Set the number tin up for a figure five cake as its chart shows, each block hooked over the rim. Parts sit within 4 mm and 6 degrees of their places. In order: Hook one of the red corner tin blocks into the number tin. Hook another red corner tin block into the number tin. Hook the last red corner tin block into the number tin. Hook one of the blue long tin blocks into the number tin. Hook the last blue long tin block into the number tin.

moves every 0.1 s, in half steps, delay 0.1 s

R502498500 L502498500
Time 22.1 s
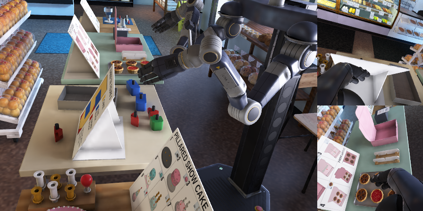C529 R505588628420551468485534593096t515488623i521606624m504606625r487607622l472604602e535609570 L506594484475561575592489539096t515512623i521394624m504394625r487393622l472396602e591621471

Rm500498500
Ri498500500m500481499r500489501l500498501
Ri496500500m500456485r500458494l502476507
Ri495500500m502444462r502436467l506446496
Rm502458456r503448447l507438468
Ri498500500m502481468r502475456l504461454
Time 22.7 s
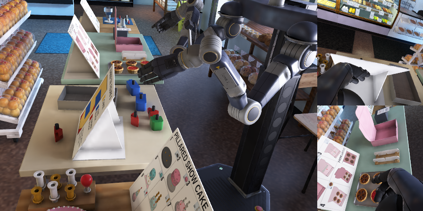C529 R505588628421551468485535593076t515488623i517605624m505553600r488551604l476564606e535609570 L506594484475561575592489539096t515512623i521394624m504394625r487393622l472396602e591621471

Rl502488462
Rm500499494l500500484
Rm500500495r500501495l501500495
B500499503
B501495511
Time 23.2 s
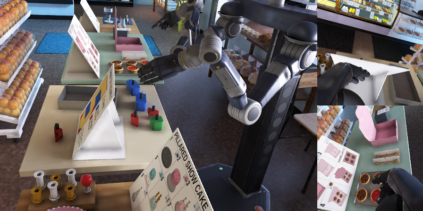C529 R505588628421551468484535593072t515488623i516605624m506543575r490540568l479538561e535609570 L506594484475561575592489539096t515512623i521394624m504394625r487393622l472396602e591621471

Rl500501499 B502489523
B503484534
R499502504 B504479544
B505475553
B506471562
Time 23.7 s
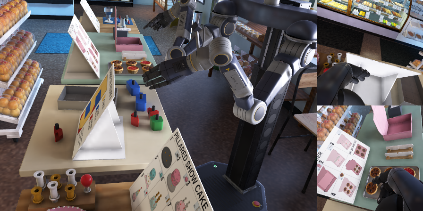C529 R493588618425551458474534590072t515488623i516605624m506544574r490540566l479539560e530609565 L511594476467561572586489549096t515512623i521394624m504394625r487393622l472396602e596621472

B507469568
B508466573
B509465576
B509464578
B508464578
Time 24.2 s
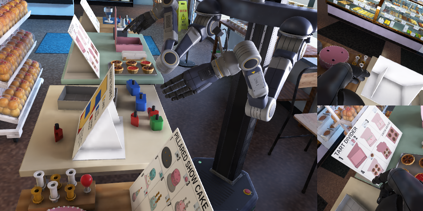C529 R469588591439551440450535580072t515488623i516605624m506544574r490540566l479539560e521609551 L526594459449561560570489571096t515512623i521394624m504394625r487393622l472396602e608621478

B508465576
B508467572
B507469567
B506472560
B505476551
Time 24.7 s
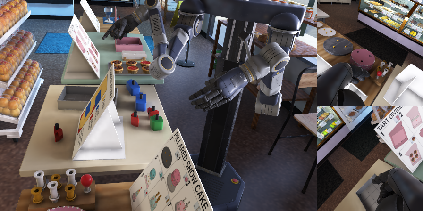C529 R454588558458551425431535563072t515488623i516605624m506544574r490540566l479539560e515609533 L544594447434561544548489587096t515512623i521394624m504394625r487393622l472396602e619621487

B504481542
B503486532
B502490521
B500495510
hold
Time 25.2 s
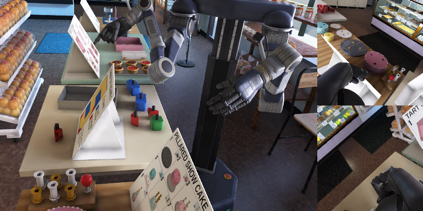C529 R450588542467551421423535554072t515488623i516605624m506544574r490540566l479539560e513609523 L554594442429561535537489592096t515512623i521394624m504394625r487393622l472396602e623621493

hold
hold
hold
hold
hold
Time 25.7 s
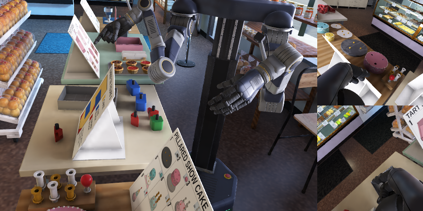C529 R451588542467551421423534554072t515488623i516605624m506544574r490540566l479539560e513609523 L554594443429561535537489592096t515512623i521394624m504394625r487393622l472396602e623621493

hold
hold
R515494494e522494489
R533492484504500501500t500504501i500496501e549486479
R561498472508500503500t500512501i500489501e596494475
R582510463512498504500t500511501i500488501e641510486
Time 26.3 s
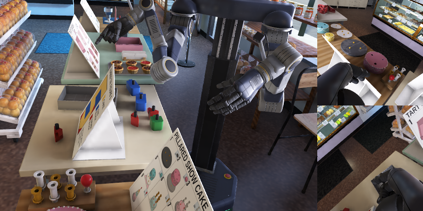C529 R454587541467552421423534554070t515488623i516604624m506544574r490540566l479539560e518607521 L554594443429561535537489592096t515512623i521394624m504394625r487393622l472396602e623621493

R590530462514498504500t500513500i500486500e669540518
R588548464516498504500t500512500i500487500e658584567
R581564469518498505500t499513500i499487500e626622621
R575572470518498505500t500514500i500487500e584630661
R568580473518496505500t500512500i500488500e536620685
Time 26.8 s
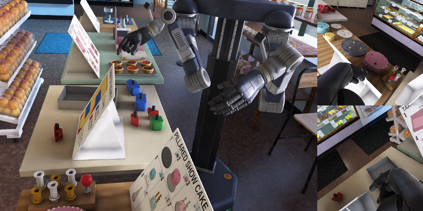C529 R476598531466561428421523557040t515508624i515583625m506544574r490540566l479539560e557624533 L555594443429561535537489592096t515512623i521394624m504394625r487393622l472396602e623621493

R562586475518496505500t500510500i500495500e487600688
R554590473518496505500t500507500i500496500
R548592473516498504500t500502500i500497500
R542596472516498504500t500502500
R534598473516498502500t501507499i501492499m500500499r500500499l500500499
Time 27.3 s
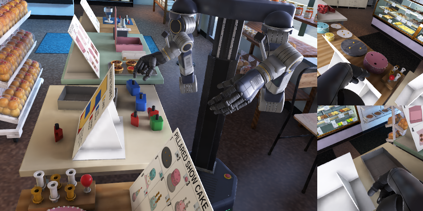C529 R493621523463569438419509558020t515522624i515572625m506543574r490540566l479539560e549648581 L554594443429561535537489592096t515512623i521394624m504394625r487393622l472396602e623620493

R520590475514498502500t500502500i499499500m500500501r500500499l501500500
R507576477512498502500t500508499i500493499m500500499l500500499
R503552482t500498500i499503500m500500501r500500501l500500501
R499526492
R500508498
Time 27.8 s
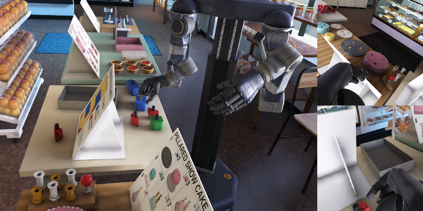C529 R497643516462574445418500557011t515528624i516566625m506543573r490540566l478539559e532649593 L554594443429561535537489592096t515512623i521394624m504394625r487393622l472396602e623620493

R500502500
R500500502502500500500
hold
hold
hold
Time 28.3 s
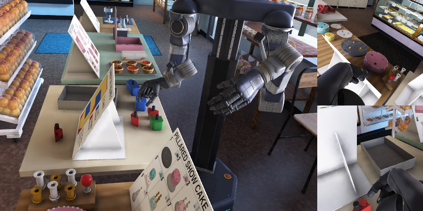C529 R497645516462575446418500557017t515524624i515570625m506543574r490540567l478539560e532649593 L554594443429561535537489592096t515512623i521394624m504394625r487393622l472396602e623621493

hold
R502498502
R502496502
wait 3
R490512497
R479526489
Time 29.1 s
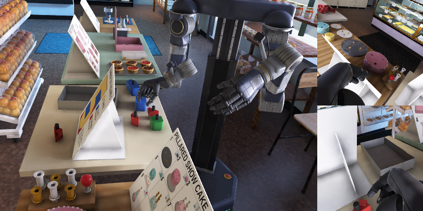C529 R497645516462575446418500557017t515524624i515570625m506543574r490540567l478539560e532649593 L554594443429561535537489592096t515512623i521394624m504394625r487393622l472396602e623621493

R472536484498500500500
R472540482
R480536485
R487526490t500503500i500498500
R493516495t500504500i500497500
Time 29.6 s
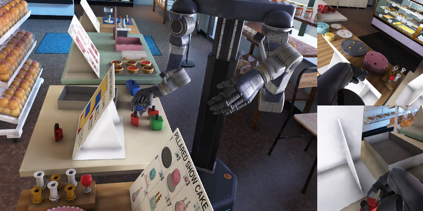C529 R490654511462575445418500557017t515524624i515570625m506543574r490540567l478539560e531649594 L554594443429561535537489592096t515512623i521394624m504394625r487393622l472396602e623620493

R496508497
Rt500503500i500497500
Rt500503500i500497500
Ri500497500
Rt500503500i500497500
Rt500503500i500497500
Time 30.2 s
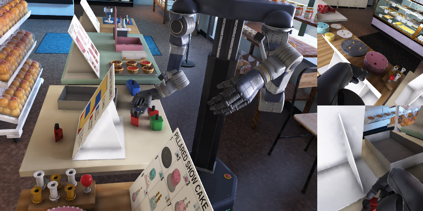C529 R489656510462575445418500557009t516530624i516566625m506543574r490540567l478539560e531649594 L554594443429561535537489592096t515512623i521394624m504394625r487393622l472396602e623621493

Ri500497500
Rt500503500i500496500
Rt499503500i500496500
Rt499503500i500496500
R502490502t499499500i500496500
R501478506t500502499i500497499r500500499l501500499
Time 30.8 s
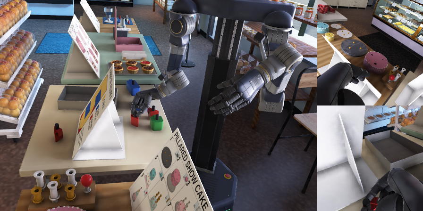C529 R489656510462575445418500557004t515534624i516561625m506543574r490540567l478539560e531649594 L554594443429561535537489592096t515512623i521394624m504394625r487393622l472396602e623621493

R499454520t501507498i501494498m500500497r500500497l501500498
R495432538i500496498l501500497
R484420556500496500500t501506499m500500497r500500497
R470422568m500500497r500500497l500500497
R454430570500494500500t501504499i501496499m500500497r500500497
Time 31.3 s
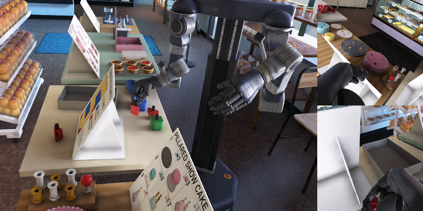C529 R488642518463575445417501556002t515534624i516560625m506543572r490540564l479539557e531649595 L554594443429561535537489592096t515512623i521394624m504394625r487393622l472396602e623621493

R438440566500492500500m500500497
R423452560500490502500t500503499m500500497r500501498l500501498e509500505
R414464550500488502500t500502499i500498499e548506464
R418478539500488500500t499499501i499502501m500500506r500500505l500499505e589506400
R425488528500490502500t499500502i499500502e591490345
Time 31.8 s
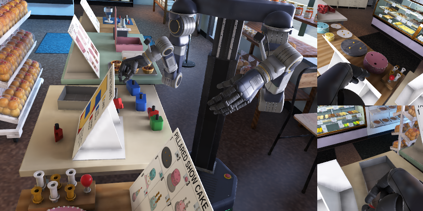C529 R470627534468575442413501549000t516538623i517556624m506544567r490541560l478540554e535649595 L554594443429561535537489592096t515512623i521394624m504394625r487393622l472396602e623621493

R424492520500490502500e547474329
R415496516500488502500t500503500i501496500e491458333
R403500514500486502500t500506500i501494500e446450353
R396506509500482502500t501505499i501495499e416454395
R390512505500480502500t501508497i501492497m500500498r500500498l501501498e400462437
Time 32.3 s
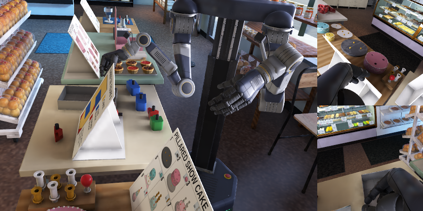C529 R448626539475575439408500538000t515540624i517554626m506544574r490540566l478539560e541641552 L554594442429561535537489592096t515512623i521394624m504394625r487393622l472396602e623621493

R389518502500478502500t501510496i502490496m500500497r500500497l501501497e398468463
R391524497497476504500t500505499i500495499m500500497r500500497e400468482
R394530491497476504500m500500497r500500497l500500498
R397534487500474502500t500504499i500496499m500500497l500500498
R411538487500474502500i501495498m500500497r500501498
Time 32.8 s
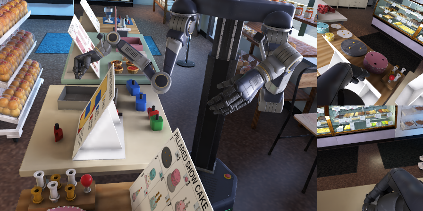C529 R418632540487574434402499518000t515542625i516553626m506544571r490540563l479540557e513631543 L554594443429561535537489592096t515512623i521394624m504394625r487393622l472396602e623621493

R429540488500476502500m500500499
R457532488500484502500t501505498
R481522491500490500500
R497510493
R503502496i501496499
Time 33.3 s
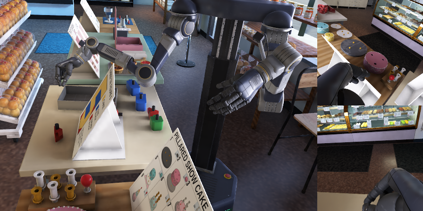C529 R402641537499574433400498500000t515541624i517553626m506544569r490541561l479540555e498626547 L554594443429561535537489592096t515512623i521394624m504394625r487393622l472396602e623621493

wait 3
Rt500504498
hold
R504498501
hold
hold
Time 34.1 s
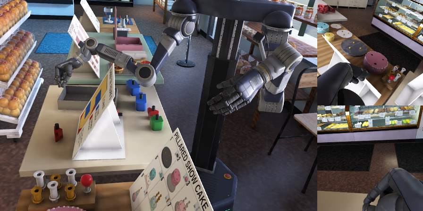C529 R402641537500574433400499499000t515541624i517553626m506544569r490541561l479540555e498626547 L554594443429561535537489592096t515512623i521394624m504394625r487393622l472396602e623621493

R516500500504496501500
R530502500508492501500t500504499i500497499
R551504507514486502500t500498500i500502500m500500501r500500501l500500501
R567504514520480503500t500488501i499512501m500500504r500500502l500500502
R572502518524476503500t500482500i498519500m500500505r500499505l500500503
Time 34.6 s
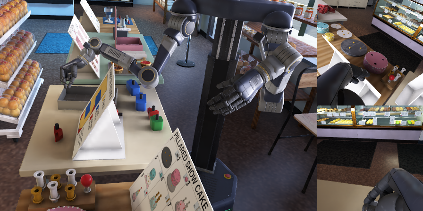C529 R410643538504579439400498491000t515540624i517553626m506544569r490541561l479540556e501629548 L554594443429561535537489592096t515512623i521394624m504394625r487393622l472396602e623621493

R572502520524474503500t500484500e527520512
R570502522523474505500m500500502r500500502l500500502e527520512
R568502522525474506500r500500501
R566502519525474508500t500499500
R564500517525474508500
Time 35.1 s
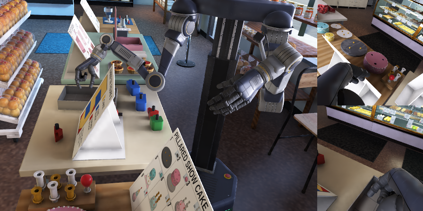C529 R429644544510592461405497468020t515523624i515572626m506544574r490540566l478540559e509636552 L554594443429561535537489592096t515512623i521394624m504394625r487393622l472396602e623621493

R563500513523472509500
R561500511523474511500t500501500
R557500508523474511500
R556502504522474513500
R556502502520474515500
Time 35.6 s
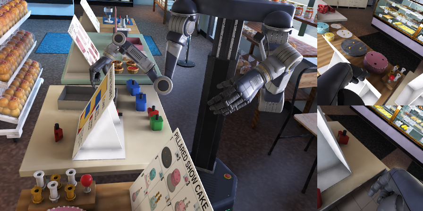C529 R445645548507599485416497446019t515523624i515572626m506544574r490540566l478540559e518642559 L554594443429561535537489592096t515512623i521394624m504394625r487393622l472396602e623621493

R555502500520474515500
R553502495518474515500
R551504493518474517500
R550504491518474519500
R548504489516474518500
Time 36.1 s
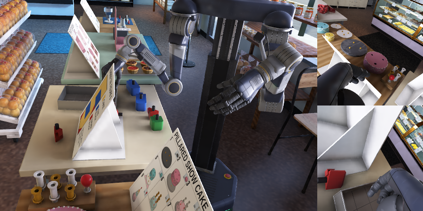C529 R459646547492600504433497426019t515523624i515572626m506544574r490540566l478540559e531648571 L554594443429561535537489592096t515512623i521394624m504394625r487393622l472396602e623621493

R547506484515474520500
R545508482515474522500
R543508480513476522500
R542508478511476522500
R538510475511474522500
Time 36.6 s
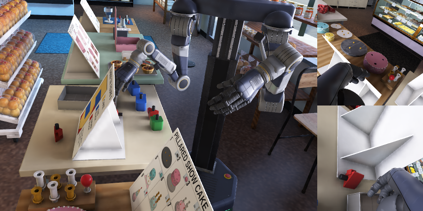C529 R470648543470594513453497412019t515523624i515572626m506544574r490540566l478540559e541649592 L554594443429561535537489592096t515512623i521394624m504394625r487393622l472396602e623621493

R536512473509474523500
R533514470509474523500
R529516470507474525500
R525520467505474525500
R519524466505474525500e487480549
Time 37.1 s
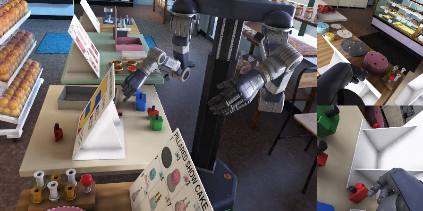C529 R478651534446584510476497403019t515523624i515572626m506544574r490540566l478540559e544645611 L554594443429561535537489592096t515512623i521394624m504394625r487393622l472396602e623621493

R510528471503476525500
R501530476501478520500
R498524488500486514500
R494516497501492508500
R496508501499496504500
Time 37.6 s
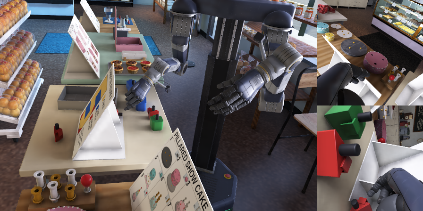C529 R478658527431572501495497400019t515523624i515572626m506544574r490540566l478540559e541640622 L554594443429561535537489592096t515512623i521394624m504394625r487393622l472396602e623620493

hold
R502500502
hold
R500500500
R492508497
R485516492
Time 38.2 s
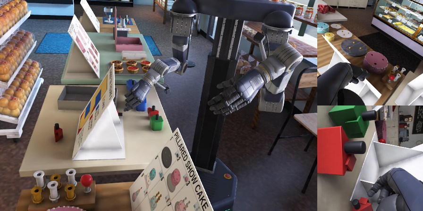C529 R478659527430572500496496400019t515523624i515572626m506544574r490540566l478540559e541640623 L554594443429561535537489592096t515512623i521394624m504394625r487393622l472396602e623620493

R481526493
R480528495
R482526497
R488520498t500503500i500496500
R492512501t500504500i500495500
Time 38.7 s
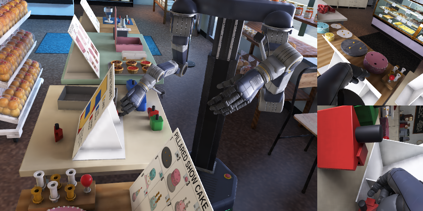C529 R473665525430572500496496400019t515523624i515572626m506544574r490540566l478540559e541641620 L554594443429561535537489592096t515512623i521394624m504394625r487393622l472396602e623620493

R496506501i500495500
Rt500503500i500495500
Rt500503500i500495500
Rt500503500i500495500
Rt500503500i501494500
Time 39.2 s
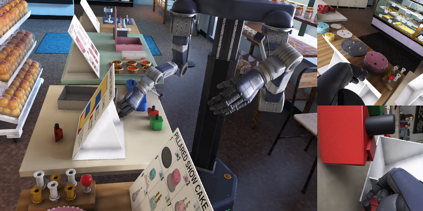C529 R472667525430572500496496400011t515528624i515565626m506544574r490540566l478540559e541642619 L554594443429561535537489592096t515512623i521394624m504394625r487393622l472396602e623620493

Rt500503500i501495500
Rt500503500i501495500
Rt500503500i500494500
Rt500501500i500497499
Rt501505499i501494498m500500499r500500499
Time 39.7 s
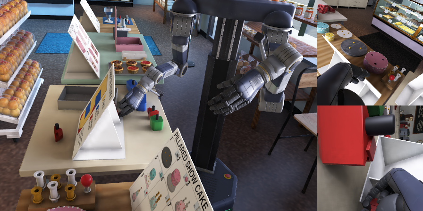C529 R472667525430572500496496400005t515531624i516559627m506544574r490540566l478540559e541642619 L554594443429561535537489592096t515512623i521394624m504394625r487393622l472396602e623620493

Rt501510497i502490496m500500497r500500497l501500498
Rt501512496i502489495
Ri502489496m500500497r500500497l501501497
R500500502t501512497i502487496m500500497r500500497
Rm500500497r500500497l500500498
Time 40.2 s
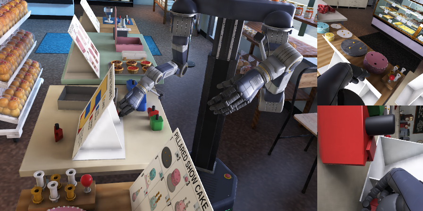C529 R472667525430572500496496400003t515532624i516557625m506544571r490540563l479540557e541642619 L554594443429561535537489592096t515512623i521394624m504394625r487393622l472396602e623620493

Rm500500497r500500497l500500498
hold
Rm500500497r500501497l500501498
hold
R500498502
R500492502i501488496m500500497r499501498l500501498
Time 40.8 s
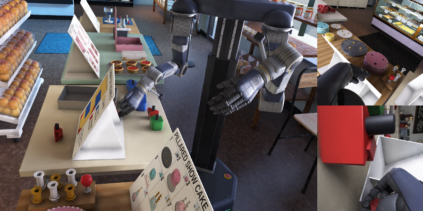C529 R472667525430572500496496400003t515532624i517556626m506544565r491541558l479541553e541642619 L554594443429561535537489592096t515512623i521394624m504394625r487393622l472396602e623620493

R502480502
R502464502
R500444502m500501499r500502499
R497422506
R483414520500496498500
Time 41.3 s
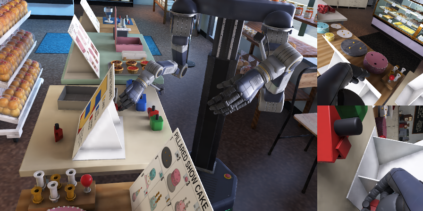C529 R471658525430572500496496400004t515532624i516556626m506545563r490542556l478542551e541642618 L554594443429561535537489592096t515512623i521394624m504394625r487393622l472396602e623620493

R464420543502488498500
R449434561502484500500
R439446572502488502500
R435454572
R438464564500502500500
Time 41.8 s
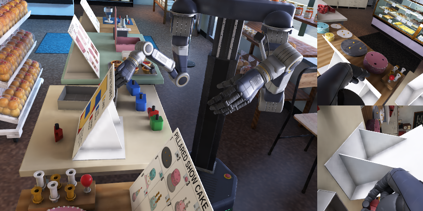C529 R459639539431572494506498400004t515532624i516556626m506545563r490543556l478542551e542648602 L554594443429561535537489592096t515512623i521394624m504394625r487393622l472396602e623620493

R437470558500510498500e442488310
R433470557503518492500e408466337
R432468553502522486500
R444472540501522478500
R457478530500520470500
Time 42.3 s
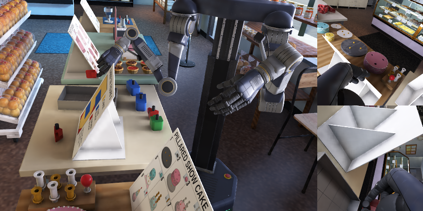C529 R441631554436577502493497400004t515532624i516556626m506545563r490543556l478542551e524643558 L554594443429561535537489592096t515512623i521394624m504394625r487393622l472396602e623621493

R467482522499518467500
R474484514496516469500
R482488510497514475500
R489492507497510481500e466468481
R486490510498510486500e470434441
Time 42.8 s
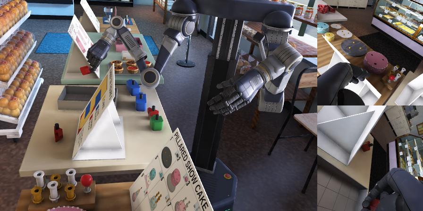C529 R434628559460591509478500402004t515532624i516556626m506545563r490543556l478542551e502631549 L554594443429561535537489592096t515512623i521394624m504394625r487393622l472396602e623621493

R487492508497510481500e470398415
R488494502493510475500e465398436
R483492504492514469500e460416468
R480490509492516469500e457430488
R480490509490518470500e460440500
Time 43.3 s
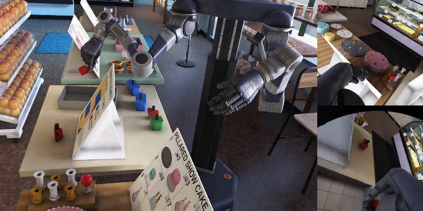C529 R431627560483598506468500405004t515532624i516556626m506545563r490543556l478542551e492609535 L554594443429561535537489592096t515512623i521394624m504394625r487393622l472396602e623621494

R481492507488518470500e463446507
R481492505488518470500e466452511
R481492505488518472500e467456516
R483492506488520472500e469452516
R483494506486520472500e469438516
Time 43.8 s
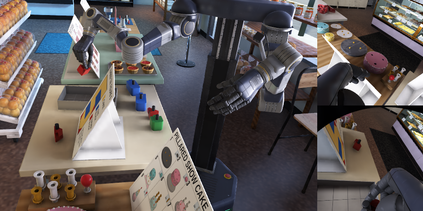C529 R426625561512599495452502412004t515532624i516556626m506545563r490543556l478542551e482594538 L554594443429561535537489592096t515512623i521394624m504394625r487393622l472396602e623621493

R483494504484520473500e471434518
R485494504483520475500e472440524
R485496504483520475500e476444527
R486496502481520477500e475446531
R486496500481520477500e479464531 Le500498498
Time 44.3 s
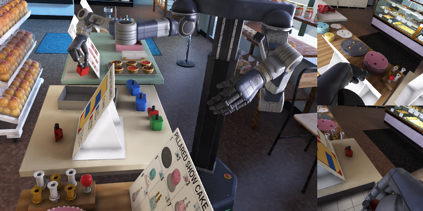C529 R422624561534591476437503422004t515532624i516556626m506545563r490543556l478542551e474578544 L554594443429561535537489592096t515512623i521394624m504394625r487393622l472396602e624620494

R486498500481522479500e484486528
R486498498482526481500e487496522
R484498496482528483500e489494519
R485500494482528485500
R485500492485530490500
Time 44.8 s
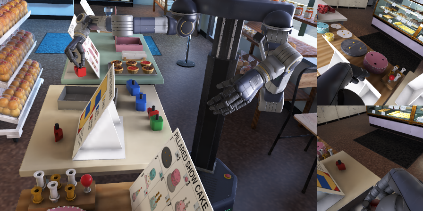C529 R417624559542577452422504438004t515532624i516556626m506545563r490543556l478542551e469572551 L554594443429561535537489592096t515512623i521394624m504394625r487393622l472396602e624620494

R484502488489534492500
R484502482493536495500
R485506476496538497500
R482510469500538500500
R479518461500536500500
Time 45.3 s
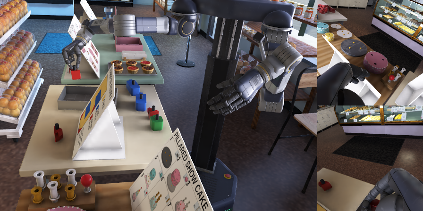C529 R411625553527570434406505467004t515532624i516556626m506545563r490543556l478542551e472571547 L554594443429561535537489592096t515512623i521394624m504394625r487393622l472396602e624620493

R473532450500532500500
R468544443502526500500
R467546445502516500500
R474542456500508502500
R486528474
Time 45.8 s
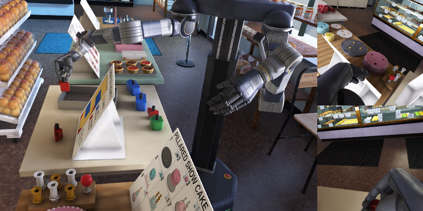C529 R402635539512571430401506489004t515532624i516556626m506545563r490543556l478542551e479575536 L554594443429561535537489592096t515512623i521394624m504394625r487393622l472396602e624620493

R495514489
R501502496
R502498500
hold
hold
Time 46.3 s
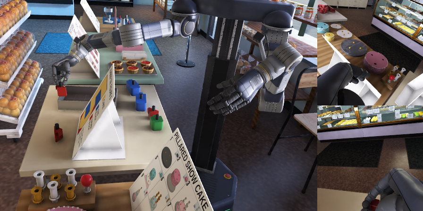C529 R401639536511570430401505490004t515532624i516556626m506545563r490543556l478542551e480577536 L554594443429561535537489592096t515512623i521394624m504394625r487393622l472396602e624621493

hold
hold
hold
R504496501
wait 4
Re509534493
R502498502e515566492
R504498503e519580497
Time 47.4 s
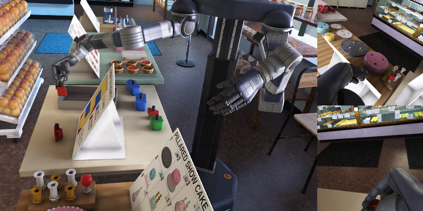C529 R401638536511571430401505490004t515532624i516556626m506545563r490543556l478542551e481580535 L554594443429561535537489592096t515512623i521394624m504394625r487393622l472396602e624621493

Re520576501
Re519576509
Re518576517
Re515570522
Re514566528
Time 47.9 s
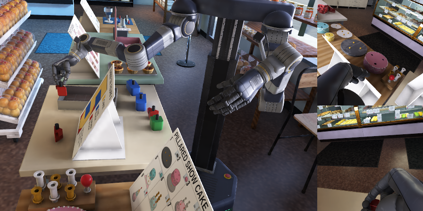C529 R401638536511571430401505490004t515532624i516556626m506545563r490543556l478542551e486601536 L554594443429561535537489592096t515512623i521394624m504394625r487393622l472396602e624620493

Re514564532
R502498500e511560538
Re510556542
Re510552546
Re509548548
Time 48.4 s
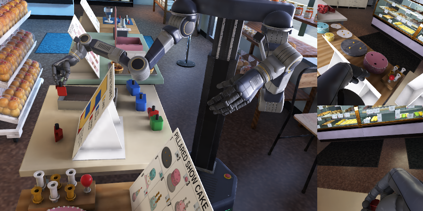C529 R401638536511571430401505490004t515532624i516556626m506545563r490543556l478542551e490618546 L554594443429561535537489592096t515512623i521394624m504394625r487393622l472396602e624621493

Re507542549
Re505538551
Re505532553
Re503528553
Re503524553
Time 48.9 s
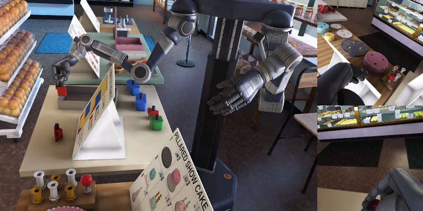C529 R401638536511571430401505490004t515532624i516556626m506545563r490543556l478542551e492629559 L554594443429561535537489592096t515512623i521394624m504394625r487393622l472396602e624621493

Re501520553
Re501512538
hold
hold
R504504501500498502500
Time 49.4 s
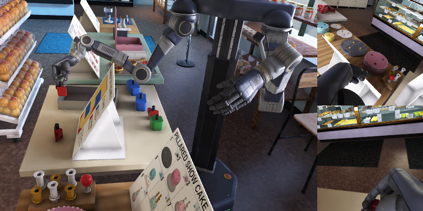C529 R401638536511571430401505490004t515532624i516556626m506545563r490543556l478542551e492633570 L554594443429561535537489592096t515512623i521394624m504394625r487393622l472396602e624621493

R506514501499498504500
R508532503497498508500
R508544503497498510500
R506548501
R504542501
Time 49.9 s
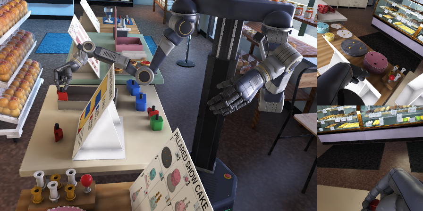C529 R402646536508570429401500488004t515532624i516556626m506545563r490543556l478542551e496636571 L554594443429561535537489592096t515512623i521394624m504394625r487393622l472396602e624621493

R502534500
R502524500
R504514501
R504506503
R502502502
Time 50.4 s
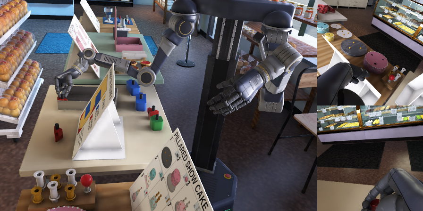C529 R402654536508570429401499488004t515532624i516557626m506545563r490543556l478542551e498638572 L554594443429561535537489592096t515512623i521394624m504394625r487393622l472396602e624621493

hold
hold
R504496501
hold
Rt501510497i501491497
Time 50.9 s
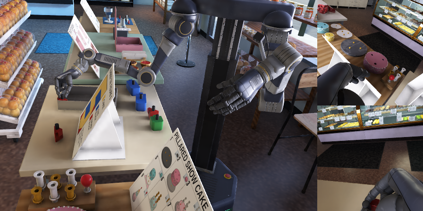C529 R402654536508570429401499488004t515532624i516557626m506545563r490543556l478542551e499638572 L554594443429561535537489592096t515512623i521394624m504394625r487393622l472396602e624621493

Rt500503499i500497499
Rt500499500i500501500
R502494500t500497500i500502500
Rt501496500i500503500
R502490502t500496500i499504500
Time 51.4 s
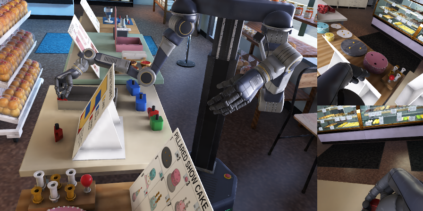C529 R402654536508570429401499488007t514530624i516559626m506545563r490543556l478542551e499638572 L554594443429561535537489592096t515512623i521394624m504394625r487393622l472396602e624621493

R504484503500498502500t500491500i499512499m500499505r500498504l501498502
R503466492500494502500t500495500i499510499m500499504l500499503
R505454477498488500500i500507499m500499508r500498507l501498506
R509456449498480498500m500500505l500499503
R513468421498476498500r500500504l501498503
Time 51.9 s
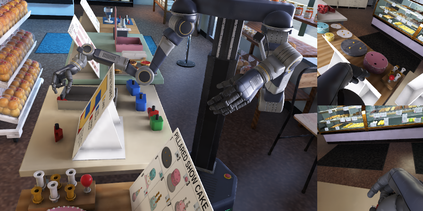C529 R402647533513569429402499482019t514523624i515570625m507544569r490541561l479540556e496636571 L554594443429561535537489592096t515512623i521394624m504394625r487393622l472396602e624621493

R515480407498476500500m500500502r500500502l500499503
R516488405498476500500m500500502r500500502
R516492405496478499500m500500502r500500502
R517496406496478499500m500500502
R517502406498478500500
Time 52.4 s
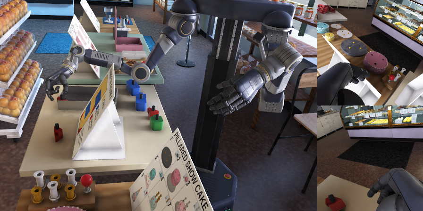C529 R407643507529568433408500460019t514523624i515570625m507544573r490540565l478539559e490630564 L554594443429561535537489592096t515512623i521394624m504394625r487393622l472396602e624621493

R517504408498478500500
R520510418498480500500
R518512434498484500500
R514512460500490500500
R509508481500494500500
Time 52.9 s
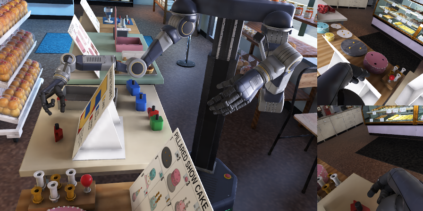C529 R411646485542567438418500443019t514523624i515570625m507543574r490541566l478539559e484621557 L554594443429561535537489592096t515512623i521394624m504394625r487393622l472396602e624621493

R505504495
R502498500
hold
hold
R503506492
R502518484
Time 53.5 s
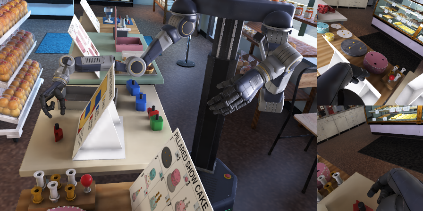C529 R412647484543566439418500442019t514523624i515570625m507543573r490541566l478539559e484619556 L554594443429561535537489592096t515512623i521394624m504394625r487393622l472396602e624621493

R505526479
R507528479
R509526481500502502500
R510518487t501504500i500496500
R509512493t501505500
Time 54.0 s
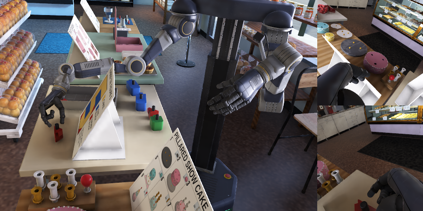C529 R413655478543567439418500443019t515523624i515570625m507543574r490541566l478539559e483618554 L554594443429561535537489592096t515512623i521394624m504394625r487393622l472396602e624621493

R507506497500500500500i500495500
Rt500504500i500495500
Rt500504500i500495500
Ri500495500
Rt500504500i501495500
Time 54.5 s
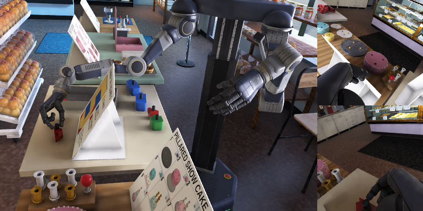C529 R413656477543567439418500443008t515530624i515563625m507543574r490541566l478539559e484618554 L554594443429561535537489592096t515512623i521394624m504394625r487393622l472396602e624621493

Rt500504500i501495500
Rt500504500i501495500
Rt500501499i500498499
Rt500505498i500494498m500500499r500500499
Rt500510497i501490496m500500497r500500497l501501498
Rt501512497i502490497
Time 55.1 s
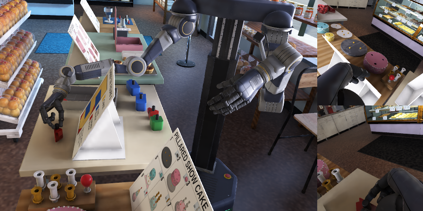C529 R413656477543567439418500443004t515532624i516559625m507544574r490541566l478539559e484618554 L554594443429561535537489592096t515512623i521394624m504394625r487393622l472396602e624621493

Ri502490497m500500497r500500497l501501497
R504486501m500500497r500500497e498486500 L504488503e498488500
R504470501i501489496m500500497l500500498e498470500 L504472503e498472500
R502456502m500500497r500500497l500500498e498458500 L502458502e498458500
R504454503e498456500 L504456503e500456498
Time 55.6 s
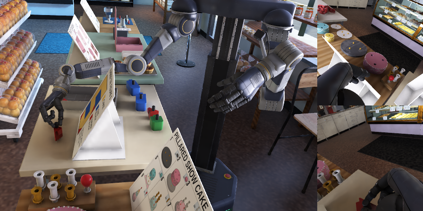C529 R413653477543567439418500443002t515534624i516558626m507544569r490541561l479540556e484616554 L554591443429561535537489592096t515512623i521394624m504394625r487393622l472396602e623618493

R504462503m500500497r500501497l500501498e498460500 L504464501e500464500
R504480503e498474500 L504480501e500478500
Rm500500497r500501498l500501498 L502496500
hold
Rm500501498r499501498l500501498
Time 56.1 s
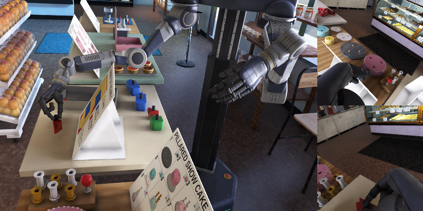C529 R414646477543567439418500443003t515533624i516558625m507544565r490541558l479541553e484608554 L554584443429561535537489592096t515512623i521394624m504394625r487393622l472396602e624611494

hold
hold
R504490501
R504480503500502500500
R507456511500508500500
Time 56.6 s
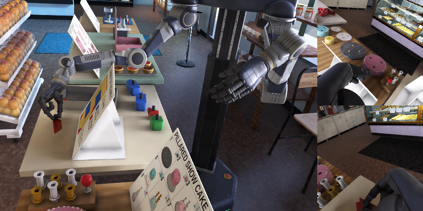C529 R413645477543567439418500443003t515533624i516558625m507545563r490542556l478542551e484608554 L554584443429561535537489592096t515512623i521394624m504394625r487393622l472396602e624611494

R513434524500516500500
R520428541500524500500
R528436561500530500500
R532452575498534500500
R533468581498536500500
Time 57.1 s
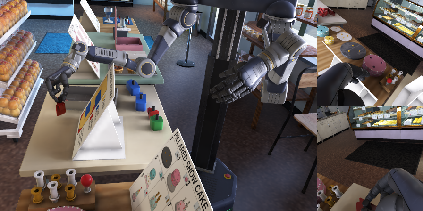C529 R417629487528567431408499461003t515533624i516558625m507545563r490542556l478542551e495620557 L554584443429561535537489592096t515512623i521394624m504394625r487393622l472396602e624611493

R534480586500536500500
R534488588500534500500
R534498590500534500500
R536506588500536500500
R536512588500536500500
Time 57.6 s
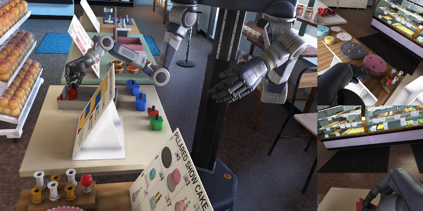C529 R425626511503567425400498495003t515533624i516558625m507545563r490542556l478542551e512633566 L554584443429561535537489592096t515512623i521394624m504394625r487393622l472396602e624611493

R534518588500536500500
R533526583500536500500
R531534581500538500500
R526540570500534500500
R523546554500530500500
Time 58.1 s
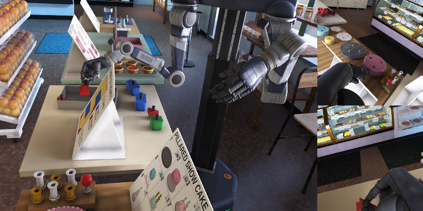C529 R432633533477566429404498529003t515533624i516558625m507545563r490542556l478542551e533639581 L554584443429561535537489592096t515512623i521394624m504394625r487393622l472396602e623611493

R515540535500522500500
R508528517500512500500
R503514507500506500500
R502506502
hold
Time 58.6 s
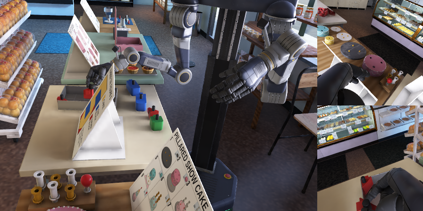C529 R435641539467566433410498543003t515533624i516558625m507545563r490542556l478542551e543639590 L554584443429561535537489592096t515512623i521394624m504394625r487393622l472396602e624610493

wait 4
R500498502
hold
hold
R502500502
R501506504
R501514504498502500500
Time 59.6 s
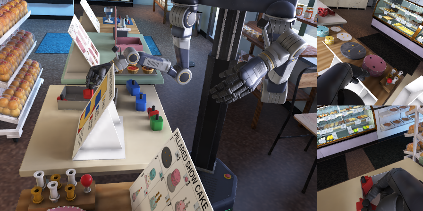C529 R434641539467566433409498542003t515533624i516558625m507545563r490542556l478542551e543639590 L554584443429561535537489592096t515512623i521394624m504394625r487393622l472396602e623611493

R501528504496502499500
R501540504
R501544504
R500538500
R502530500
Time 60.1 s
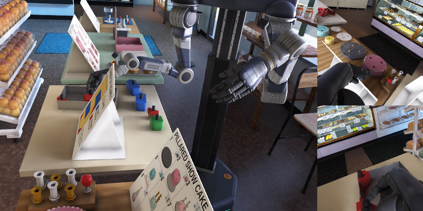C529 R434649540467565432410499543003t515533624i516558625m507545563r490542556l478542551e545639593 L554584443429561535537489592096t515512623i521394624m504394625r487393622l472396602e623611493

R502522502
R502512502
R502506502
hold
hold
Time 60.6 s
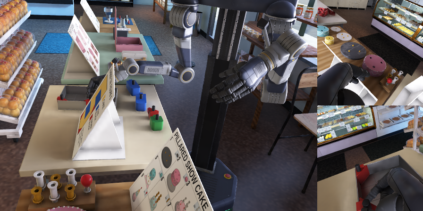C529 R434655540467565432410499543003t515533624i516558625m507545563r490542556l478542551e546638594 L554584443429561535537489592096t515512623i521394624m504394625r487393622l472396602e623610493

Rt501508498i501492498r500501500
Rt500503499i500497499
R500498500t500499500i500501500r500499500
R500496500t500498500i500502500r500499500
R502492502t500497500i500503500
R503482507500498500500t500496500i499504500
R506464517502494498500t500493500i499509500m500498503r500500503l500498504
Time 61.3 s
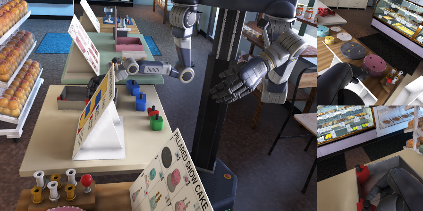C529 R434654540467565432410499543007t515530624i516561626m507545563r490542556l478542551e546638594 L554584443429561535537489592096t515512623i521394624m504394625r487393622l472396602e623611493

R506446527503488496500m500497505r500499503l500499503
R510442540507478497500m499499507r500499507l501498506
R513448552509470495500l501499504
R514452561509468495500m500500504l500500503
R515454563510468497500m500500502r500500502l500500502
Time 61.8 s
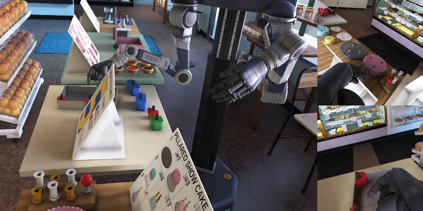C529 R437641550482570431404501526017t515524624i515570626m506543570r490541563l479539557e544639589 L554584443429561535537489592096t515512623i521394624m504394625r487393622l472396602e623611493

R515456563510470499500m500500502r500500502l500500502
R516458561508474499500m500500502r500500502
R514468546504482499500r500500502
R510478530502490498500m500501502
R504490515
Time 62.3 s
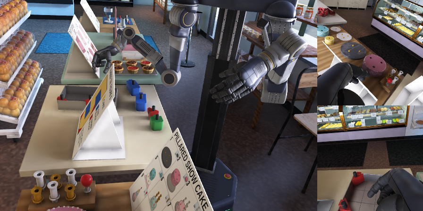C529 R441631564497574433400500504017t515524624i515570626m506542573r490541566l478539559e529639579 L554584443429561535537489592096t515512623i521394624m504394625r487393622l472396602e623611493

R503496507
R502498502
hold
hold
B504505496
B511513490
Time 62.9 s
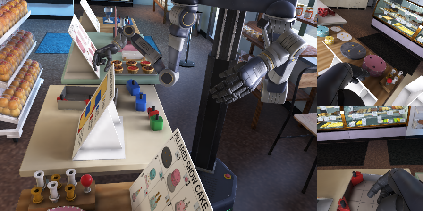C529 R442630565498575434400501504018t515524624i515570626m506543574r490540566l478539559e526638578 L554584443429561535537489592096t515512623i521394624m504394625r487393622l472396602e623611493

B520522483
B527530478
B534537472
B539542468
B542546465
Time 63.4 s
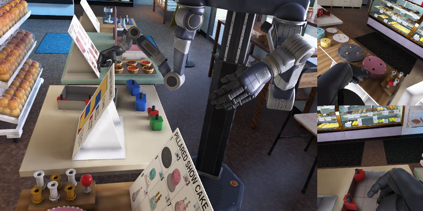C529 R449630561494575434401501510018t515524624i515570626m506543574r490540566l478539559e534639567 L552584430432561540543489590096t515512623i521394624m504394625r487393622l472396602e625610476

B543547464
B543547463
B542545465
L501498504 B538542468
B533536472
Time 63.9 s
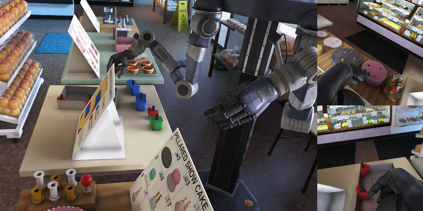C529 R461630549485575436403501524018t515524624i515570626m506543574r490540566l478539559e547638544 L547584406438561549555489583096t515512623i521394624m504394625r487393622l472396602e625610442

B527530477
B520522483
B512513490
hold
hold
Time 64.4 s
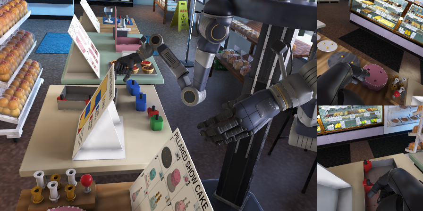C529 R468630542480575437405500531018t515524624i515570626m506543574r490540566l478539559e553638530 L542584392442561554561489578096t515512623i521394624m504394625r487393622l472396602e622611422

hold
hold
hold
hold
hold
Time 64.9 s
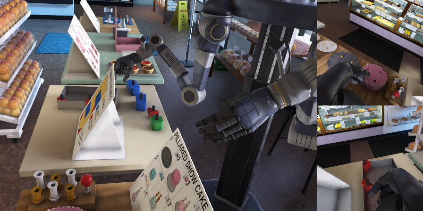C529 R468630543480575437405501531018t515524624i515570626m506543574r490540566l478539559e553638530 L541584393442561553561489579096t515512623i521394624m504394625r487393622l472396602e622611422

hold
hold
hold
R517504496500496500500
R533510493500490500500
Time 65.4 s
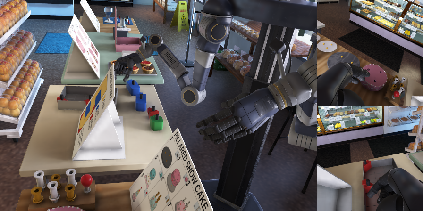C529 R468630542480575437405501531018t515524624i515570626m506543574r490540566l478539559e553638530 L542584393442561553561489579096t515512623i521394624m504394625r487393622l472396602e622611422

R554516490500480500500
R570518488500472502500
R576520489500466502500
R572520488500462500500
R568520488500460500500
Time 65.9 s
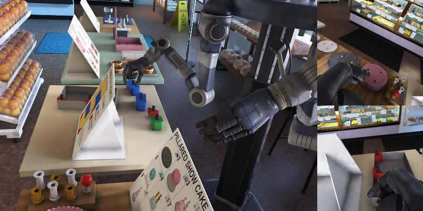C529 R483635539492575434401500512018t515524624i515570626m506543574r490540566l478539559e564639532 L542584393442561553561489578096t515512623i521394624m504394625r487393622l472396602e622611422

R564520489500462500500
R560522488498462500500
R557522486498460500500
R549524485500464500500
R540524486500468500500
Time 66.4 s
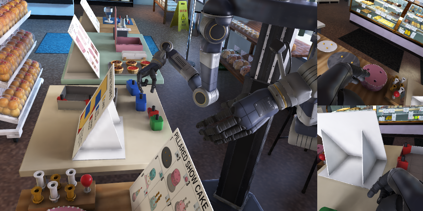C529 R501641535516575436403499475018t515524624i515570626m506543574r490540566l478539559e567639532 L542584393442561553561489579096t515512623i521394624m504394625r487393622l472396602e622610422

R528522488500478498500
R513514492500486500500
R505506497
hold
R502500500
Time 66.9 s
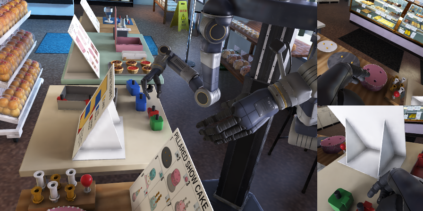C529 R507645533527575440409499458018t515524624i515570626m506543574r490540566l478539559e569639533 L542584393442561553561489579096t515512623i521394624m504394625r487393622l472396602e622610422

hold
R502500500
R501510492
R498522484
R499532480
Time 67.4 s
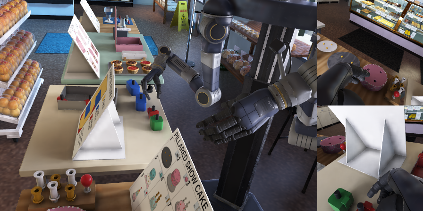C529 R507647532527575440409500458018t515524624i515570626m506543574r490540566l478539559e571639533 L542584393442561553561489579096t515512623i521394624m504394625r487393622l472396602e622610422

R503536478
R505530482
R506522487t500504500i500495500
R503514492t500505500i500494500
R503508496i500494500
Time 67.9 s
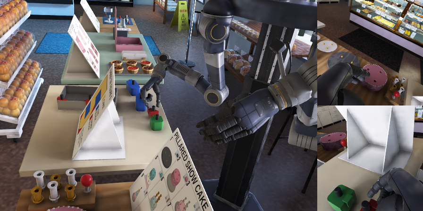C529 R507655527528575440409500458017t515525624i515569626m506543574r490540566l478539559e580638535 L542584393442561553561489579096t515512623i521394624m504394625r487393622l472396602e622610422

Rt500504500i501494500
Rt500504500i501494500
Rt500504500i501494500
Rt500504500i501494500
Rt500502500i501494500
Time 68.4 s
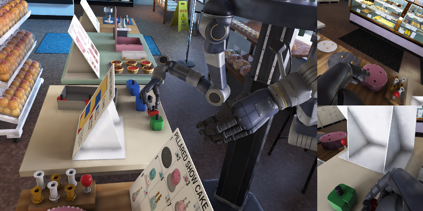C529 R508656526527575440409500458005t515531624i516560626m506543574r490540566l478539559e582637535 L542584393442561553561489579096t515512623i521394624m504394625r487393622l472396602e622610422

Rt500503499i500495498
Rt501508497i501492496m500500498r500500498l501500498
Rt501513496i501489495m500500497r500500497
Ri502490496m500500497l501501497
Rm500500497r500500497
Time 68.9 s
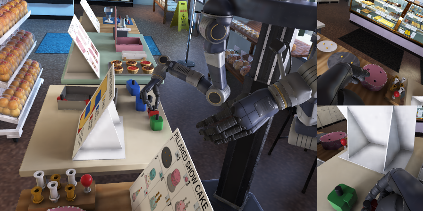C529 R508656526527575440409500458003t515532624i516557625m506544572r490540564l479539558e582637535 L542584393442561553561489579096t515512623i521394624m504394625r487393622l472396602e622611422

Rt501511497m500500497r500500497l501500498
R502490502500502500500m500500497l500500498
R497478504500504500500m500500497r500500497l500500498
R485458508500514500500
R469440516500526500500m500500497r500501497l500501498
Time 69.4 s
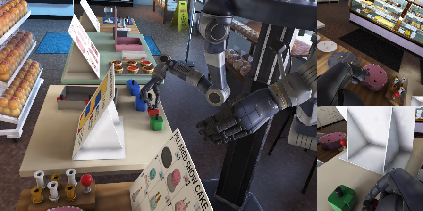C529 R507654526526575439409500460003t515532624i516557625m506544568r490540561l479540555e581638535 L542584393442561553561489579096t515512623i521394624m504394625r487393622l472396602e622610422

R452434523500532500500
R439436528500532500500
R431440531500534500500m500501497r500501498l500501498
R427444532500534500500
R424450534500534498500
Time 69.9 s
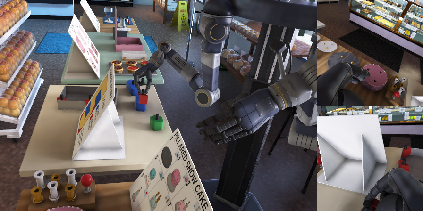C529 R493637532509575435401500487003t515532624i516557625m507544565r490541558l478541552e567639533 L542584393442561553561489579096t515512623i521394624m504394625r487393622l472396602e622611422

R423454533500534498500r499501499
R421460533502534500500
R420464535502534502500
R418468535502536500500
R418474535502536500500
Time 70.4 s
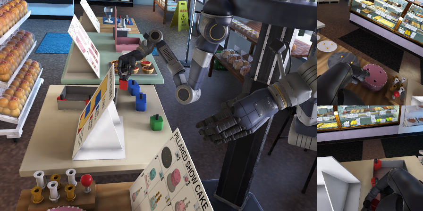C529 R470626541488575435402501519003t515532624i516557625m507545563r490542556l478542551e545637530 L542584393442561553561489579096t515512623i521394624m504394625r487393622l472396602e622611422

R417478533502534500500
R417482533500536500500
R416488535500536500500
R416494535502536500500
R415498532502536500500
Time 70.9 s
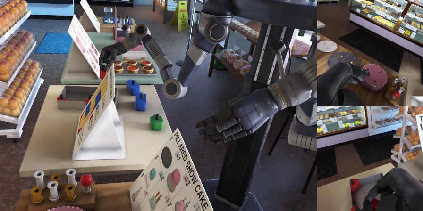C529 R446620551469576443413502550003t515532624i516557625m507545563r490542556l478542551e530631528 L541584393442561553561489579096t515512623i521394624m504394625r487393622l472396602e622611422

R417504533502536502500
R417512531502536502500
R419518531502536500500
R421524529502536500500t502511497i501490497
R423532529502538500500
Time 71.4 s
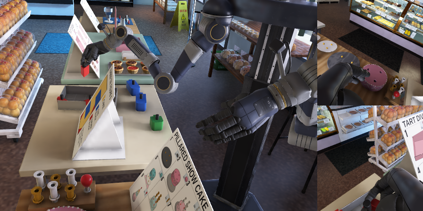C529 R421622560452576456434502575003t515532624i516557625m507545563r490542556l478542551e519624526 L541584393442561553561489579096t515512623i521394624m504394625r487393622l472396602e622611422

R428544526502538500500
R434554523500536500500
R449560517500532500500
R468560514502526500500
R485546506502518500500
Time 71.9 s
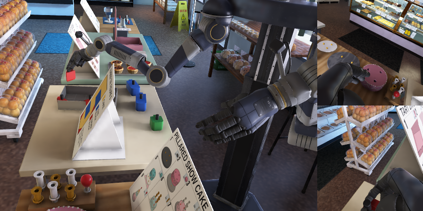C529 R401634567441577474462502592003t516533624i516558626m507545563r490542556l478542551e511617525 L541584393442561553561489579096t515512623i521394624m504394625r487393622l472396602e622611422

R498528502
R502510498500504500500
R504504501500502500500
hold
hold
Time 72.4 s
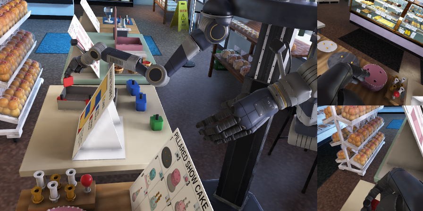C529 R399642568439577480470501595003t516533624i516558626m507545563r490542556l478542551e511616525 L542584393442561553561489579096t515512623i521394624m504394625r487393622l472396602e623611422

hold
hold
R504496499
R506496499
hold
hold
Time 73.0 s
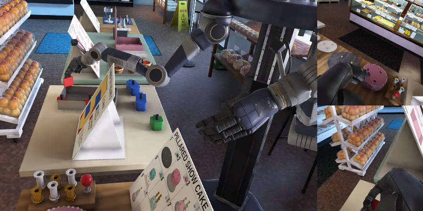C529 R399642568439577480470501595003t516533624i516558626m507545563r490542556l478542551e511616524 L541584393442561553561489579096t515512623i521394624m504394625r487393622l472396602e623611422

hold
R504504499502500502500
R505512495505500505500
R505524495
R503536496504500503500
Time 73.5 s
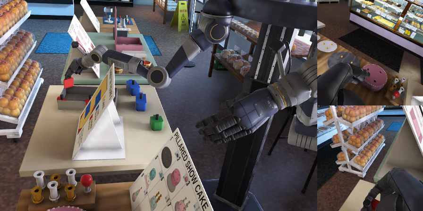C529 R399644568438576481470499595003t516533624i516558626m507545563r490542556l478542551e512618524 L541584393442561553561489579096t515512623i521394624m504394625r487393622l472396602e623611422

R502540500
R504536503
R504526503
R504518501
R504510501
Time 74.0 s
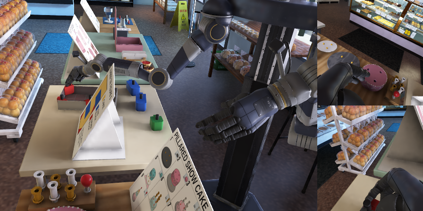C529 R399653567437576482470497595003t516533624i516558626m507545563r490542556l478542551e514620525 L541584393442561553561489579096t515512623i521394624m504394625r487393622l472396602e622611422

R504504503
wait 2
Rt500511497i502489496
hold
Rt500508497i502492497
Rt500503499i500497499
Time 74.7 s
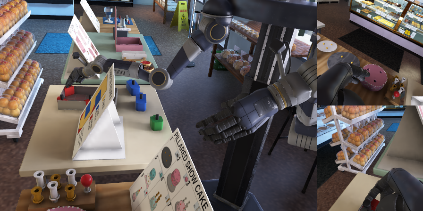C529 R399655568437576482470497595003t516533624i516557625m507545563r490542556l478542551e515620526 L541584393442561553561489579096t515512623i521394624m504394625r487393622l472396602e622611422

Rt500499500i499501500
R502496500t500498500i499502500
Rt500497500i499503500
R504490501t500496500i499504500
R508482503t500492500i499511500m500499505r500500503l501498502
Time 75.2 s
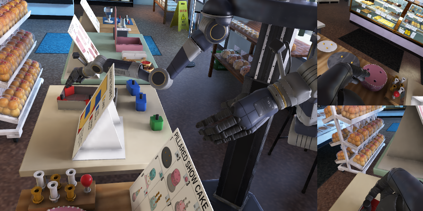C529 R399655568437576482470497595007t515530624i516560626m507545563r490542556l478542551e514620526 L541584393442561553561489579096t515512623i521394624m504394625r487393622l472396602e622611422

R520470515500510500500t500495500m500499504r500499504l500499503
R532462529498520500500i500506500m500499508r500498507l501498506
R548464543500526500500i500502500m500500505r500499504l500499504
R561472553500532500500r500500504
R571480557500534500500m500500502r500500502l500500502
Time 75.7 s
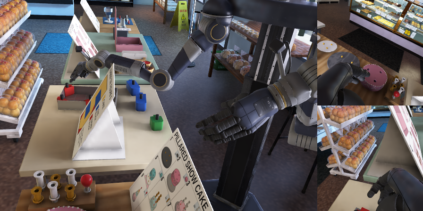C529 R406648574435576490482498598017t515524624i515570626m507543570r490541562l478540556e516621524 L541584393442561553561489579096t515512623i521394624m504394625r487393622l472396602e623611422

R577484553498534500500m500500502r500500502
R580486548498534502500r500500502
R583490540500534500500m499500502l501500501
R586492532500534500500r500499501
R587492527500534500500m500500502r500499501l501500501
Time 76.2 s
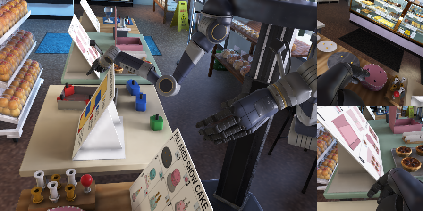C529 R426644588435575510514499599018t515524624i515570626m507543573r490541565l478540558e524626522 L541584393442561553561489579096t515512623i521394624m504394625r487393622l472396602e622611422

R590494519500534500500
R591496511500536500500
R590498505500536500500
R591500497498534500500
R592502489498534500500
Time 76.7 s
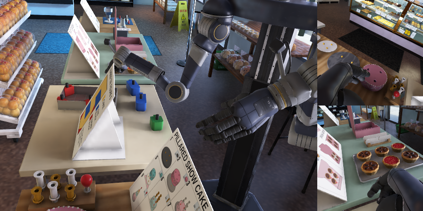C529 R450642593441575531545499589018t515524624i515570626m507543574r490540566l479540559e534631520 L541584393442561553561489579096t515512623i521394624m504394625r487393622l472396602e622611422

R591504483500534500500
R588506476500534500500
R583508471498536500500
R571510470498534500500
R556512474500528500500
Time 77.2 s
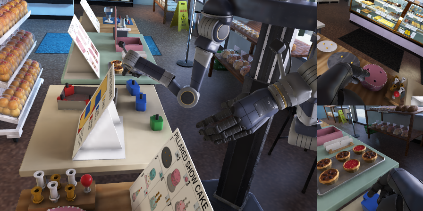C529 R474643589453575547571500571018t515524624i515570626m507543574r490540566l479540559e547636520 L542584393442561553561489579096t515512623i521394624m504394625r487393622l472396602e622611422

R537512483500522498500
R517512492498514498500
R504508499498506500500
hold
hold
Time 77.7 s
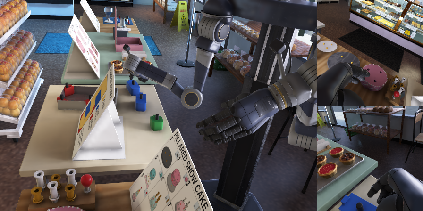C529 R483646585462575554582500558018t515524624i515570626m507543574r490540566l479540559e549636520 L542584393442561553561489579096t515512623i521394624m504394625r487393622l472396602e622611422

R502498500
R502500502
R501508508
R502520516500502500500
R499528522
R497532524
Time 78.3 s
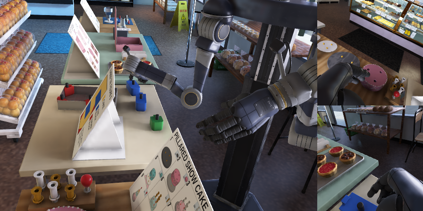C529 R483649587462575554582500557018t515524624i515570626m507543574r490540566l479540559e549636520 L542584393442561553561489579096t515512623i521394624m504394625r487393622l472396602e622611422

R495528520
R496522514t500503500i500495500
R497514508t500504500i500494500
R499506504i500494500
Rt500504500i501494500
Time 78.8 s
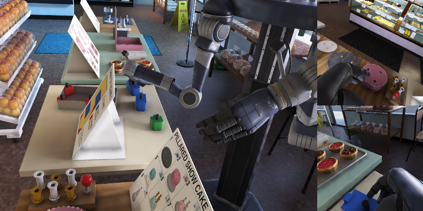C529 R481656591462575554582500557014t515526624i515567626m507543574r490540566l479540559e548636521 L542584393442561553561489579096t515512623i521394624m504394625r487393622l472396602e622611422

Ri501494500
Rt500503500i501494500
Rt499503500i500494500
Rt499504500i500494500
Ri500499499
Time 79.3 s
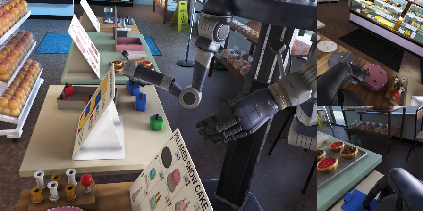C529 R481656591462575554582500557006t515531624i516559626m507543575r490540566l479540559e548636521 L542584393442561553561489579096t515512623i521394624m504394625r487393622l472396602e622611422

Rt500503499i501495498m500500499
Rt501507498i502490497m500500497r500501498l500500499
R502500502t501511496i502486495r500500497l500500497
Rm500500497
Rt501512497m500500497r500500497
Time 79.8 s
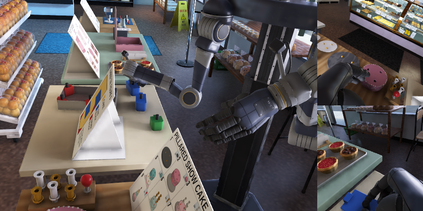C529 R481656591462575554582500557003t515531624i516556626m507543572r490540564l479540557e548636521 L542584393442561553561489579096t515512623i521394624m504394625r487393622l472396602e622611422

Ri502488496m500500497r500500497l501501498
Rt501512497m500500497l501501498
R502500500m500500497r500500497l501501498
Rm500500497l500500498
hold
Rm500500497r500501497l500500498
hold
R500496502
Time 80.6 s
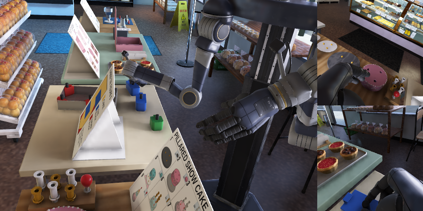C529 R481656591462575554582500557003t515532624i516556626m507544566r490540559l479540553e548636521 L542584393442561553561489579096t515512623i521394624m504394625r487393622l472396602e622611422

R500486502500498500500m500501498r500501499l500501499
R500470500500490500500
R501452496500478500500
R497444493500468500500r500501499
R493448489500464500500
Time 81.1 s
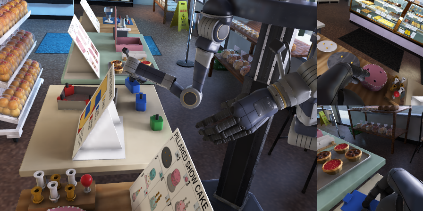C529 R480650591458575551577500563004t515532624i516556626m507545563r490542557l478542551e550637521 L541584393442561553561489579096t515512623i521394624m504394625r487393622l472396602e622611422

R490456486500464502500
R488462486500462502500
R488466486500462500500
R486468486502464500500
R486472484500464500500
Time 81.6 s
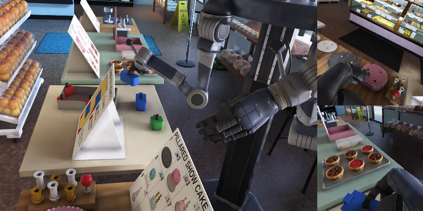C529 R477639586443575533551500586004t515532624i516556626m507545563r490542556l478542551e558639526 L542584393442561553561489579096t515512623i521394624m504394625r487393622l472396602e622611422

R486476484500462500500
R484476486500462502500
R482478485500462502500
R482480483500462500500t502512496r499501500
R484482484500464500500
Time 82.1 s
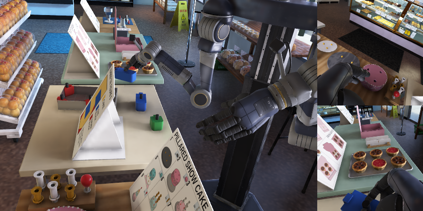C529 R471632581435575512518500598004t515532624i516556626m507545563r490542556l478542551e562639530 L542584393442561553561489579096t515512623i521394624m504394625r487393622l472396602e622611422

R484484484500464502500
R482484483500462502500
R480486483500462500500
R480486483500464500500
R482488483500464500500
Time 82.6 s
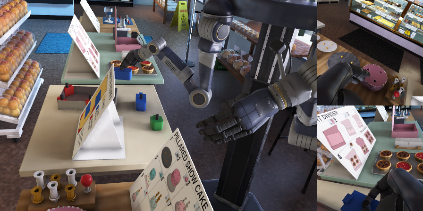C529 R466628575435575489483500598004t515532624i516556626m507545563r489543556l478542551e560639529 L542584393442561553561489579096t515512623i521394624m504394625r487393622l472396602e622611422

R480490483500462502500
R480492483500462502500
R480492483500462500500
R480492481500462500500
R478494481500462500500
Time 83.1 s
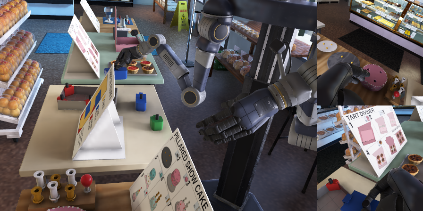C529 R460626569443575467450500586004t515532624i516556626m507545563r489543556l478542551e551638527 L542584393442561553561489579096t515512623i521394624m504394625r487393622l472396602e622611422

R480496481500464500500
R480496483500464500500
R480498483500462500500
R478500481500462500500
R478500481500462500500
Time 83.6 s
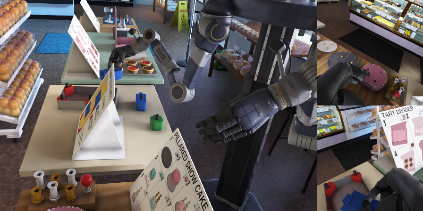C529 R454626563458575449423500563004t515532624i516556626m507545563r489543556l478542551e538634527 L542584393442561553561489579096t515512623i521394624m504394625r487393622l472396602e622611422

R480502483500464500500
R480504481500464500500
R480506481498464500500
R480506481498462500500
R480508483500462502500
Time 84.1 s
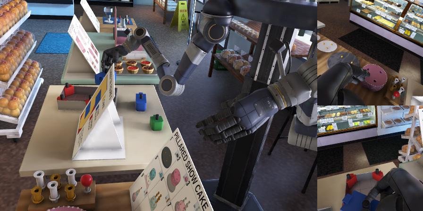C529 R449627557479575438405501533004t515532624i516556626m507545563r489543556l478542551e526629531 L541584393442561553561489579096t515512623i521394624m504394625r487393622l472396602e622611422

R480512481500464502500
R482516481500464500500t503512497i502488496
R482520483500464500500
R484524486500464500500
R486530486500466500500
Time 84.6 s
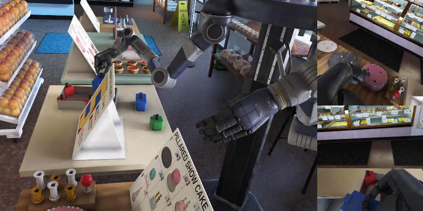C529 R444632552502575434400501497004t516532624i516557626m507545563r489543556l478542551e517623537 L541584393442561553561489579096t515512623i521394624m504394625r487393622l472396602e622611422

R490536488500468500500
R493534493500474502500
R498524498502484502500
R502512500
R504502501500498500500
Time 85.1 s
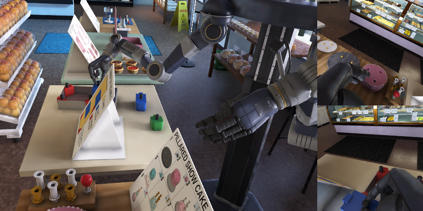C529 R441641549519575437404500471004t516532624i516557626m507545563r489543556l478542551e512619543 L541584393442561553561489579096t515512623i521394624m504394625r487393622l472396602e623611422

hold
hold
R502498500
R502502500500502502500
R506506501499502506500
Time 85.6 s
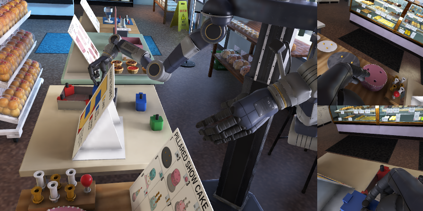C529 R441641549520575437405500470004t516532624i516557626m507545563r489543556l478542551e512618544 L541584393442561553561489579096t515512623i521394624m504394625r487393622l472396602e623611422

R508518501497500508500
R506532501497500508500
R504540501
R502538498
R502530498
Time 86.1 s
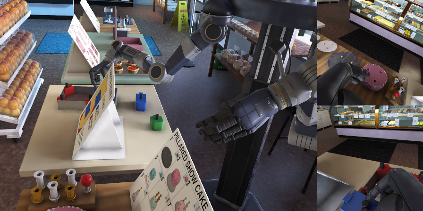C529 R442648549516575436404495471004t516532624i516557626m507545563r489543556l478542551e515621543 L541584393442561553561489579096t515512623i521394624m504394625r487393622l472396602e623611422

R504524501
R504516501
R502508500
R502502500
hold
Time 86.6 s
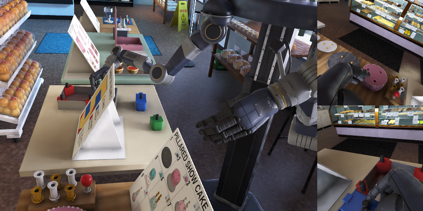C529 R442655549516575436404495471004t516532624i516557626m507545563r489543556l478542551e516622543 L541584393442561553561489579096t515512623i521394624m504394625r487393622l472396602e623611422

Rt500512497
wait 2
Rt500506498i501494498
Rt501500500i500499500
Rt501498500i500501500
R502496500t501497500i500503500
R502490502t500496500i500504500
R505482505500502500500t500493500i499511499m500500502r500499502l500499501
R519466509500508500500t499493500i499511499m500497504r500500504l500499504
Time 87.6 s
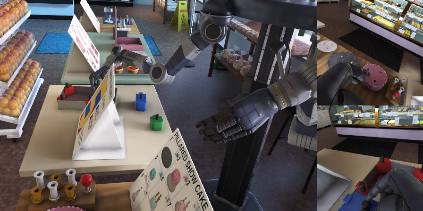C529 R441654549516575436404495471010t516528624i516561626m507545563r489543556l478542551e516622543 L541584393442561553561489579096t515512623i521394624m504394625r487393622l472396602e622611422

R538454514500514500500t499497500i499508499m500500505r500499504l500499503
R566456518500520498500i500503500m500500506l501499505
R588468521500524498500m499500506r501497504l501499504
R598478520498524498500m499500506r501498504l500500503
R602484519498524498500m500499503r500499504l500500502
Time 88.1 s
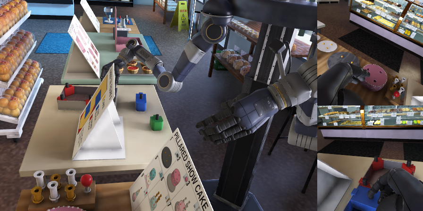C529 R457644554505575435401496488018t515524624i515571625m506543571r490540562l478540557e525629538 L542584393442561553561489579096t515512623i521394624m504394625r487393622l472396602e623611422

R605490517498524498500m500500502r500500502
R605496515498522498500r500500502l501499502
R603500515499524496500l501500501
R601504512499524496500l501500501
R590510507498524498500
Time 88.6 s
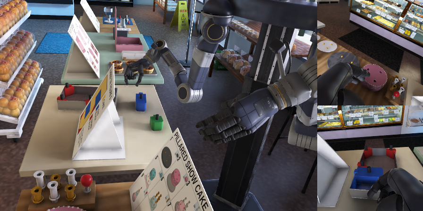C529 R484643558491575435401499512018t515524624i515571626m506543574r490540566l479539560e549638533 L541584393442561553561489579096t515512623i521394624m504394625r487393622l472396602e622610422

R574514503498522498500
R546514501498514498500
R521514497498508500500
R507510497
hold
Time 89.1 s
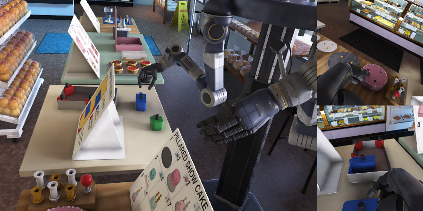C529 R497646558482575436404500526018t515524624i515571626m506543574r490540566l479539560e576638531 L542584393442561553561489579096t515512623i521394624m504394625r487393622l472396602e622610422

hold
hold
R494508499
R487520494
R485530490
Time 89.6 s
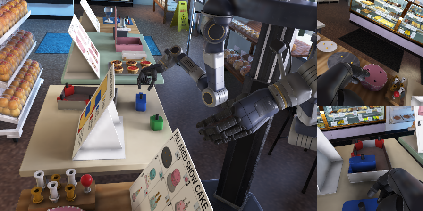C529 R496648558482575436404500526018t515524624i515571626m506543574r490540566l479539560e577638532 L542584393442561553561489579096t515512623i521394624m504394625r487393622l472396602e622610422

R488532488
R492528487
R495522489t500504500i500496500
R499514494t500505500i500495500
R501506496t500505500i500495500
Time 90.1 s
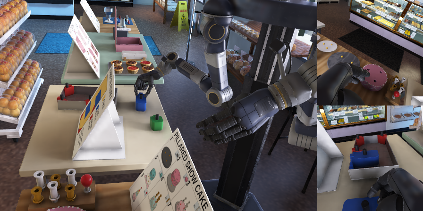C529 R493655554483575436403500526015t515526624i515569626m506543574r490540566l479539560e583637532 L542584393442561553561489579096t515512623i521394624m504394625r487393622l472396602e622610422

Rt500505500i500494500
Rt500504500i500494500
Rt499504500i500494500
Rt500504500i501494500
Rt500502500i501494500
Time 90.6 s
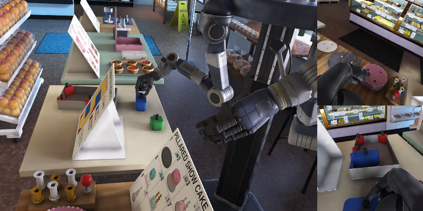C529 R493656554483575436404500526005t515532625i516561626m506543574r490540566l479539560e584637532 L542584393442561553561489579096t515512623i521394624m504394625r487393622l472396602e622610422

Ri500497499
Rt500506498i500494497m500500499r500500499l500500499
Rt500511496i501490496m500500497r500500497l500500497
Rt501513496i502489496
Rm500500497r500500497
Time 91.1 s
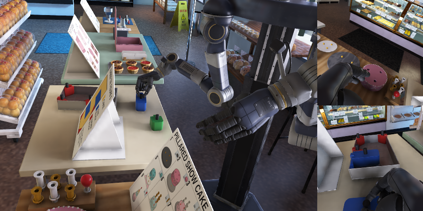C529 R493656554483575436404500526003t515533624i516558625m506543572r490540564l479540558e584637532 L542584393442561553561489579096t515512623i521394624m504394625r487393622l472396602e622610422

Rm500500497r500500497l501500498
R502490502m500500497l501500498
R500478502m500500497r500500497l501500498
R488452502m500500497r500500497l500500498
R473430504
R449424507m500500497r499501497l500500498
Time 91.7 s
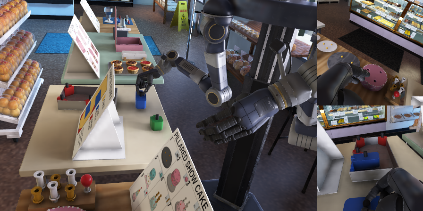C529 R492651554482575436404500526002t515534624i516558625m506544567r491540560l479540555e580638532 L542584393442561553561489579096t515512623i521394624m504394625r487393622l472396602e622610422

R426432508
R410444509
R404456511t502511497m500501498r500501499l500501499
R399468512
R397476512
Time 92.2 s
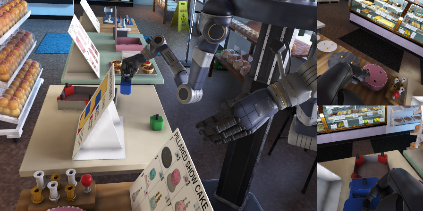C529 R471634556483575436403500526002t515534624i516558625m506544564r490540557l479540552e545637532 L541584393442561553561489579096t515512623i521394624m504394625r487393622l472396602e622611422

R397482512502500502500r500502499l500501499
R397490512
R396498509
R395504511
R395512511
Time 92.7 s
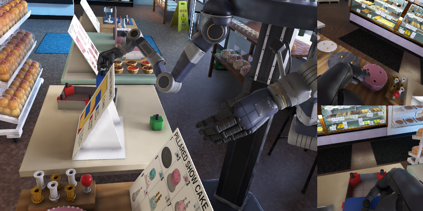C529 R442631559483575436403500525003t515534624i516558625m506545563r490543556l478541551e522627535 L541584393442561553561489579096t515512623i521394624m504394625r487393622l472396602e622611422

R400522510
R418532509
R440538508501500504500
R467534503
R488522500500502502500
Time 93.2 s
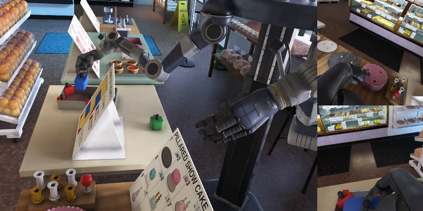C529 R418638561484575436403500524003t515534624i516558625m506545563r490543556l478542551e510616541 L541584393442561553561489579096t515512623i521394624m504394625r487393622l472396602e623611422

R500510500
hold
hold
hold
R504504501
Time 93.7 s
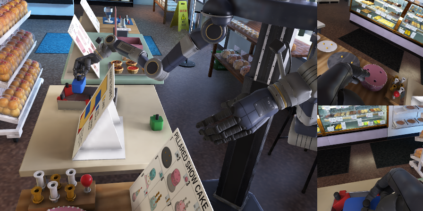C529 R416641561483575436403499525003t515534624i516558625m506545563r490543556l478542551e510616541 L542584393442561553561489579096t515512623i521394624m504394625r487393622l472396602e623611422

R504512499502500502500
R506526499
R506538499500500502500
R504542501
R502536500
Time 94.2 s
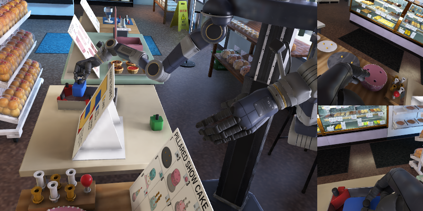C529 R416647561482575436403498525003t515534624i516558625m506545563r490543556l478542551e511618541 L541584393442561553561489579096t515512623i521394624m504394625r487393622l472396602e623611422

R502526502
R504520503
R504512501
R504506501
hold
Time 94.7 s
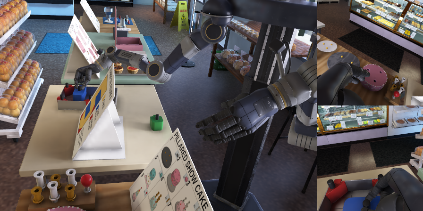C529 R416654561482575436403498525003t515534624i516558625m506545563r490543556l478542551e512619542 L541584393442561553561489579096t515512623i521394624m504394625r487393622l472396602e623611422

hold
Rt501508498i501492498
R502496500t500503499i500497499
Rt500499500i500501500
Rt500498500i500502500
R504490501t500497500i500503500
R506482503t500501500i500499500
R512462504500504500500t500496500i499504500m500500501
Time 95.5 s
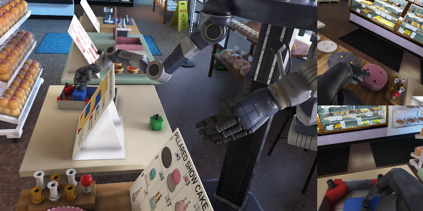C529 R416654561482575436403498525006t515531624i516561626m506545563r490543556l478542551e512619542 L541584393442561553561489579096t515512623i521394624m504394625r487393622l472396602e623611422

R522442503500510500500t500488500i499512500m500499505r500497503l500499504
R541434498500520500500t500479500i500521500m500499504r500498506l500499503
R558432492500526500500t500483500i500518500m500499507r500499505l501498506
R569434486500528500500m500500506r500500503
R571438484498528500500m500500506r500500502l500500503e551532457
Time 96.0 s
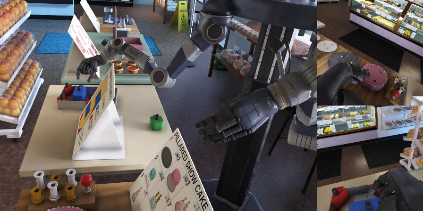C529 R424640561473575440408497538032t515514625i515580626m506544568r490540561l478540555e519624535 L541584393442561553561489579096t515512623i521394624m504394625r487393622l472396602e623611422

R573440484498526500500r500500502l500500502
R573440484498524500500r500500502l500500502
R571442486500520500500r500500502
R563446487500516500500r500500502
R546458492498510500500r500500502
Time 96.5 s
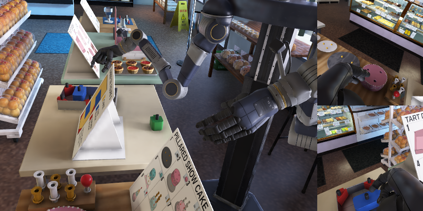C529 R442623557459575448420497560038t515511624i515583626m506544574r490540564l478539559e532632526 L541584393442561553561489579096t515512623i521394624m504394625r487393622l472396602e622611422

R527474496
R512488500
hold
R502498502500500500500
hold
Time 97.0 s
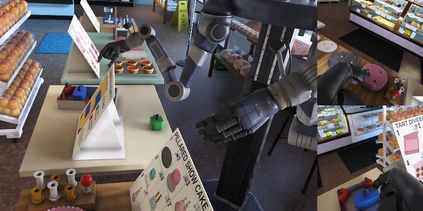C529 R448617555456575450423497563038t515511624i515583626m506544574r490540566l479539559e534632526 L541584393442561553561489579096t515512623i521394624m504394625r487393622l472396602e622611422

hold
hold
hold
hold
hold
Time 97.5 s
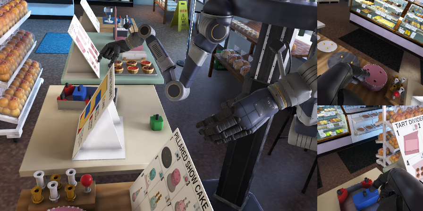C529 R448617555456575450423497563038t515511624i515583626m506544574r490540566l479539559e533632526 L542584393442561553561489579096t515512623i521394624m504394625r487393622l472396602e622611422

hold
hold
hold
hold
hold
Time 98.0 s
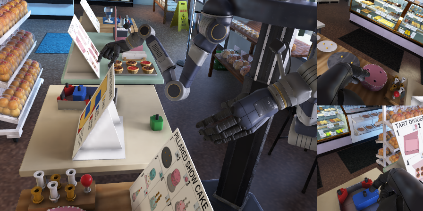C529 R448617555456575450423497563038t515511624i515583626m506544574r490540566l479539559e533632526 L541584393442561553561489579096t515512623i521394624m504394625r487393622l472396602e622611422

done
